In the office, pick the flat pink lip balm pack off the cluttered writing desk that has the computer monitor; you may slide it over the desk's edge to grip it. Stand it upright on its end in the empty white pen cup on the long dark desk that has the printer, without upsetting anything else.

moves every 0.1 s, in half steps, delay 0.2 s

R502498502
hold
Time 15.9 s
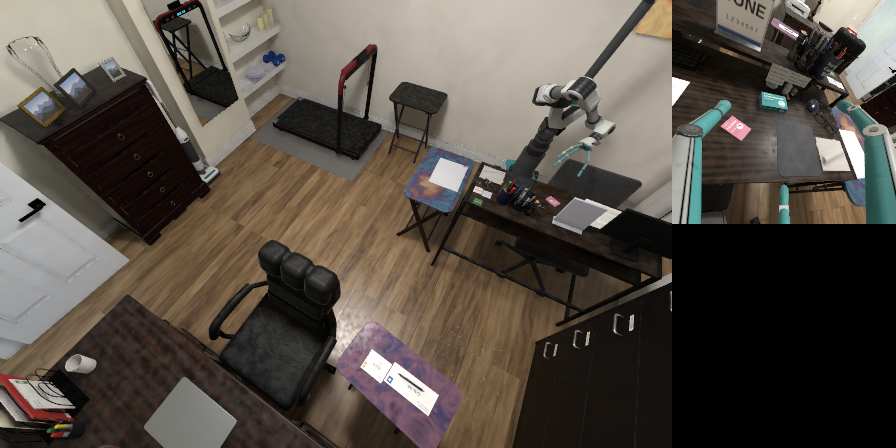C556 R837832577433559455442496581175t500404700i583548700m417548700e816730618

R502500502
Re502498496
hold
Re508492496
Re508492494
Re512488494
Re512488494
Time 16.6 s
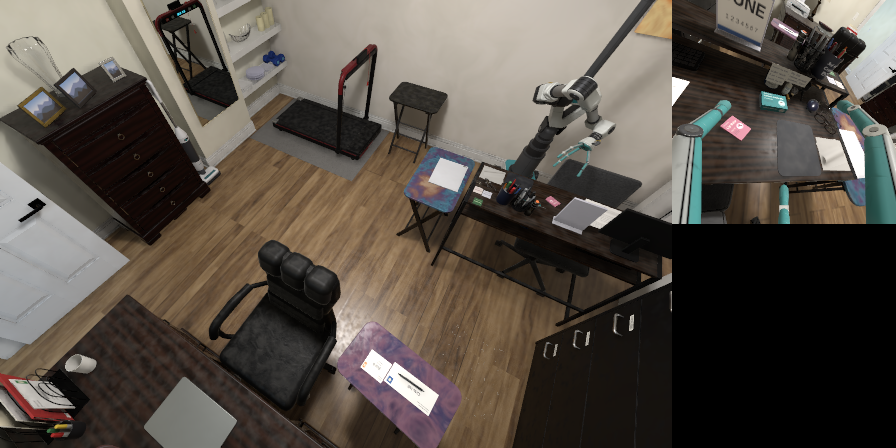C556 R837833577433559455442496581175t500404700i583548700m417548700e817728617

Re514486494
Re514486492
R502500500e514484492
Re516484490
Re516484490
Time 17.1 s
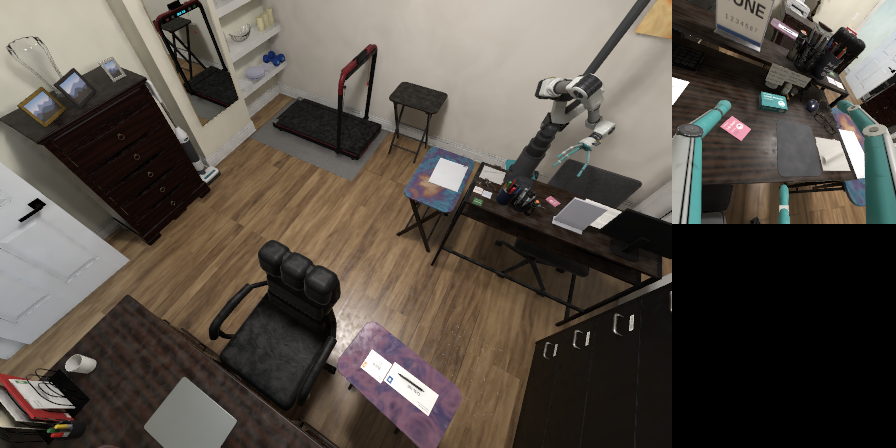C556 R837833577433559455442496581175t500404700i583548700m417548700e821725616

Re516482490
Re516484490
Re514486490
Re512486490
R502498502e514486490
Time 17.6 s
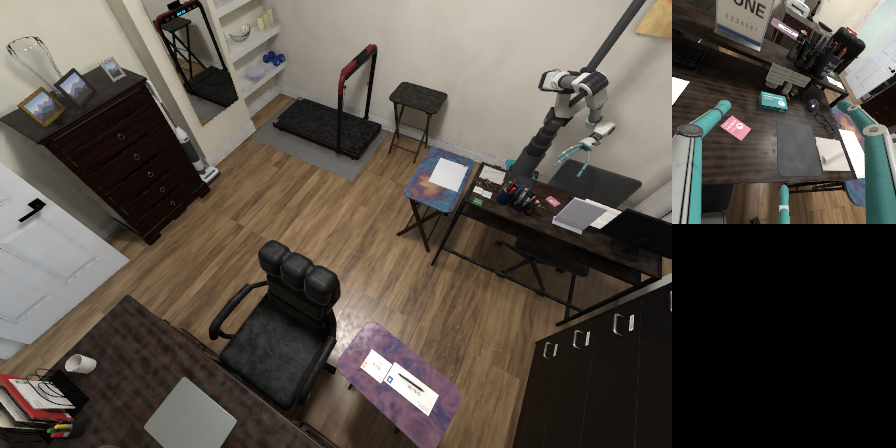C556 R837833577433559455442496581175t500404700i583548700m417548700e825721614

Re514486490
Re512488490
Re512488490
Re512488490
Re512488490
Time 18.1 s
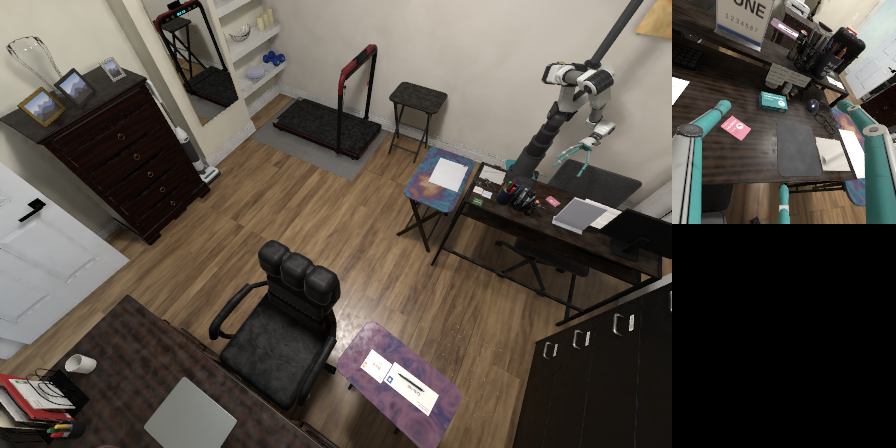C556 R837833577433559455442496581175t500404700i583548700m417548700e828718612

Re512490490
Re512490490
R502496502e510490492
Re506492494
Re504494494
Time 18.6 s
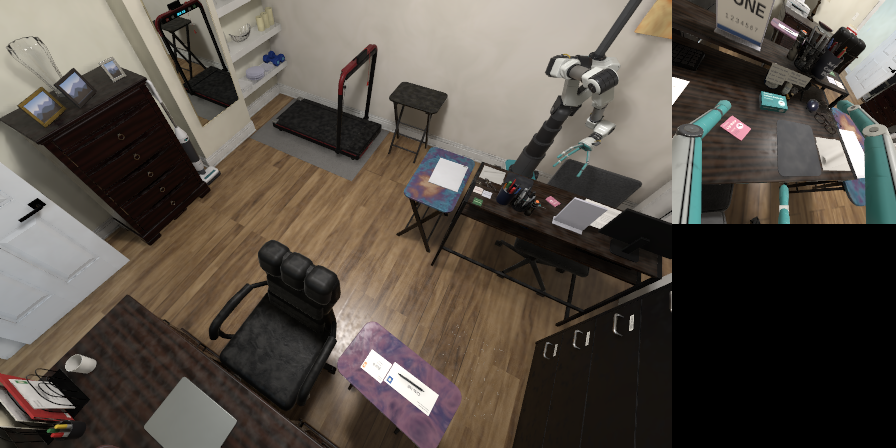C556 R837833577433559455442496581175t500404700i583548700m417548700e831716610

hold
hold
Re502498498
hold
hold
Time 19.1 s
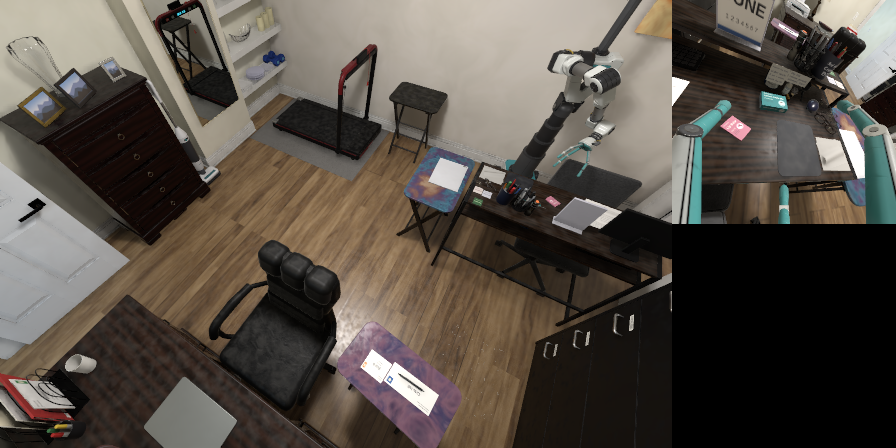C556 R837833577433559455442496581175t500404700i583548700m417548700e832715610

hold
hold
R502500498500500496500t500502500i498499500m502499500e482504499
R500504496498498490500t500508500i493496500m507496500e456514497
R496514492497496482500t500512500i490494500m510494500e424524496
R492522486497494474500t500511500i490495500m510495500e398532499
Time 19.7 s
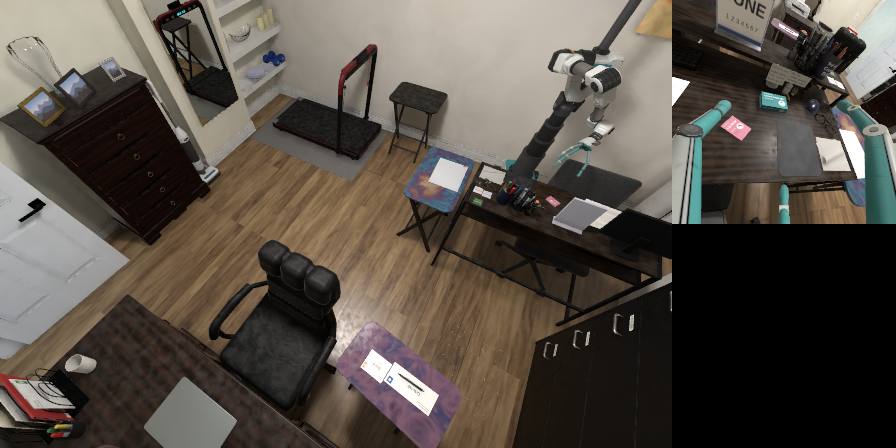C556 R837833577434560455441497581175t500406700i581547700m419547700e830715609

R489530480495492468500t500511500i491495500m509495500e378542504
R489534476493492462500t500511500i491495500m509495500e360548514
R487536476493490458500t500511500i491494500m509494500e351556526
R487540476493490456500t500511500i491494500m509494500e345562537
R487540474493490456500t500511500i490494500m509494500e349568548
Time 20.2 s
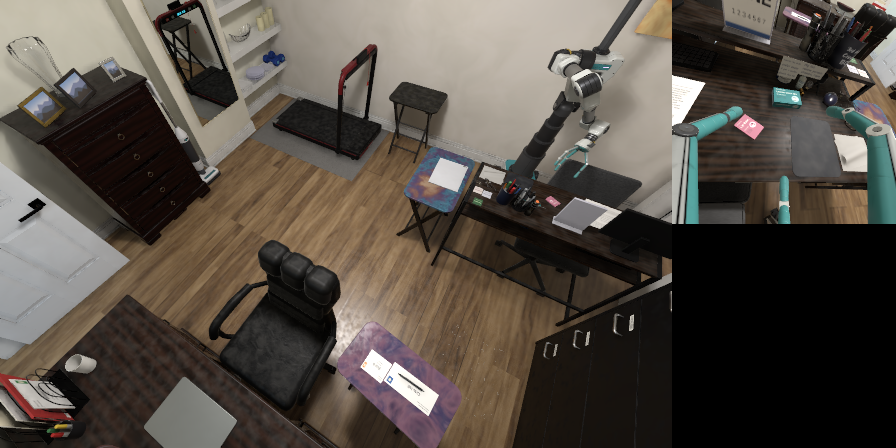C556 R836840573450571450439512578136t500426700i564537700m436537700e805724611

R487540474493490456500t500511500i490495500m510495500
R487540474493490456500t500511500i490495500m510495500e364582570
R487540474491490456500t500511500i490494500m510495500e367590582
R485542476491490456500t500511500i490494500m510494500e371596594
R483542473491490456500t500501500i499499500m501499500e391592597
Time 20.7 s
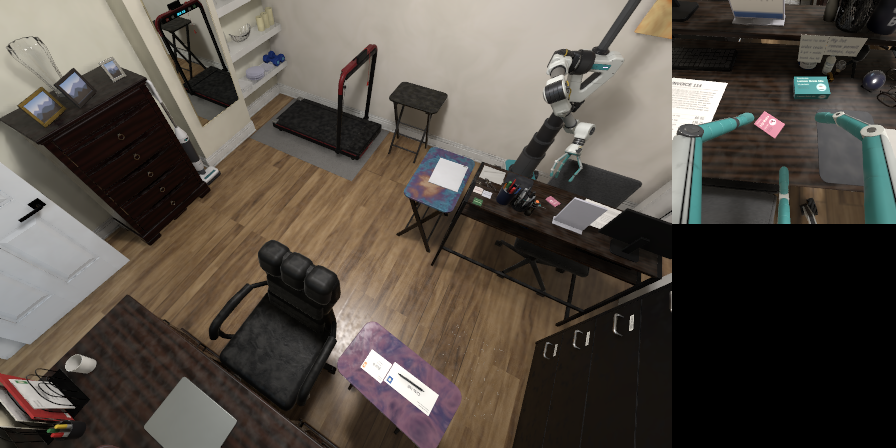C556 R835849567478580445442534573098t500445700i548528700m451528700e776739622

R485544474491490456500t500509499i489494499m511493499e405586599
R487544472493488456500t500503500i498499500m502499500e419584600
R487544474493488456500t500501500i499499500m501499500e435588598
R485544474491490458500t500499500i501501500m499501500e447578590
R485542476491492460500e464568577
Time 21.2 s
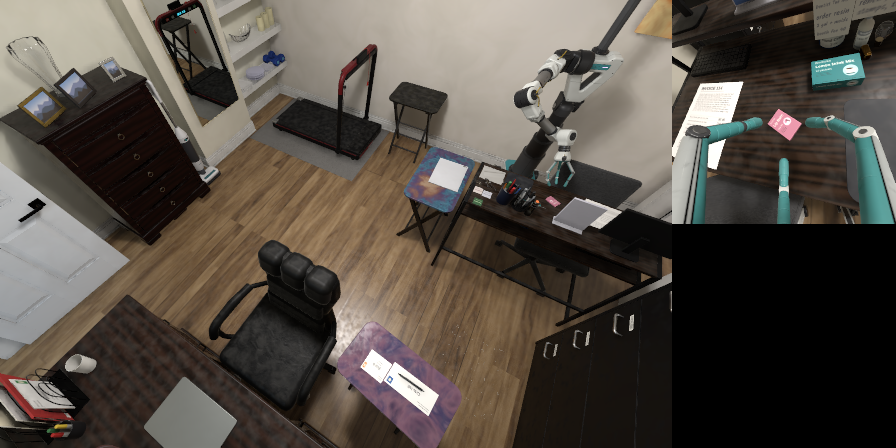C556 R833859560508580440451555568076t500456700i538522700m461522700e757757642

R489536478493492464500e476558561
R492528484495492472500
R496520490497494480500
R498510494
hold
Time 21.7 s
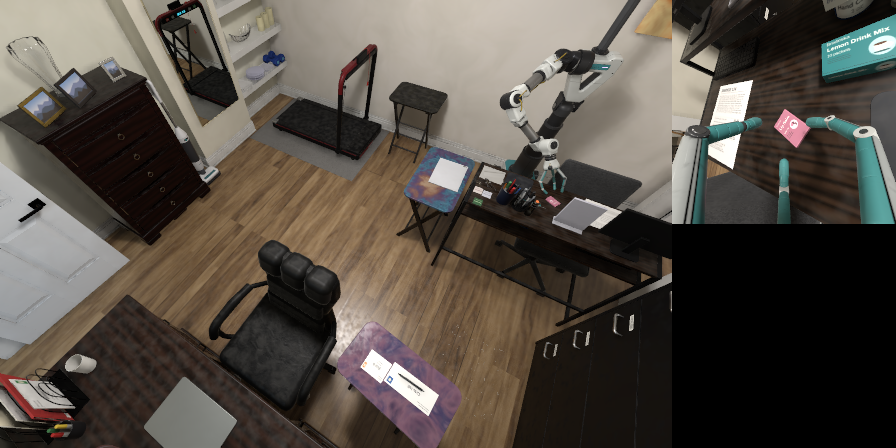C556 R832867555531572438464569563077t500455699i539523699m461523699e752769653

hold
R504498502500500498500
hold
hold
R502496500
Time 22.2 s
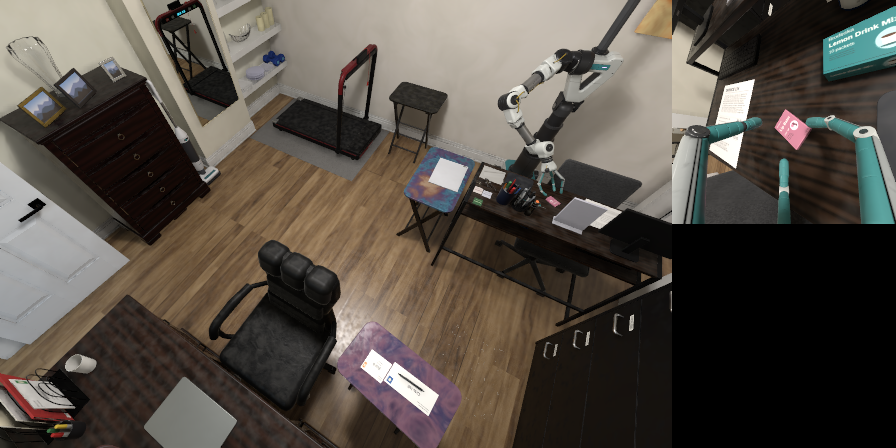C556 R832868555534571438466571562077t500455699i539523699m461523699e752770655

R504498496
R508504488
R517512474
R525522461
R527528457
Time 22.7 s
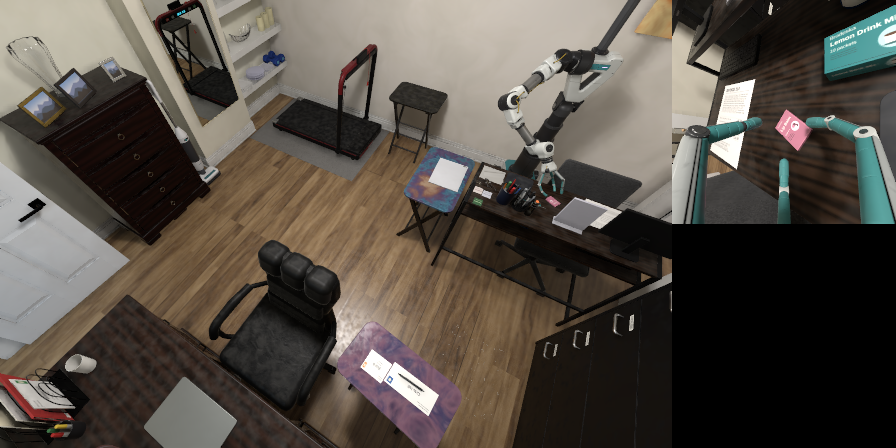C556 R833869553534571438466571562077t500455699i539523699m461523699e753771653

R523536465
R513536478
R506532492
R502520498
hold
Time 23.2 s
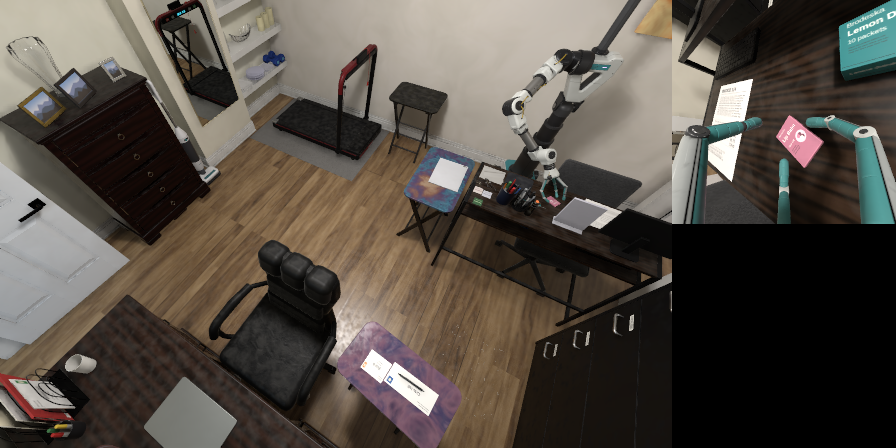C556 R836876546535571438466571562077t500455699i539523699m461523699e760777648

hold
hold
R502502500t500506500i495498500m505498500
Rt500511500i490495500m510495500
R502502500t500503500i495498500m505498500
R500500500t500507499i490494499m510494499
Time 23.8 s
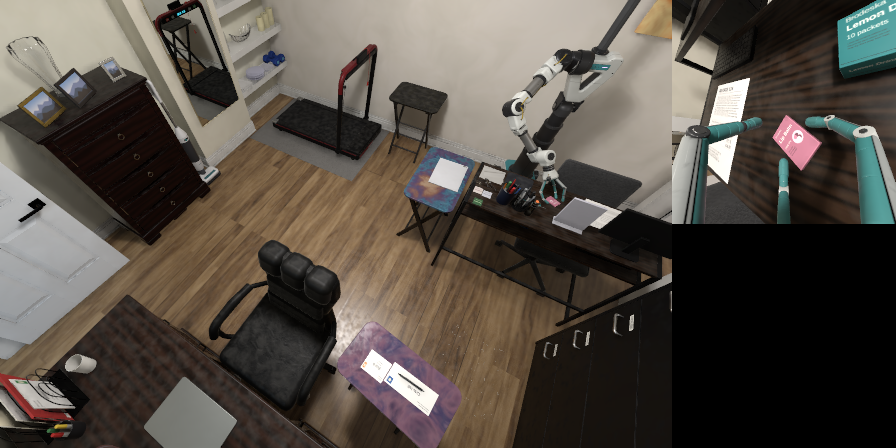C556 R836878546534571438466571562069t500460699i536520699m464520699e760778648

Rt500511498i487492497m513492497
R502498502
R502494510500504500500t500497502i499502501m501502501
R503490520500510500500t500493502i500505501m501504501
R503490536500518500500t500495501i499505501m501504501
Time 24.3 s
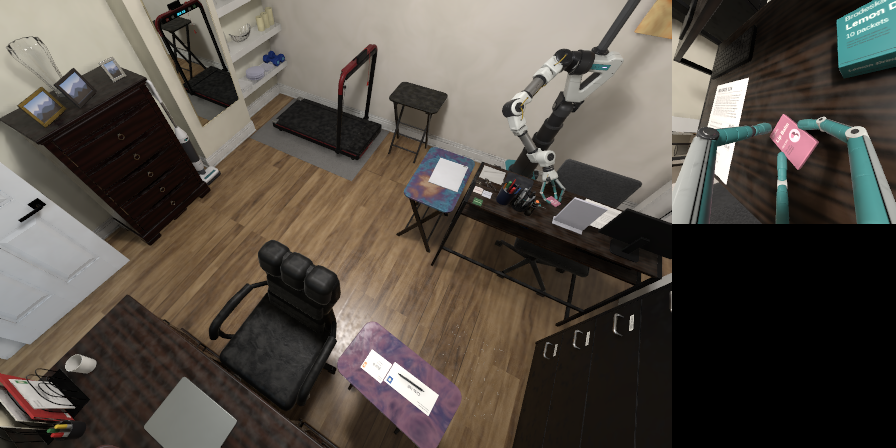C556 R836878546534571438466571562047t500474698i529513699m471513699e760779649

R507492550498526500500m502502500
R506496562498534502500i497501500
R506498570500538502500i497499500
R508496572500540500500i497499499m503500499
R508496574500540500500i497498499m503499499
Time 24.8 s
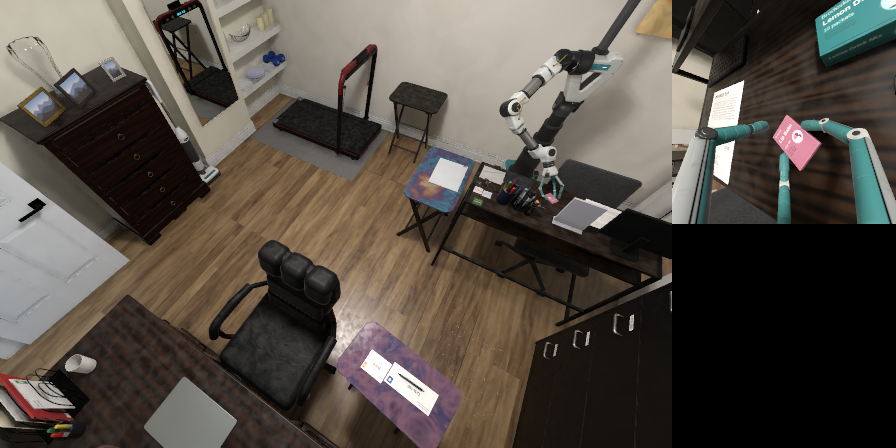C556 R836877555524571433476571567057t500467699i530519700m470518700e759784655

R506498574498542500500
R506498576498542500500i496498499
R506498574498542500500m504499500
R508498574500540502500m504498500
R508498570500538502500
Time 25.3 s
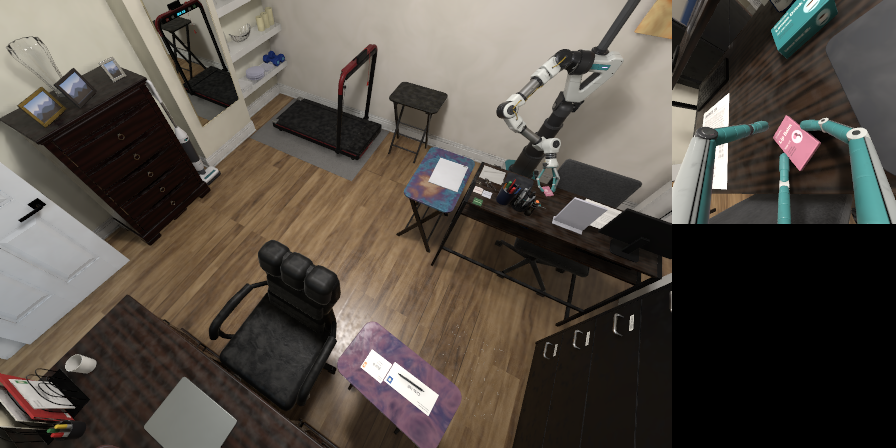C556 R835877570503571429497571570056t500467699i530517700m470518700e761793662

R506498562500536502500i496499500
R505500550500528500500i495499500
R505502538500518500500m505499499
R501504524
R502502512i495499499
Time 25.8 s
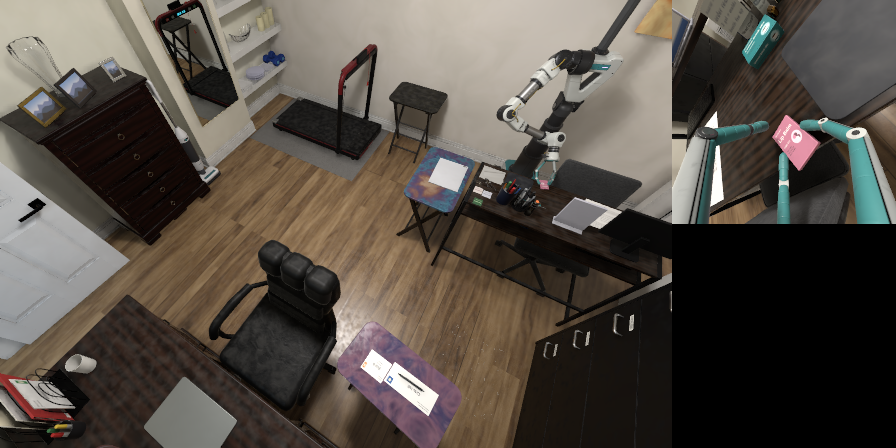C556 R835877583486571431515571569055t500467699i530517700m470517700e766801666

hold
Rm505499499
hold
Rm506499498
Ri494499498
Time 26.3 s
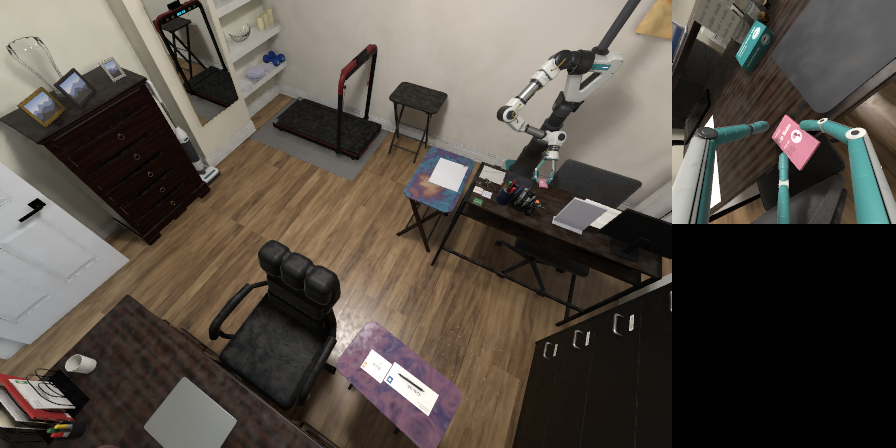C556 R835878585484571431517571569055t500467699i530517700m470517700e766802667

hold
R504496500m506499499
hold
hold
hold
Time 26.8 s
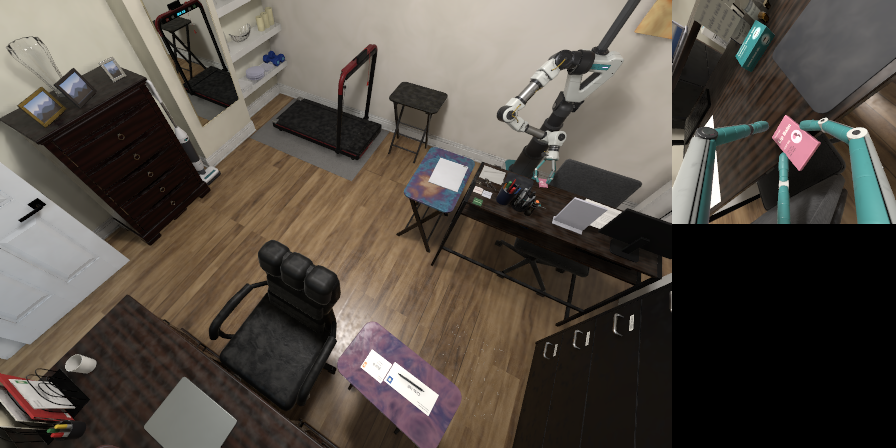C556 R835878585484571431517571569054t500467699i529517699m470517699e766802666

R502496502t500496500i497500500m504500500
R502494502t500491500i502503500m498503500
Ri503504500m497504500
R502494502t500496500i503504500m496504500
R506496510496500502500i504502500m496502500
R507496520490502504500m497500500
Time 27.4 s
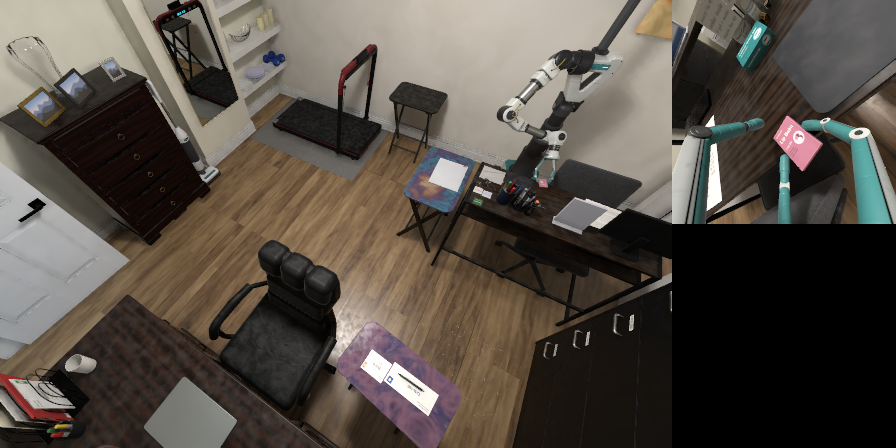C556 R835877585484571431517571569066t500458699i532521699m467521699e766802666

R515498538482502505500
R517500551474504507500i501500500
R516510553466502509500
R515520544460502511500
R511532532458500511500
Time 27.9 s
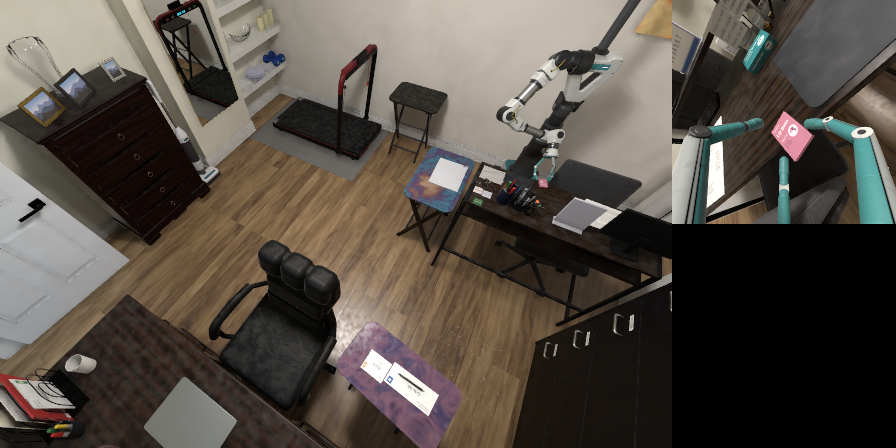C556 R837877592480560423515580558070t500458699i535521699m465521699e769807671

R509536524456500511500
R506534516460500511500e542534511
R508528512464500509500t500503500i498498500m502499500e542528505
R506518506468500509500t500508500i493495500m507496500
R504514504472498507500t500512500i490494500m510494500
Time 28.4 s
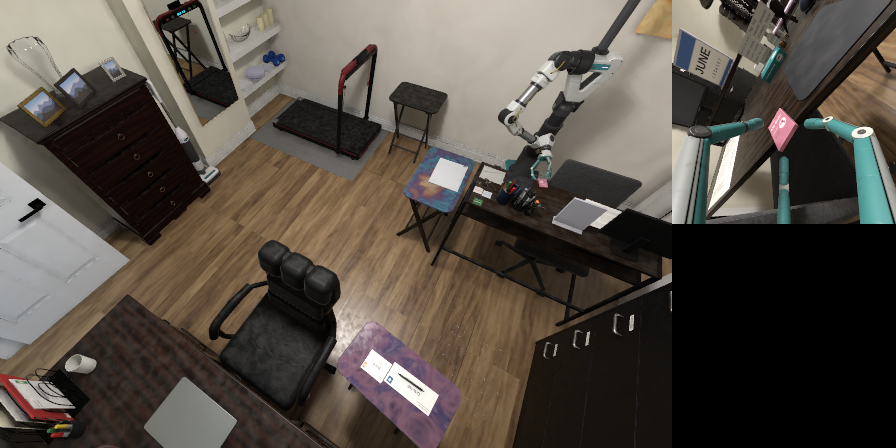C556 R838882596476533409508594532069t500459699i535521699m465520699e778815675

R502508500472498507500t500512500i490494500m510494500
R500508500474500507500t500503499i496498499m504498499
R500508498474500507500t500507498i491495498m509495498
R502508498474500507500t500502500i498499500m502499500
R502506498478500505500t500503500i498498500m502498500
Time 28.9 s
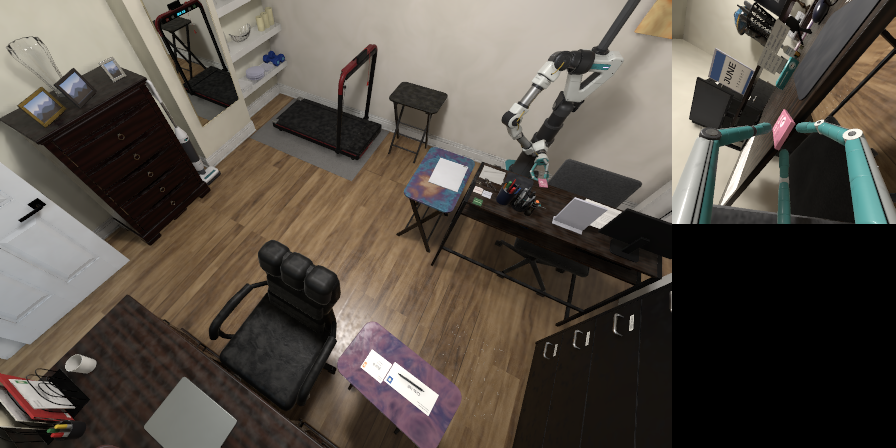C556 R838883596475512404503599512040t500473698i522513698m478513698e786820676

R502504500484500504500t500499501i502501501m498501501
R500500500490500504500t500501500i498499500m502499500
Rt500506499i492496498m508496498
Rt500500501i501501501m499501501
Rt500497501
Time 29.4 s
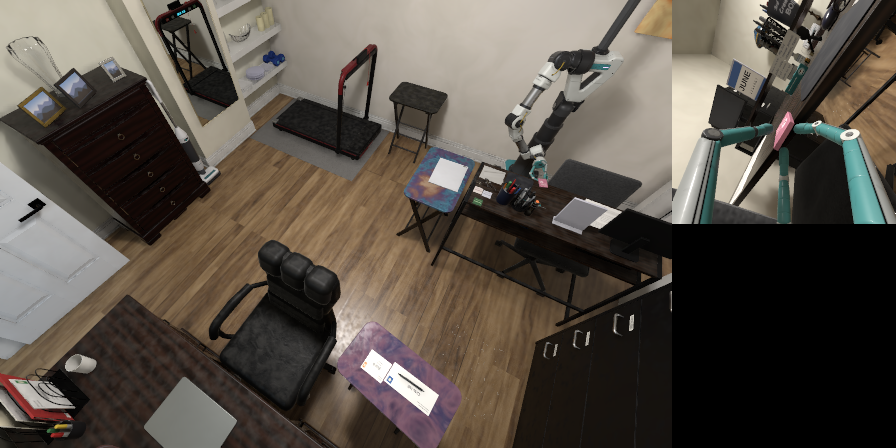C556 R838883595475500403500600500030t500477699i518510698m482510698e792823676

hold
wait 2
Rt500503500i497498500m503498500
Rt500505500i496497500m505497500
Rt500505500i495497500
Rt500505500i495497500m505497500
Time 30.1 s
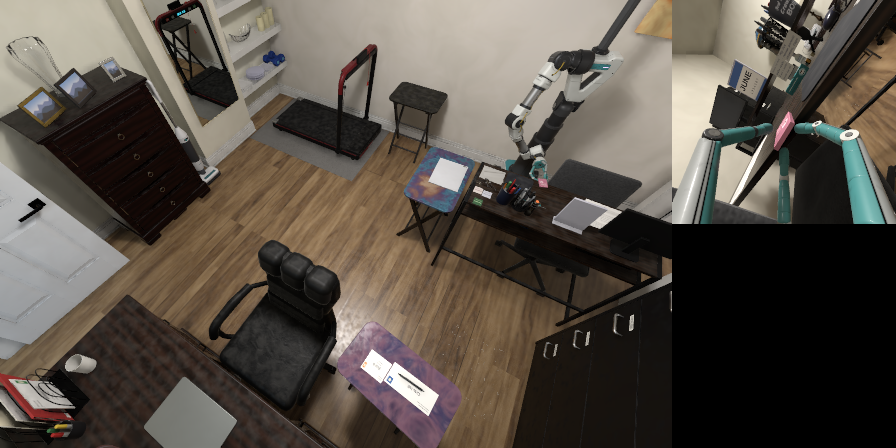C556 R838883595475500403500600500034t500476700i520512700m480512700e792822676

Rt500505500i495497500m505497500
Rt500505500i495497500m505497500
Rt500505500i495497500m505497500
Rt500505500i495497500m505497500
Rt500505500i495497500m505497500
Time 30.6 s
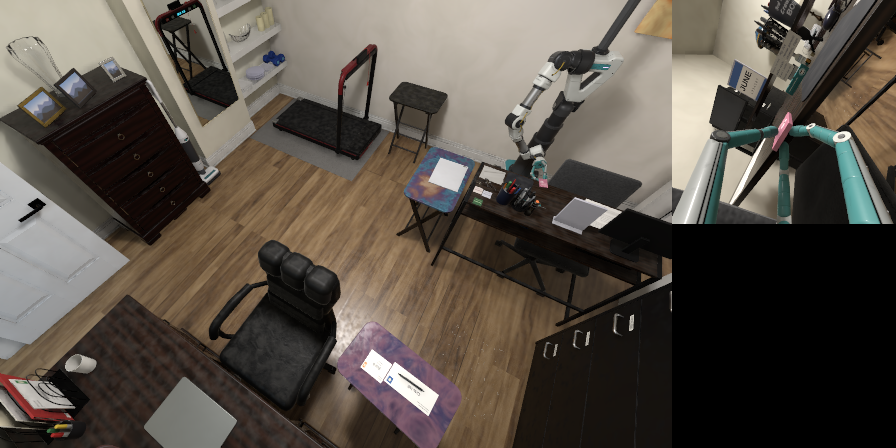C556 R838883595475500403500600500015t500485700i512507700m488507700e792822676

Rt500500499i495497500m501499500
Rt500500499i494496499
Rt500502499i498498499m502498499
Rt500510497i493495496m510494496
Rt500516495i486491493m517490493
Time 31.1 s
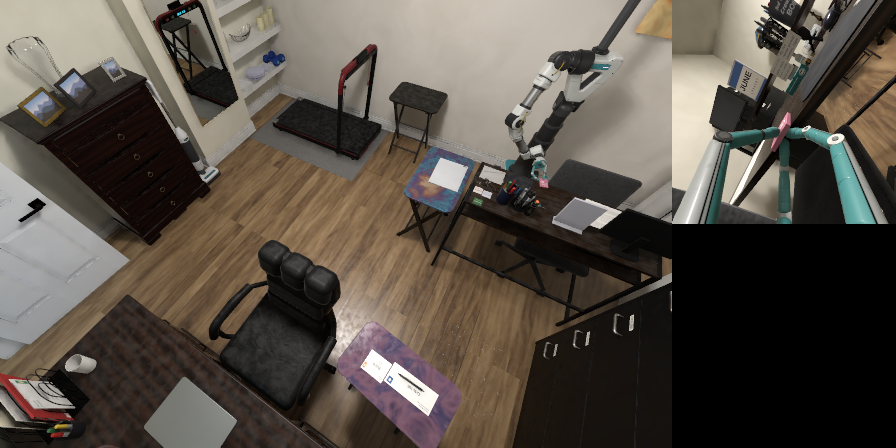C556 R838883595475500403500600500008t500486700i506504700m491505700e792822676

Rt500518493i479487489m520487490
R502486500i480486490m517487491
R502472500i481487490m518487491
R500448496502500498500
R496428490508500498500e444468484
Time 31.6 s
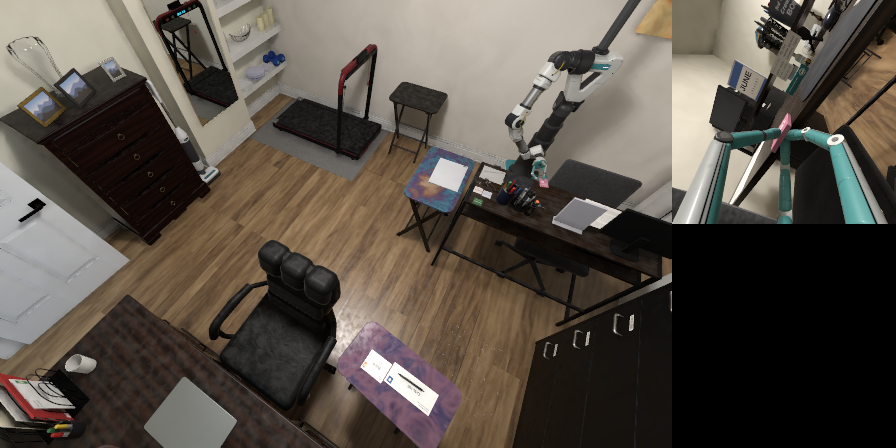C556 R838882595475500403500600500003t500489699i504505699m496505699e791822676

R489410472518498497500e421448478
R483400455528496495500e405432473
R480392441536494493500e401420473
R478390437540494493500e405416475
R478388433540494493500e413414475
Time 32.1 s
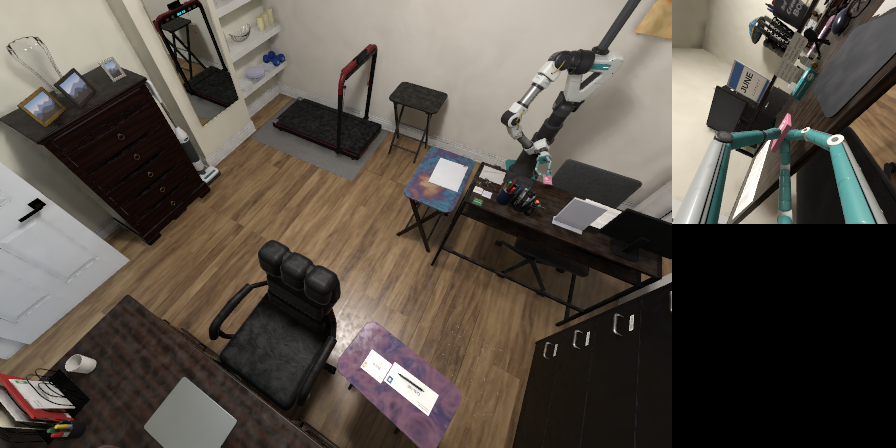C556 R836867590476512404502599512003t500489699i504505699m496505699e775811671

R478388433540492491500e423412474
R478388433540492491500e431410472
R478388433540492491500e441408468
R478390433540494491500e451406463
R478392433540494493500
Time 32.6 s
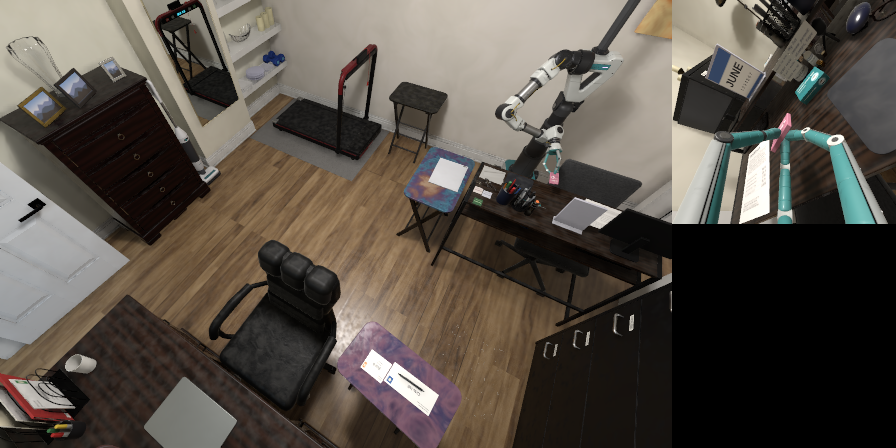C556 R831846576483542411507591542002t500489699i504505699m496505699e759793665

R482400439538494493500
R486412448534494493500
R489432462526496495500
R491450474518498497500
R496472486510498498500
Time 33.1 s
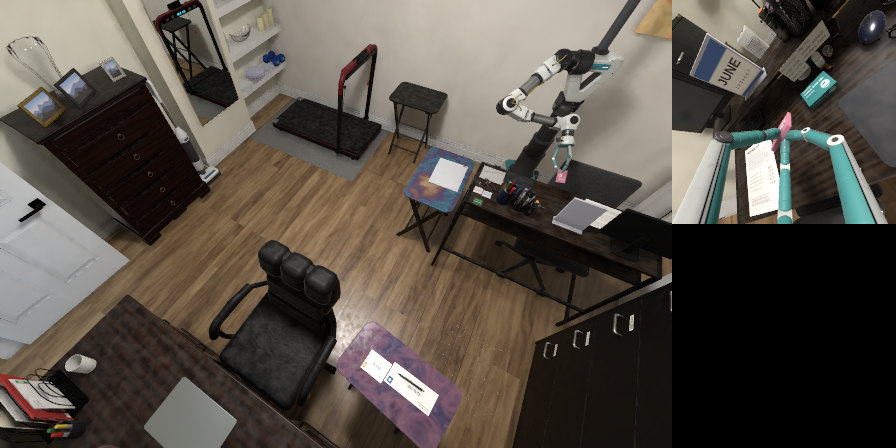C556 R827827563489565425509576565002t500489699i504505699m496505699e753775656

hold
R502496500502500500500
hold
hold
hold
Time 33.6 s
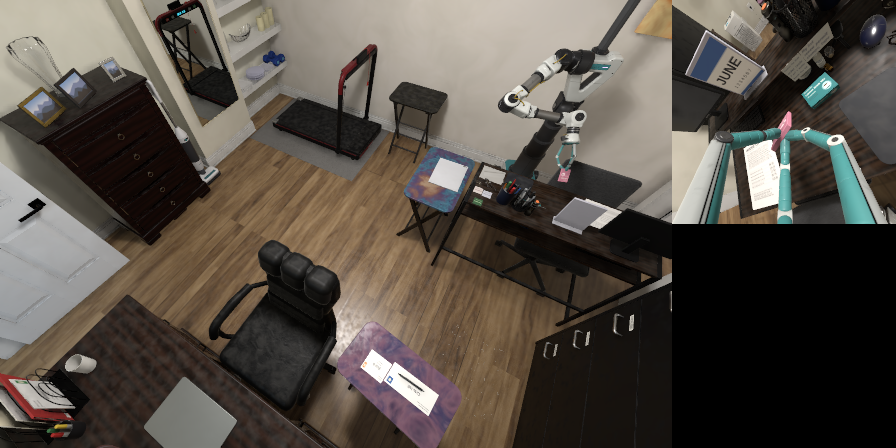C556 R826823561491570429509571570002t500489699i504505699m496505699e753772654

B500499498
B501496493
B503491485
B504485477
B505480469
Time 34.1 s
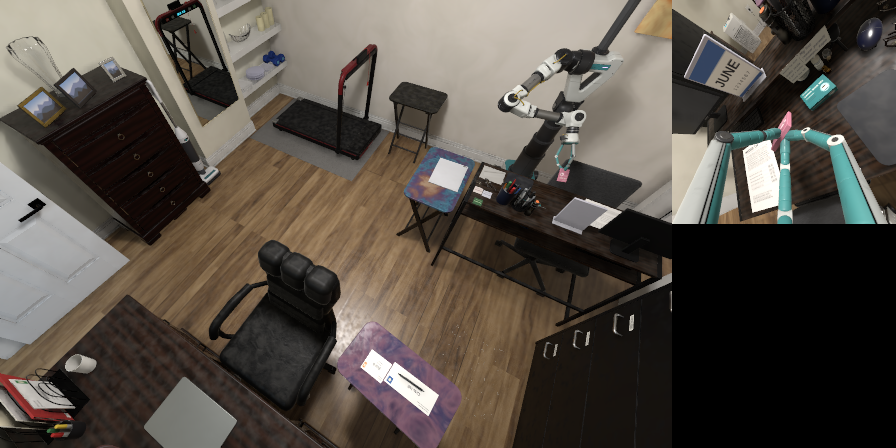C556 R822823562489570430510571569002t500489699i504505699m496505699e750772657

B506476461
B507472454
B508468447
B508464441
B509460435
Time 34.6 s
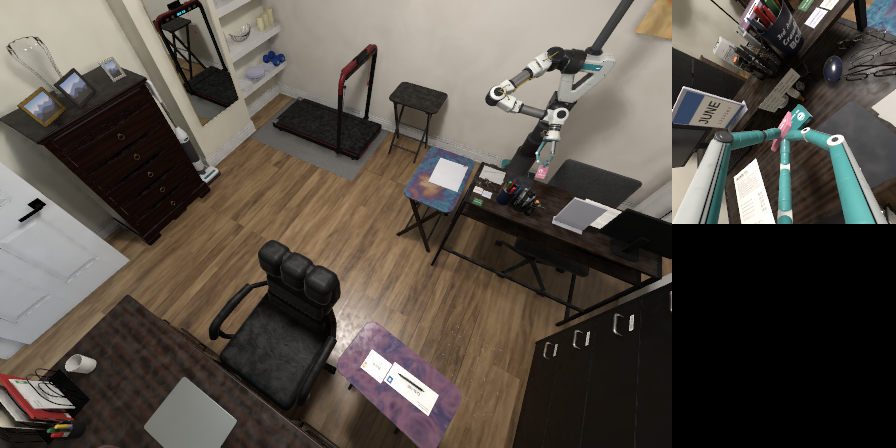C556 R788823572479570432521571567002t500489699i504505699m496505699e732772677

B510457429
B510454425
B510451421
B511449418
B511448415
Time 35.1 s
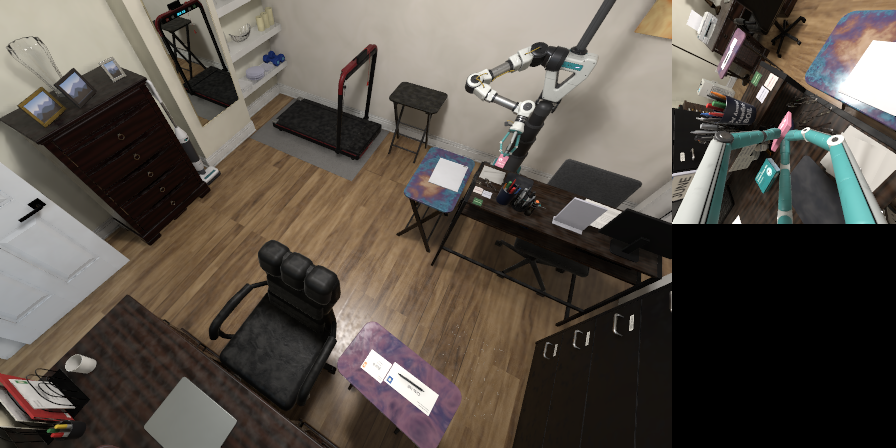C556 R736823601462570440537571560002t500489699i504505699m496505699e708772717

B511447414
B511447413
B511447413
B511447414
B511448415
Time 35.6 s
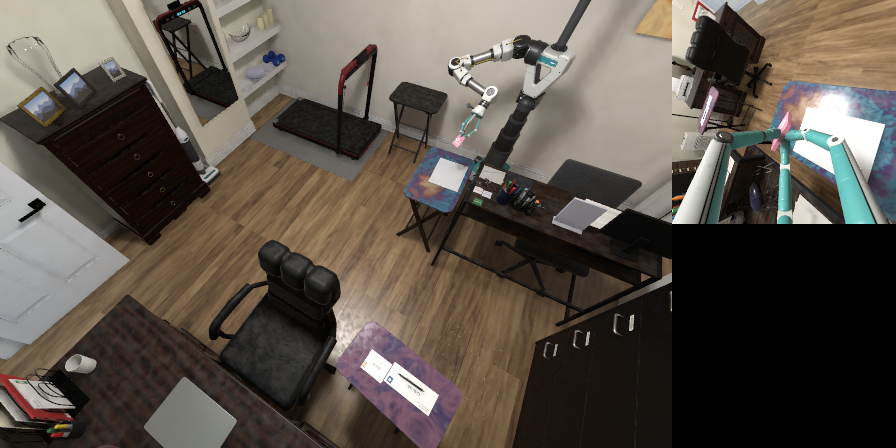C556 R685823652446570454554571545002t500489699i504505699m496505699e695772771

B511449417
B510451421
B510453425
B509457429
B509460434
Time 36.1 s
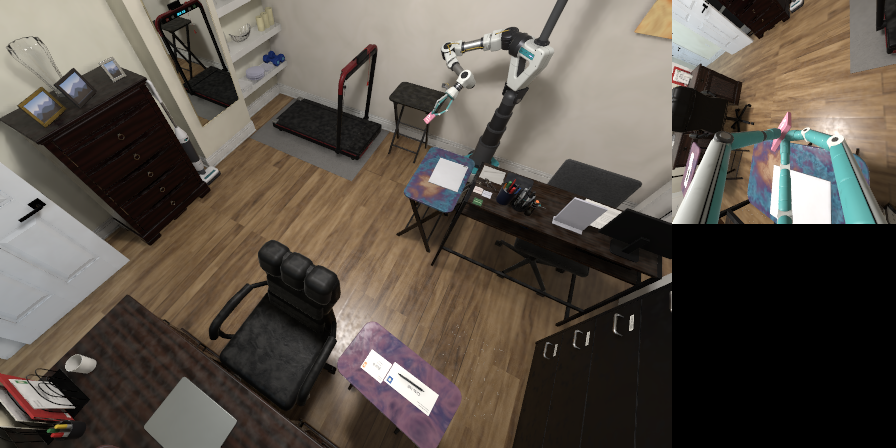C556 R653823713435570472565571528002t500489699i504505699m496505699e697772824

B509464440
B508467446
B507471452
B506475460
B505480468
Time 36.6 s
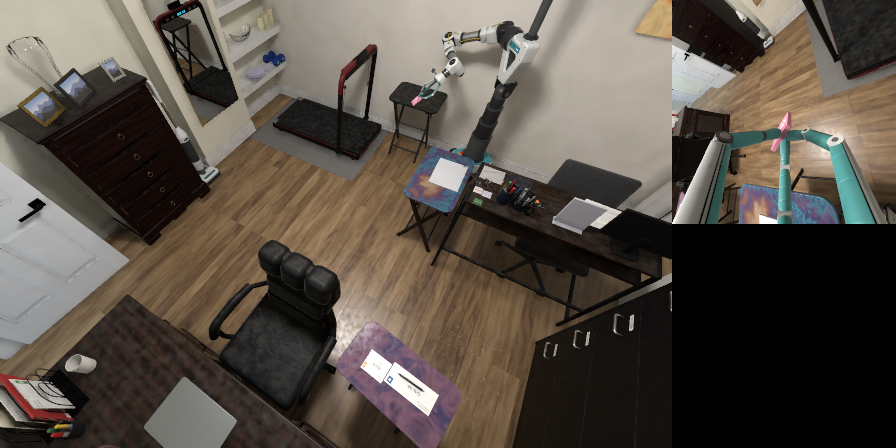C556 R643823761430570486569571513002t500489699i504505699m496505699e708772859

B504485476
B503491484
B501496492
hold
hold
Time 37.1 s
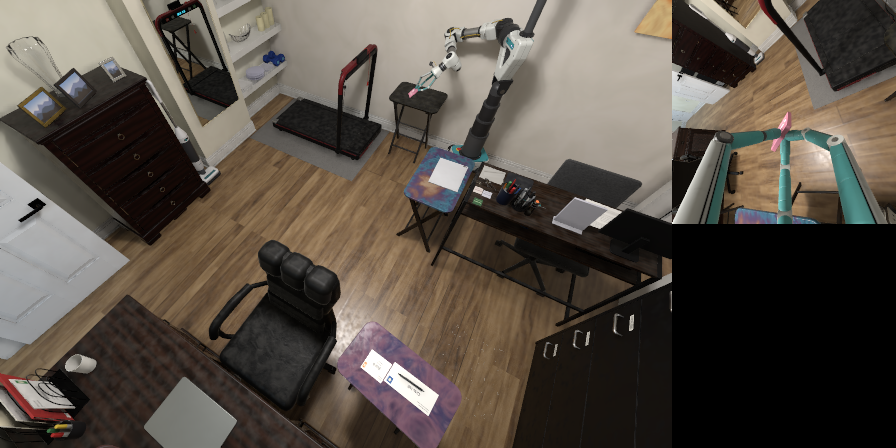C556 R641823780429570492570571508002t500489699i504505699m496505699e714772872

hold
hold
hold
hold
hold
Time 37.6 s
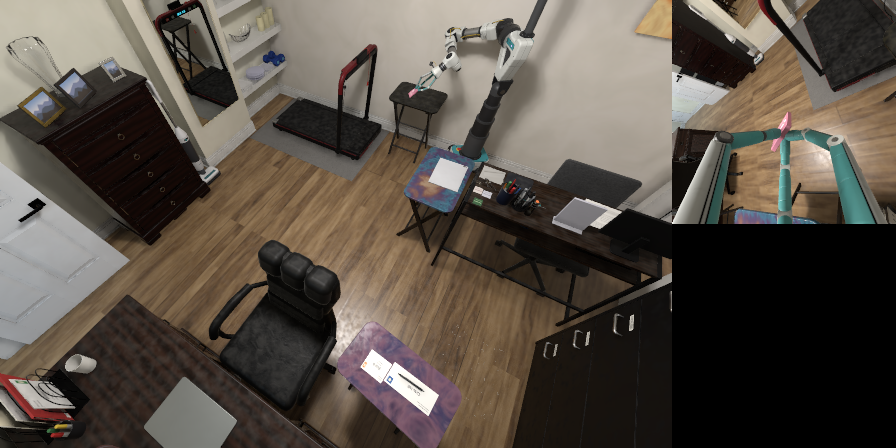C556 R641823779429570492570571508002t500489699i504505699m496505699e715772872

hold
hold
B503500499
B509500498
B518500496
B527500495
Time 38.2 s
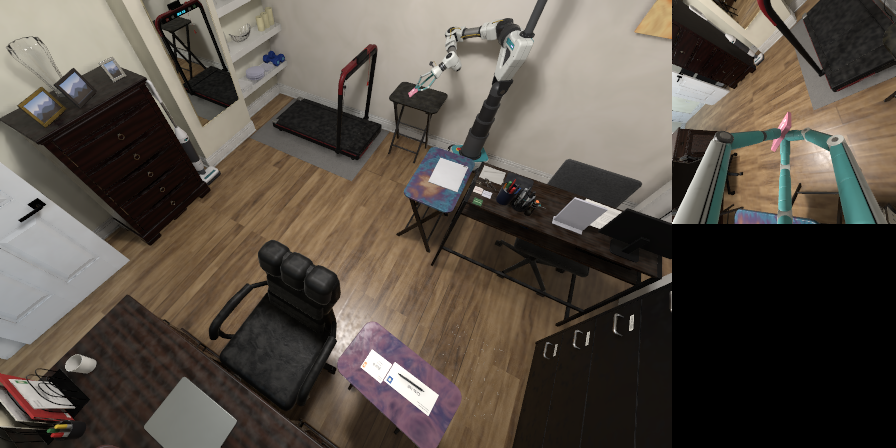C556 R640823780429570492570571508002t500489699i504505699m496505699e714772873

B535500493
B543500491
B550499490
B556499489
B561499487
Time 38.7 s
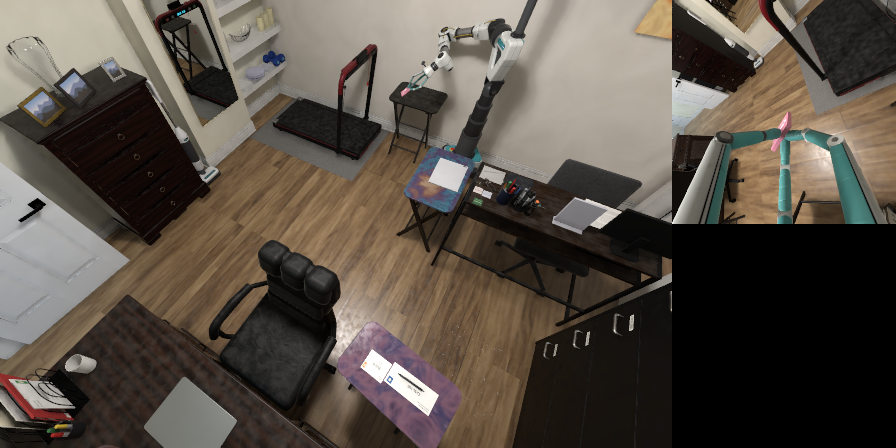C556 R622823783429570494570571506002t500489699i504505699m496505699e698772874

B566499486
B570499486
B573499485
B574498485
B574498485
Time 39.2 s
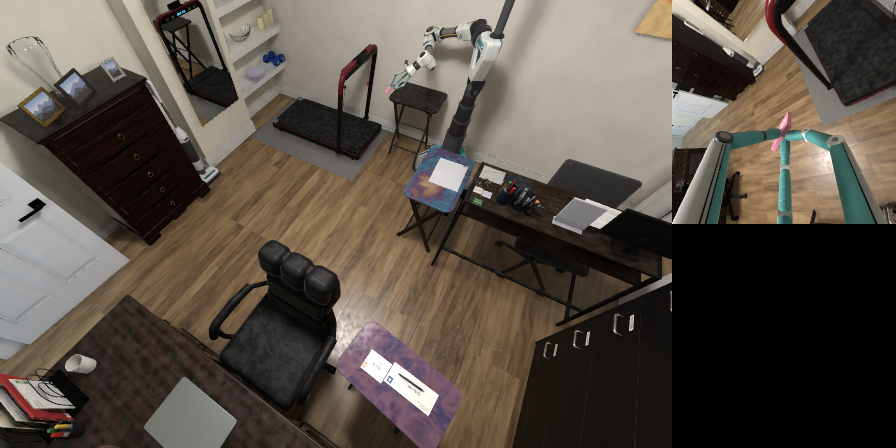C556 R588823792429570498570571502002t500489699i504505699m496505699e669772879

B572498485
B571499485
B568499486
B564499487
B559499488
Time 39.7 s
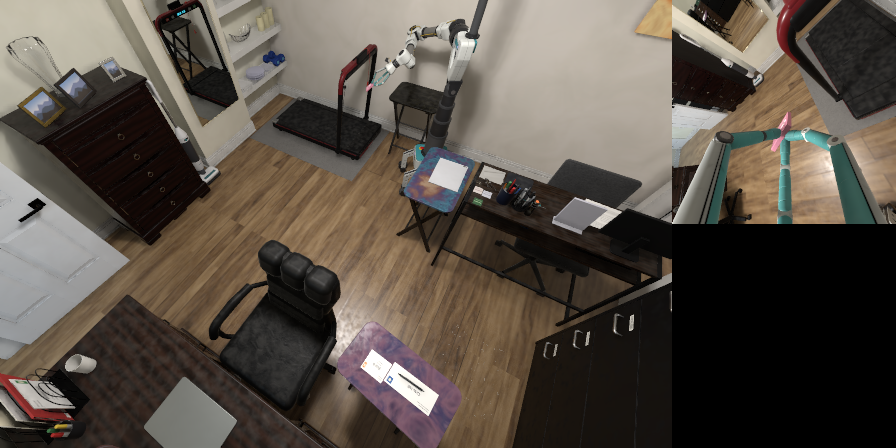C556 R553823803429570502570571498002t500489699i504505699m496505699e638772885

B553500489
B546500490
B539499492
B531499494
B523500496
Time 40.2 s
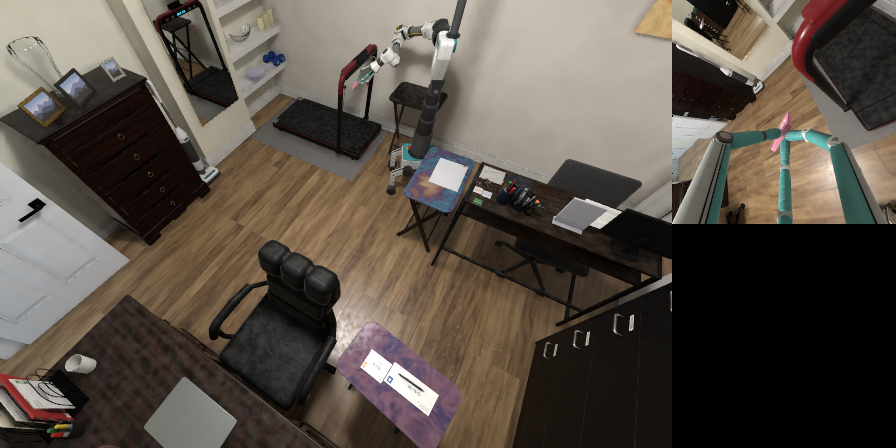C556 R528823811429570504570571496002t500489699i504505699m496505699e616772891

B514500497
hold
B502500501
B504501502
B508501503
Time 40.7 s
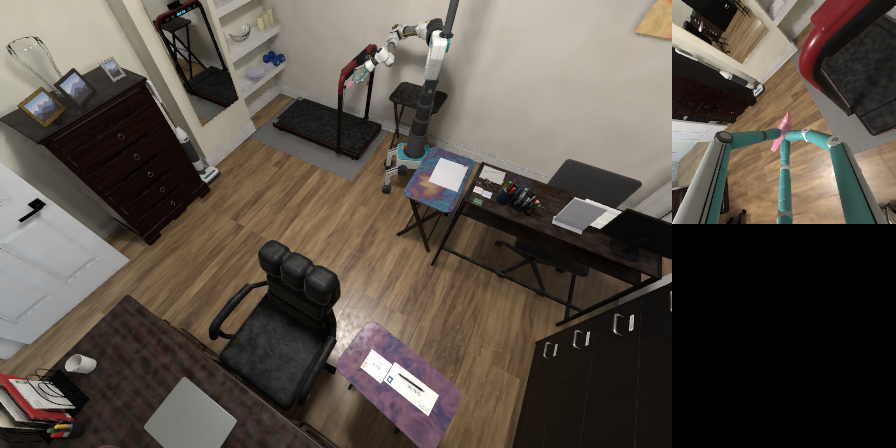C556 R522823814429570505570571495002t500489699i504505699m496505699e611772892

B512502505
B516502507
B520503508
B523503509
B526504511
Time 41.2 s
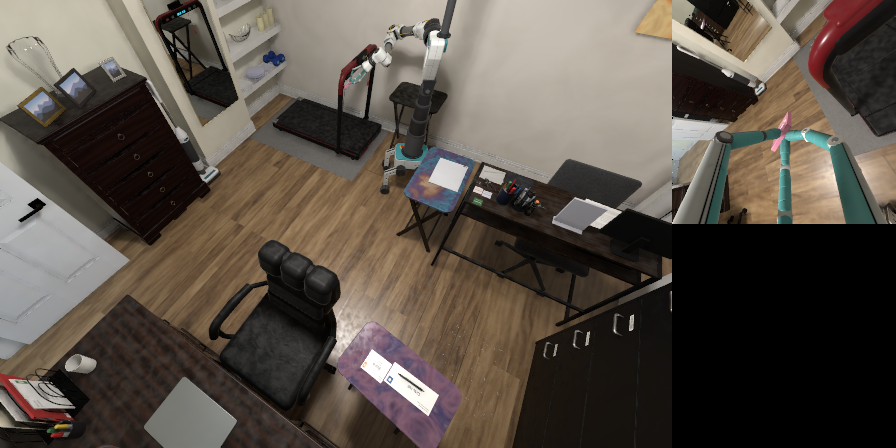C556 R514823811429570503570571497002t500489699i504505699m496505699e601772891

B529504513
B533505514
B536506515
B539506516
B542506518
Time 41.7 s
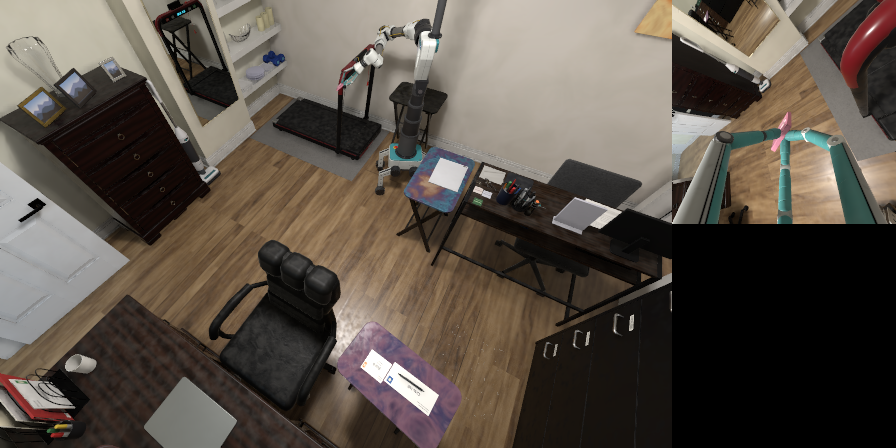C556 R496823804429570500570571500002t500489699i504505699m496505699e579772888

B545507519
B548508520
B550508521
B553508523
B556509524
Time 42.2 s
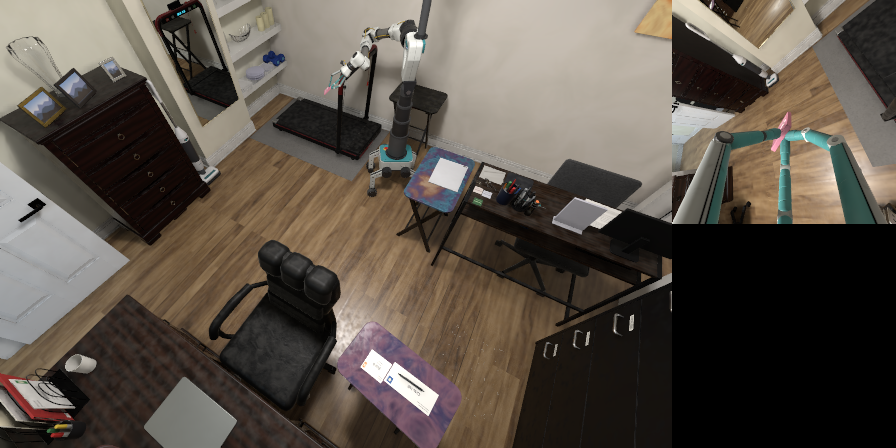C556 R470823792429570495570571505002t500489699i504505699m496505699e547772881

B559510524
B561510525
B565508527
B567508528
B567509528
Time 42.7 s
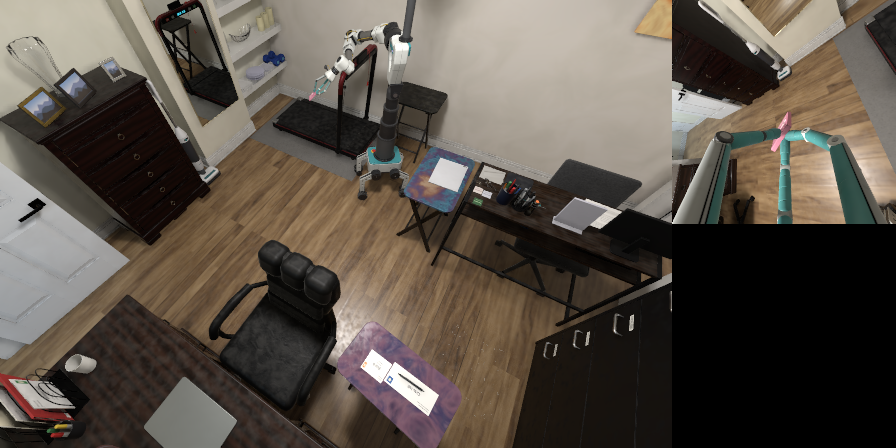C556 R440821770429570489569572512002t500489699i504505699m496505699e507772870

B568511529
B569514530
B571515531
B573514531
B574513531
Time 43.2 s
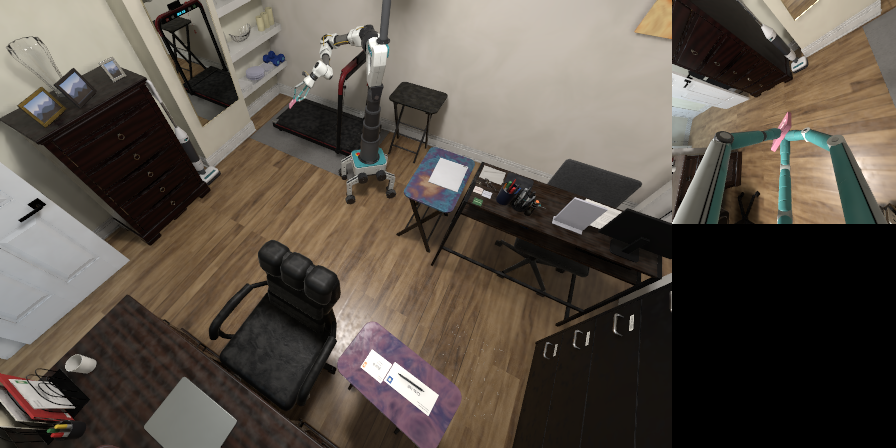C556 R402822749431570481568571518002t500489699i504505699m496505699e460772852

B575512530
B577513532
B577513533
B578513534
B578513534
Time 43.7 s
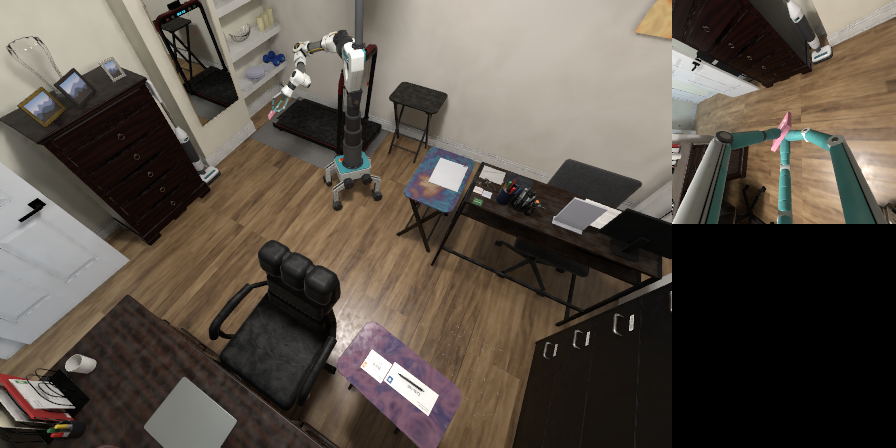C556 R366823717434570473565571526002t500489699i504505699m496505699e412772825

B579513534
B580512533
B580512533
B579512533
B578514533
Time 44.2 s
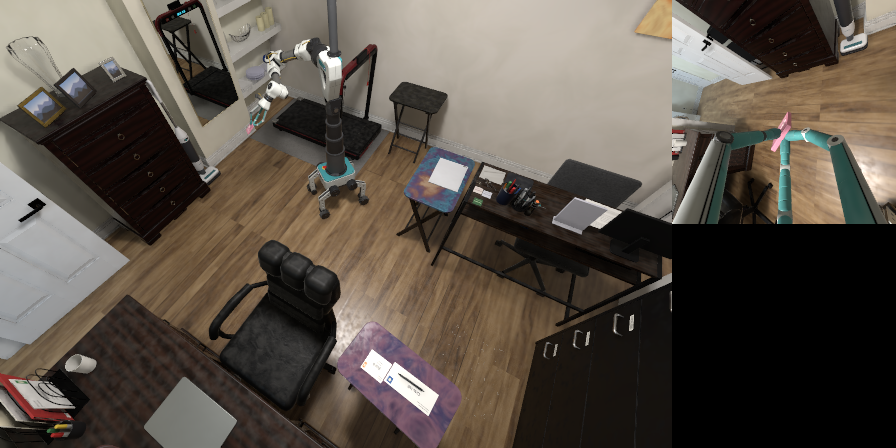C556 R333822678438570466561571534002t500489699i504505699m496505699e365772795

B577514535
B577515534
B577514533
B576513531
B575512531
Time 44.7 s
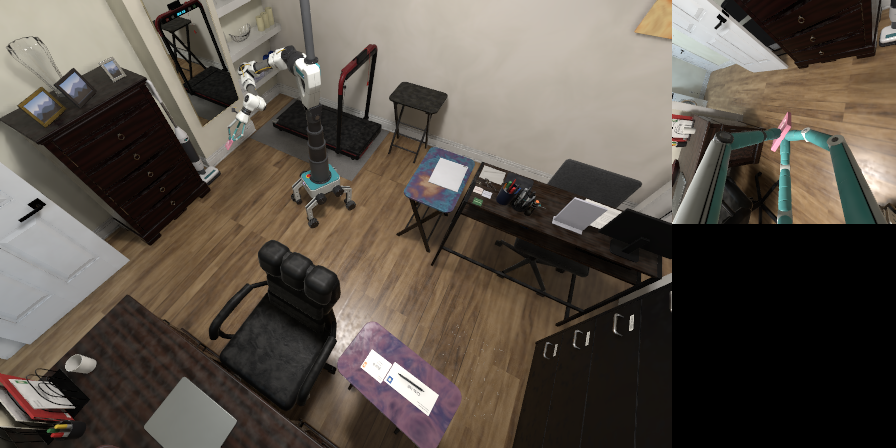C556 R304823638442570458557571541002t500489699i504505699m496505699e323772755

B573512531
B572512530
B570511529
B569511529
B567511529
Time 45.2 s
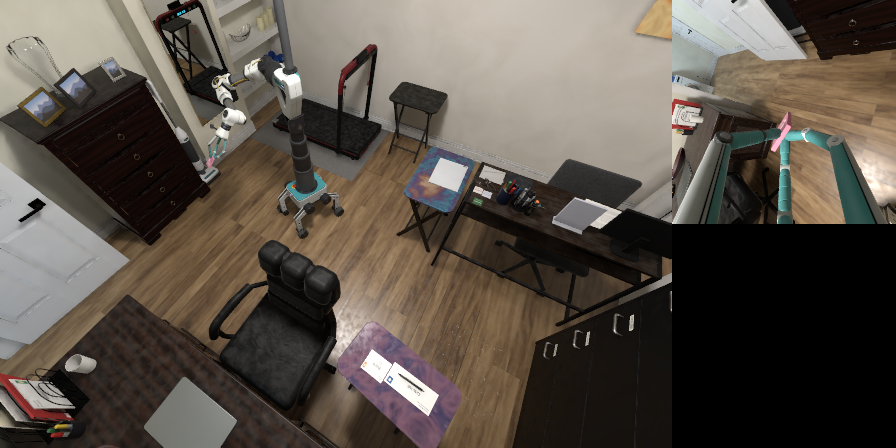C556 R283823598447570452552571547002t500489699i504505699m496505699e288772716

B565511528
B563510527
B561510525
B559510524
B556509524
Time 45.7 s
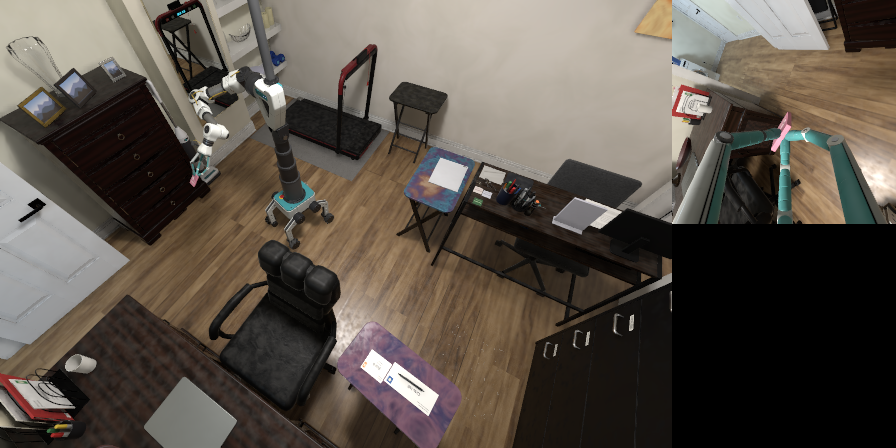C556 R267823560452570447547571552002t500489699i504505699m496505699e261772678

B553508523
B551508522
B548508520
B545507519
B542506518
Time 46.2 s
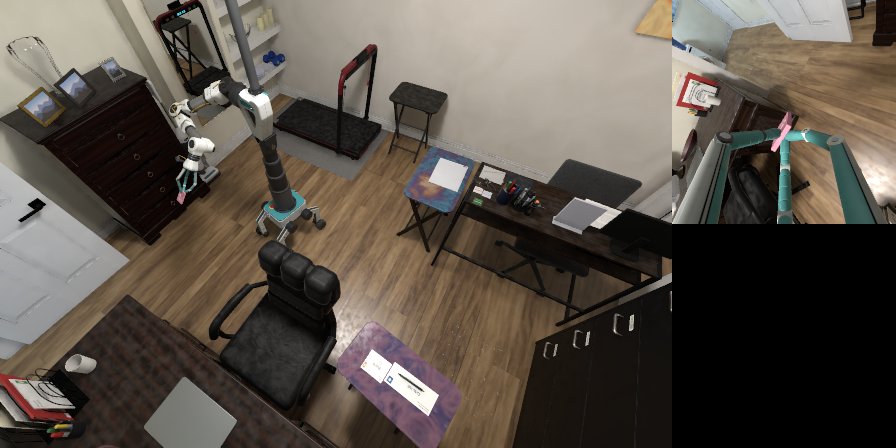C556 R258823528457570443543571556002t500489699i504505699m496505699e241772645

B539506517
B536505515
B533505514
B530504512
B526504511
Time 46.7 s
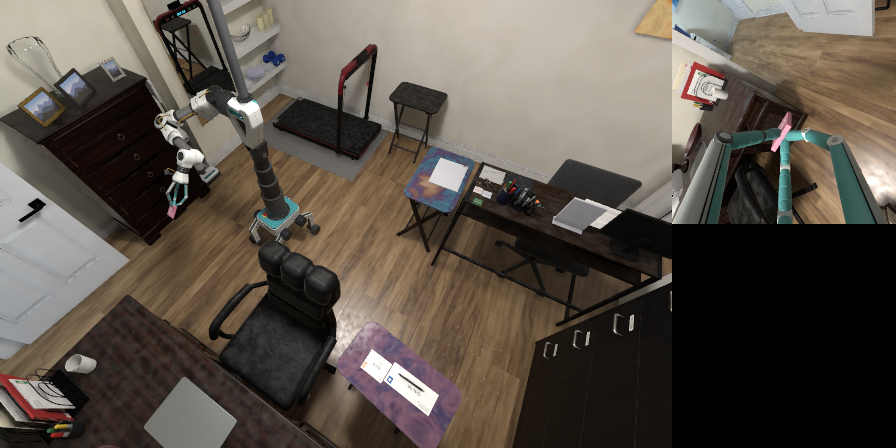C556 R252823504460570441539571558002t500489699i504505699m496505699e229772621

B523504510
B520503508
B516502507
B512502505
B509501504
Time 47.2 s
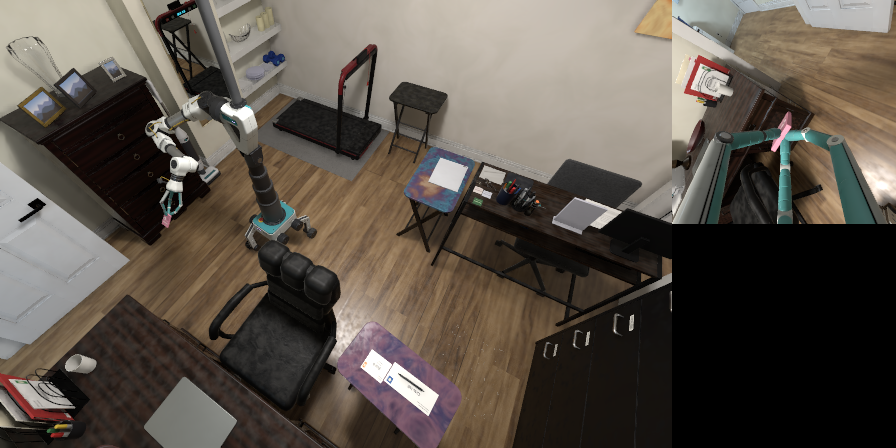C556 R250823490462570440537571560002t500489699i504505699m496505699e223772606

B506501502
B503500502
B504498504
B509494510
B515491516
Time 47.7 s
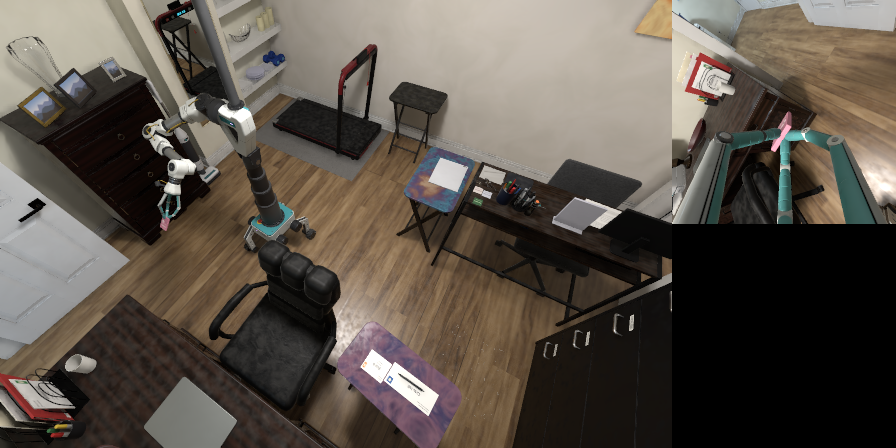C556 R250823487463570439536571560002t500489699i504505699m496505699e221772602

B522487523
B529483530
B535480537
B540478542
B546476547
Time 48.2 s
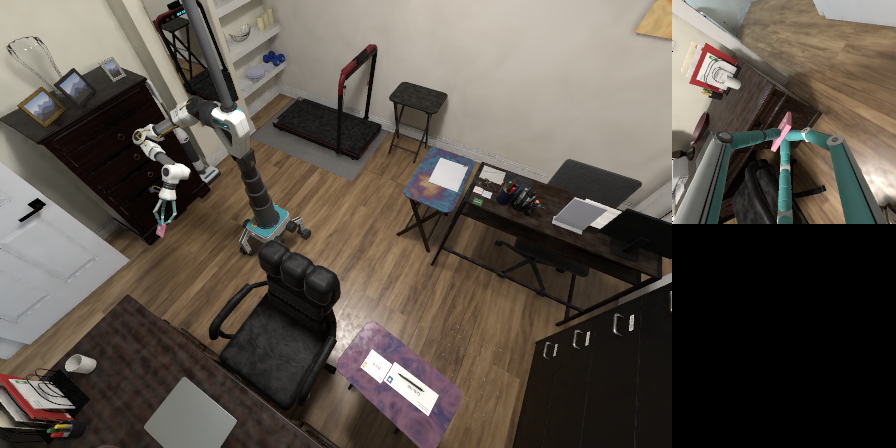C556 R246823472469570436531571563002t500489699i504505699m496505699e207772584

B551473552
B555471557
B558469561
B562468563
B564467565
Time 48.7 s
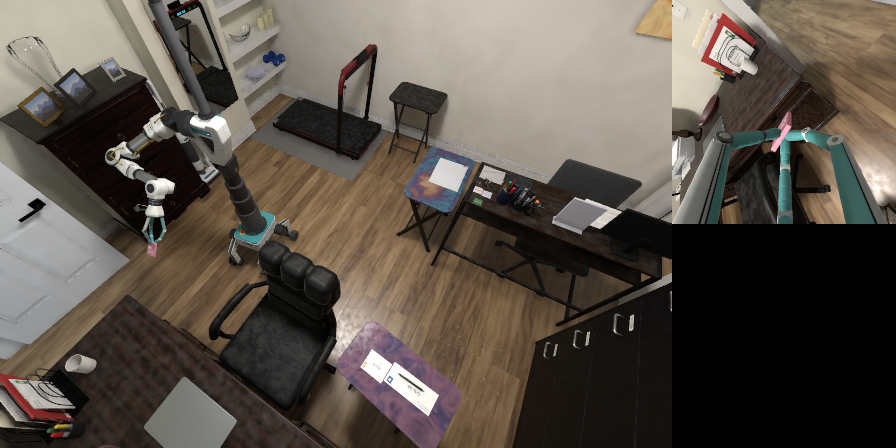C556 R244823439482570431518571568002t500489699i504505699m496505699e185772541

B566466567
B567465569
B567465569
B566466568
B565467567
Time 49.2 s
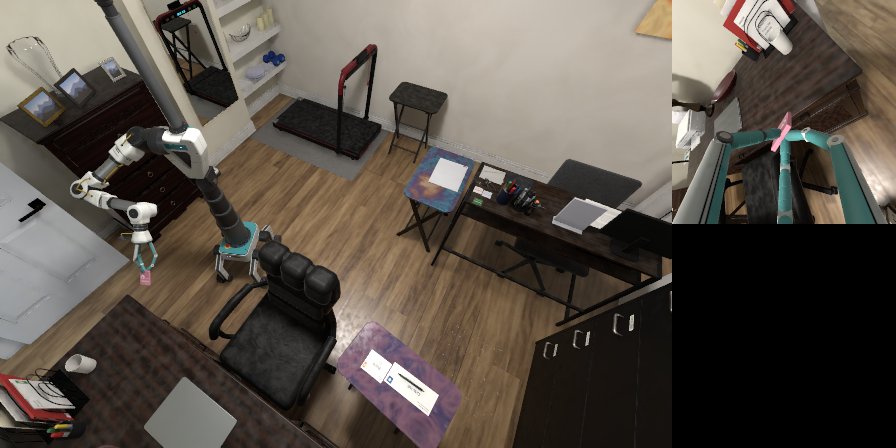C556 R251823397499570429501571570002t500489699i504505699m496505699e168772482

B564467566
B561468563
B558469560
B554471556
B550473551
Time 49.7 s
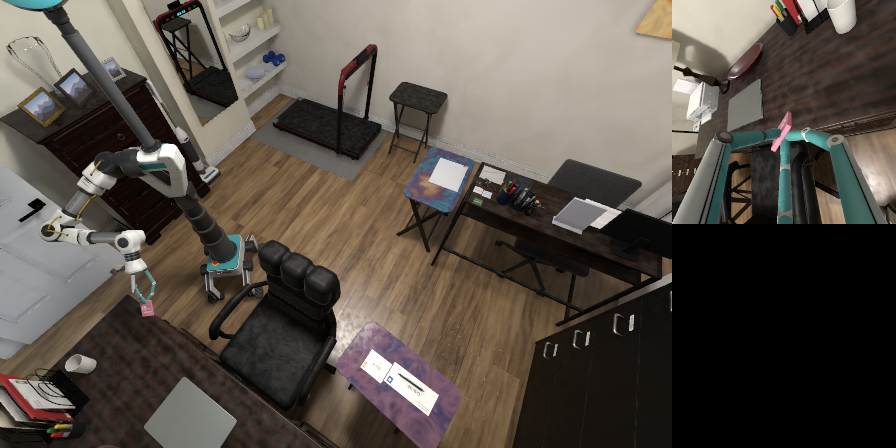C556 R267823361515570431485571569002t500489699i504505699m496505699e167772424

B545476546
B540479541
B534482536
B527485529
B521488523
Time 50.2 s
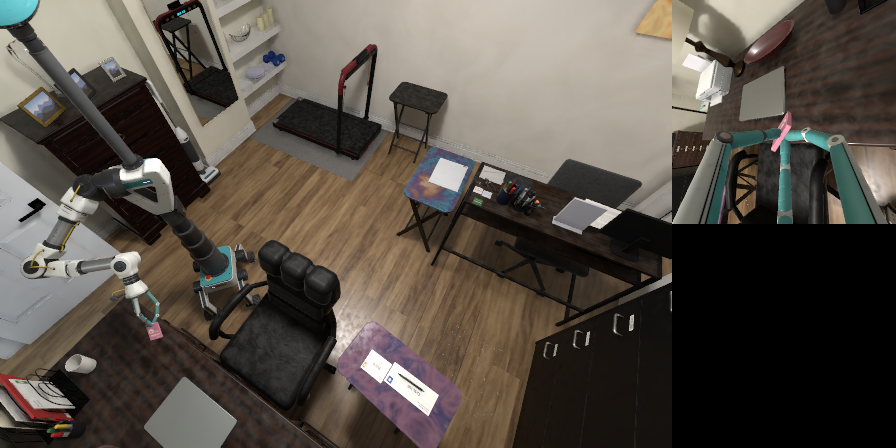C556 R282823337526570434474571565002t500489699i504505699m496505699e174772384

B515491516
B508495509
hold
hold
hold
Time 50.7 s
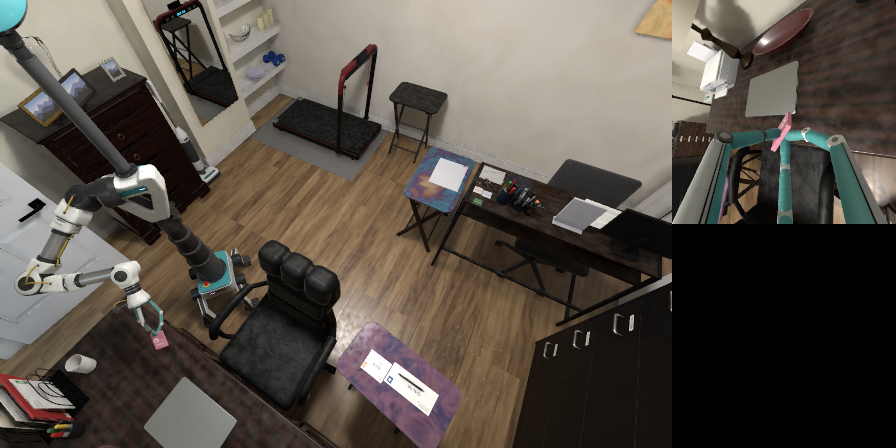C556 R288823331530570435471571564002t500489699i504505699m496505699e177772371

hold
hold
hold
hold
hold
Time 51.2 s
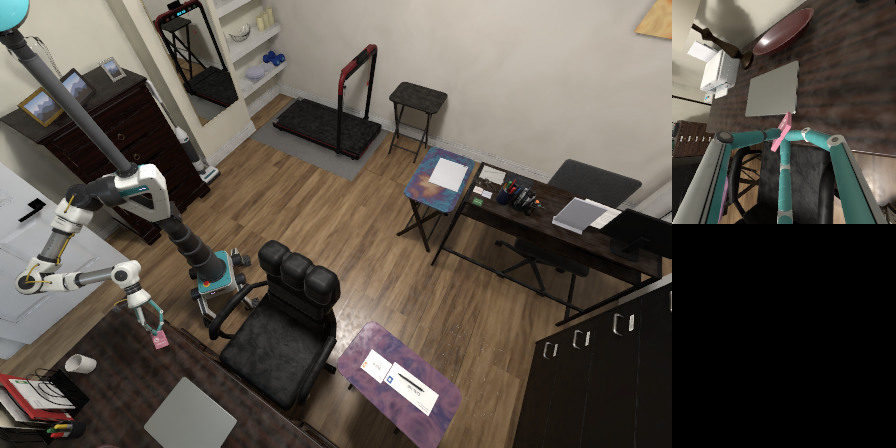C556 R288823331530570435471571564002t500489699i504505699m496505699e177772372

R488498500502502500500
R472498497504506500500
R444498494508510500500
R422498492512514502500
R398498487516518502500
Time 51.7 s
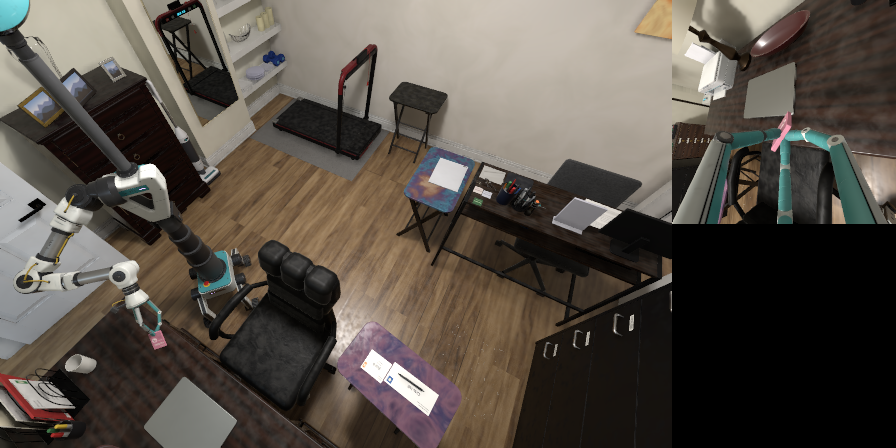C556 R284823331528572436472570566002t500489699i504505699m496505699e173771373

R382498482518522503500
R373498480520524503500
R371498480520524503500
R370500482522524503500
R370500482522524503500
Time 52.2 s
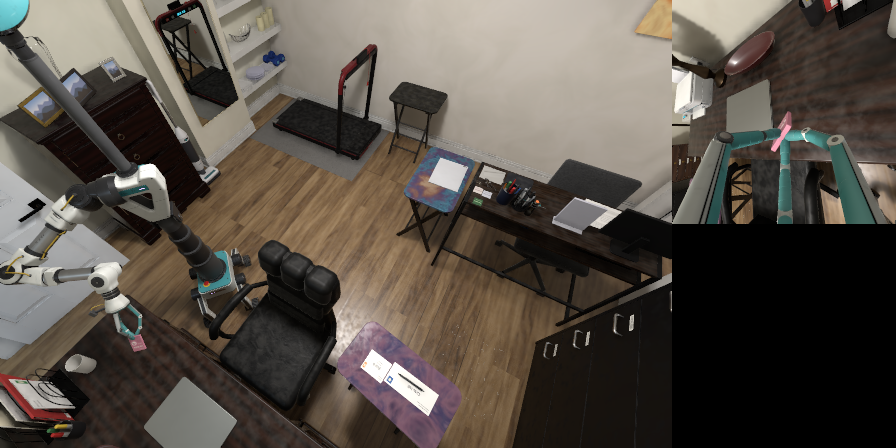C556 R259824327518580443482560578002t500489699i504505699m496505699e156763381

R371500480522524503500
R371500480520524503500
R371498480520524503500
R371500480520526503500
R369498480520526503500
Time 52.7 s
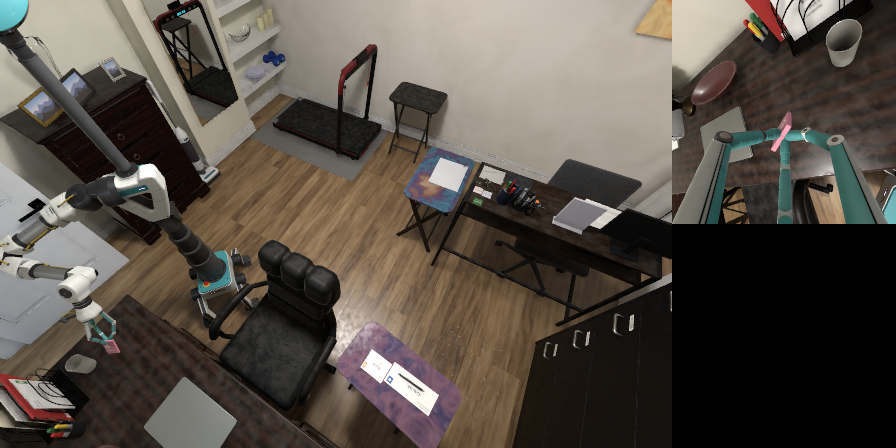C556 R230825323507588453496547588002t500489699i504505699m496505699e142753393

R371500480520524503500
R369498478522524503500
R371500480522524503500
R379500480520522503500
R394500485516520502500
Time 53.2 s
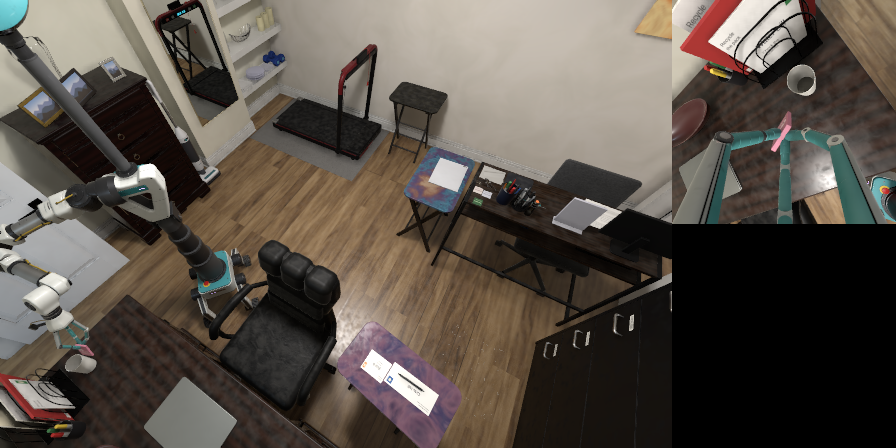C556 R201826319499594467512533594002t500489699i504505699m496505699e134746403

R418498488512516502500
R444498492508512502500
R468496497
hold
hold
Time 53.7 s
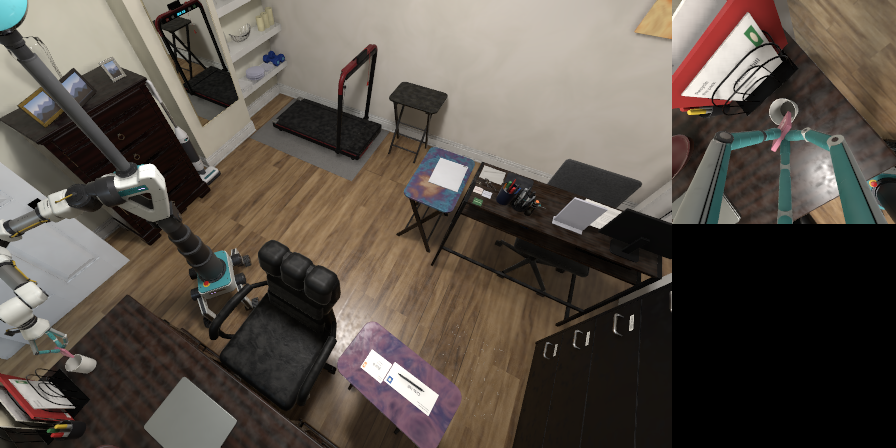C556 R184827317495597476522524594002t500489699i504505699m496505699e132743406

R502498502
hold
hold
hold
R498500496504500498500
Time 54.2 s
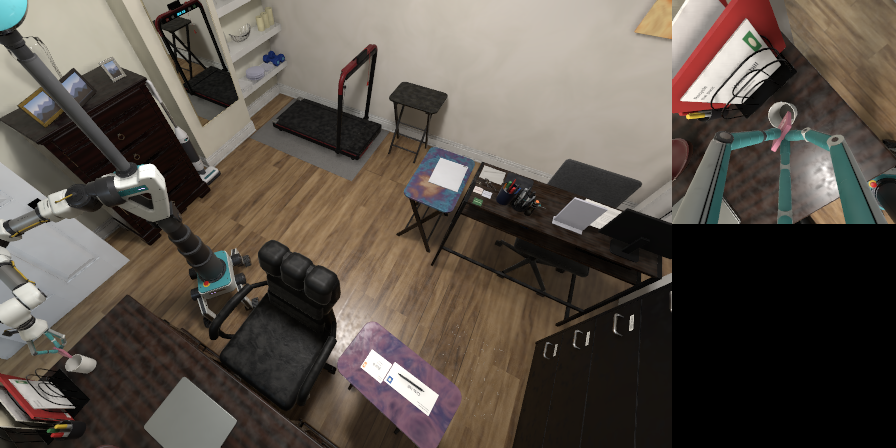C556 R184827316495597476522524594002t500489699i504505699m496505699e132743406

R496502488508500496500
R493508476514500492500
R489512464520498489500e523504463
R487516456524498485500e533508451
R485520454524498485500
R489530466520500487500
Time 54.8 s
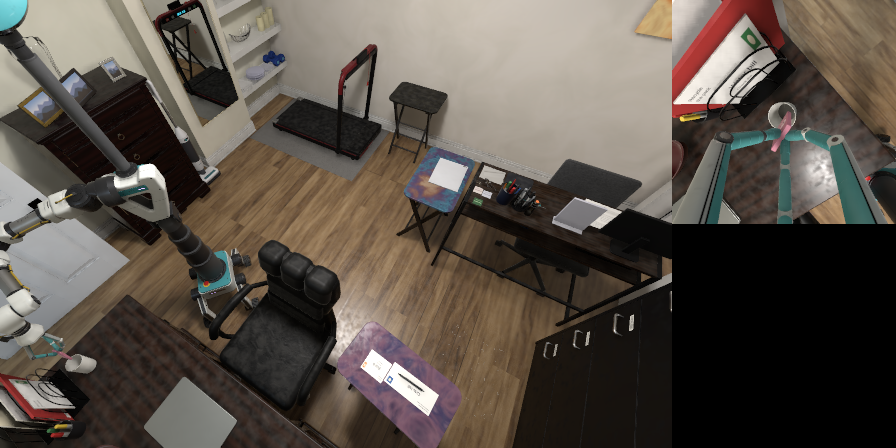C556 R182829312499599485523514596002t500489699i504505699m496505699e135745400

R495540478512500492500
R498550492506500496500
R500558498
R500564502
R500566502
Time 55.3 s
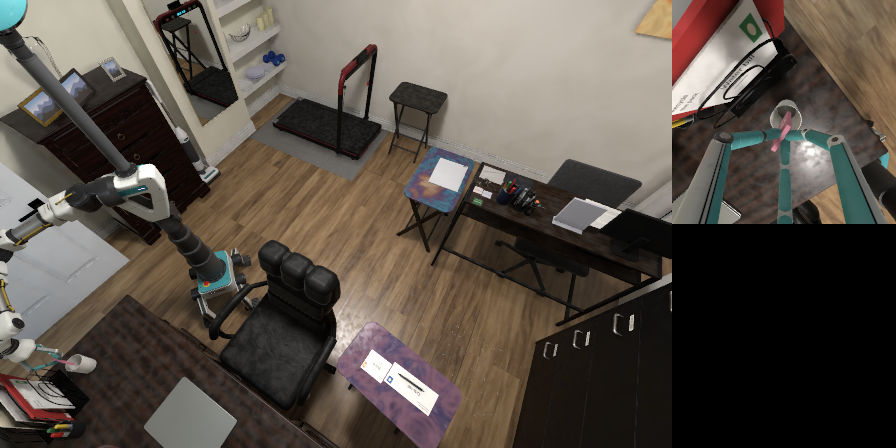C556 R181838307507600497523501597002t500489699i504505699m496505699e141748393

R502566504
R502564504
R502560504
R500554504
R502544502
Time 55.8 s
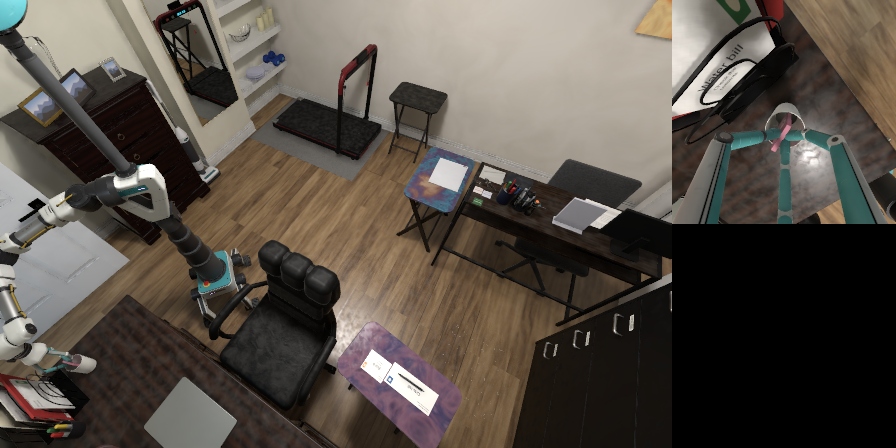C556 R181852307507600497523501597002t500489699i504505699m496505699e143753391

R500532502
R502518504
hold
hold
hold
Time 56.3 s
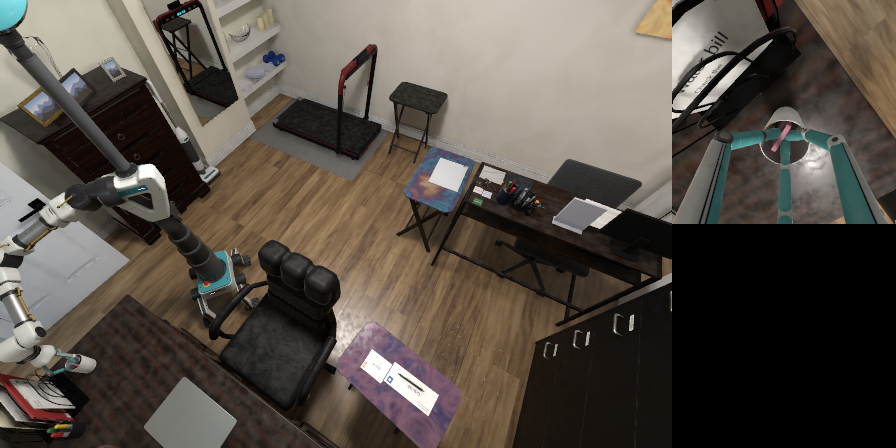C556 R181860307507600497523501597002t500489699i504505698m496505699e145756390

hold
hold
R508496498502500506500
R512496496502500510500t500512496i486490494m513491494
R514496496502500510500t500504499i495497498m505497498
Rt500499500i501500500m499500500
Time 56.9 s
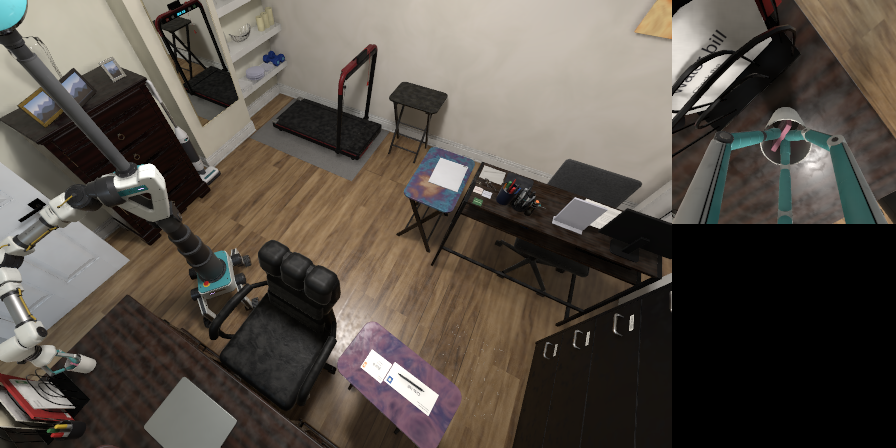C556 R182861306505600498523501597003t500489699i504505699m496505699e146756389

Rt500499500i501500500m499500500
Rt500499500i501500500m498500500
Rt500498500i502501500m498501500
Rm498501500
Rt500498500m498501500
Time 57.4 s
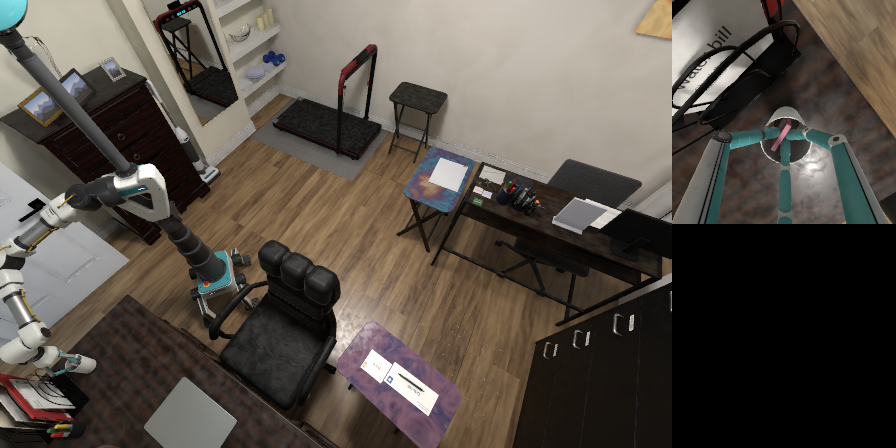C556 R182860306502600498523501597007t500486699i506506699m494506699e147757388

Ri501501500m497501500
Rt500498499i502501499
R502494502
R502484502t500498500i502501500
R502470502m497501501
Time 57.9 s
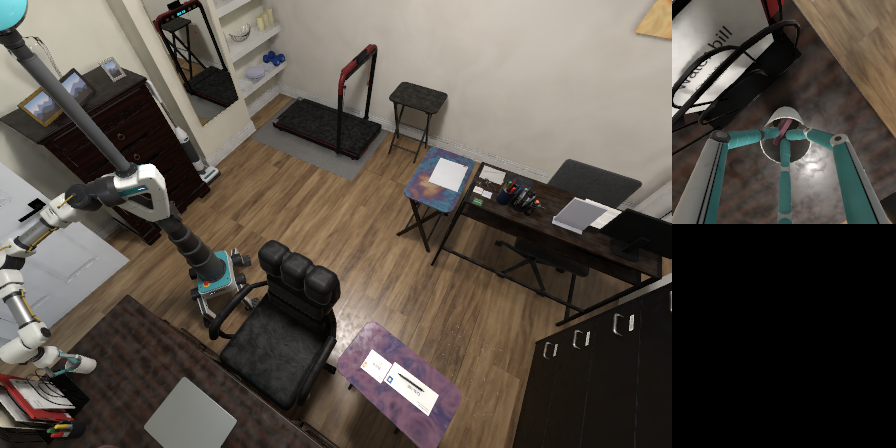C556 R182860306502600498523501597010t500485698i507507698m493506698e147757388

R502446504t500500501i505501501m494501501
R502428510496500500500t500498501i503499501m498499500e482470509
R505420526490500504500t500493501i507502501m494503500
R511426544482500505500t500484501i516508501m485509501
R516438569472500509500t500480500i522512500m479512500
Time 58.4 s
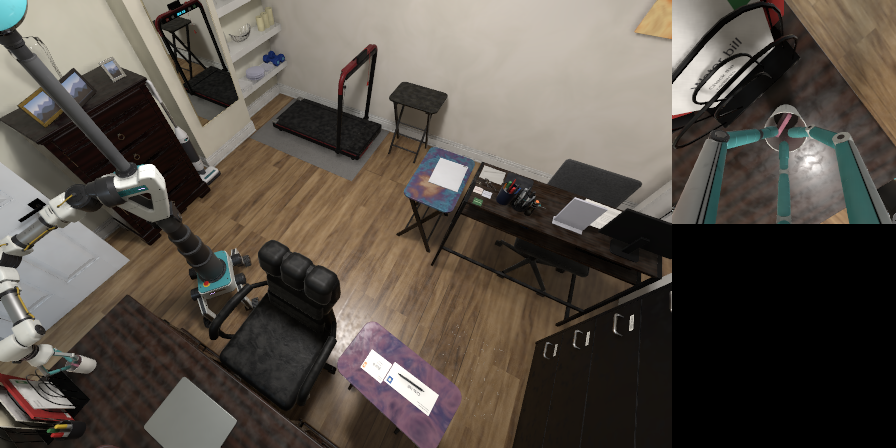C556 R182850307502600496523503597019t500481699i513507699m487507699e143752391

R521448585466500511500t500485500i517510500m483510500
R523454595462500511500
R525456595460500511500
R523460589462500509500m499500500
R524464577468500507500
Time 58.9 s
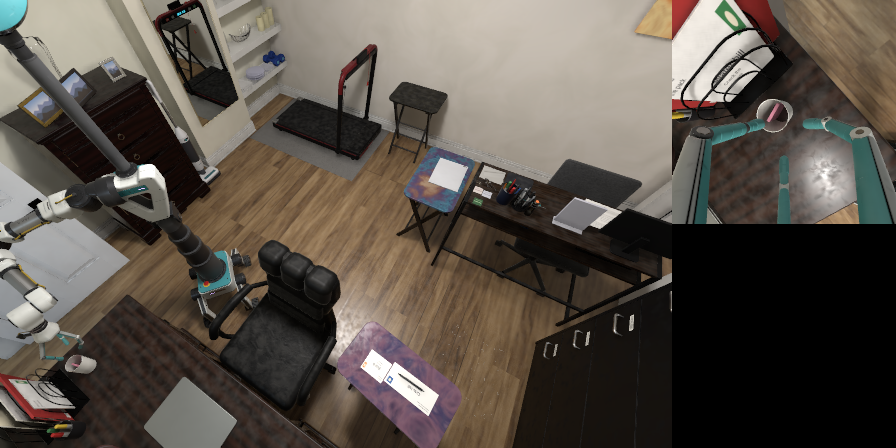C556 R185839321493596472522529593067t500460700i535520700m465520699e131744408

R518472559476500505500
R513482542484500506500
R507490524490500504500
R504494512
hold
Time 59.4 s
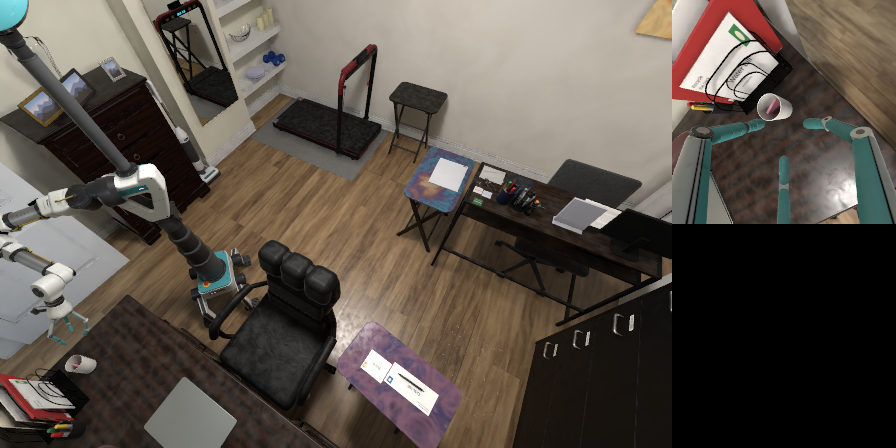C556 R188833332489589455520546586068t500460700i535520700m465520699e126741416

hold
hold
hold
hold
hold
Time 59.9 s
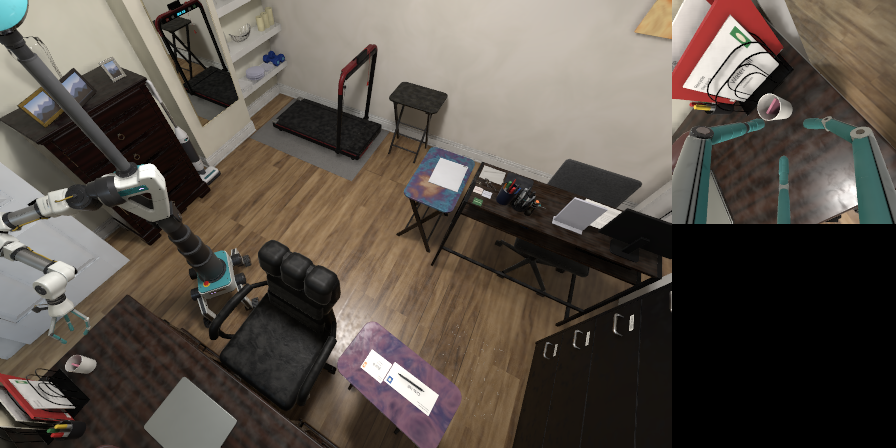C556 R188833332489588455520547586068t500460700i535520700m465520699e126741416

hold
hold
hold
hold
hold
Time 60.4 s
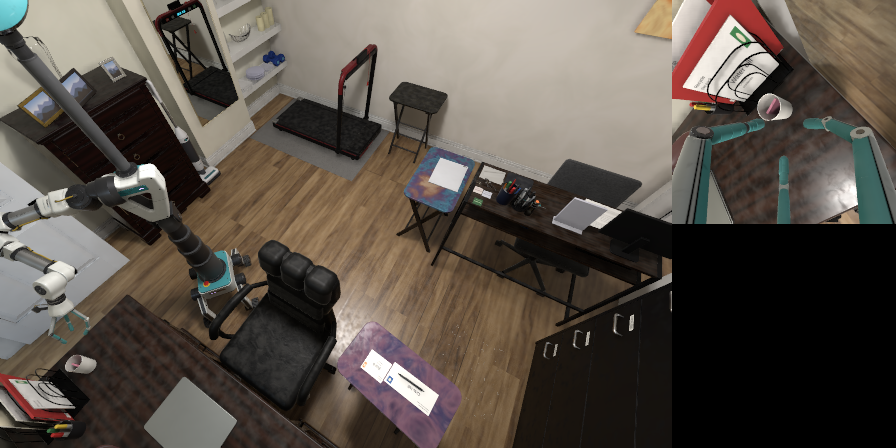C556 R188833332489588455520547586068t500460700i535520700m465520699e126741416

done
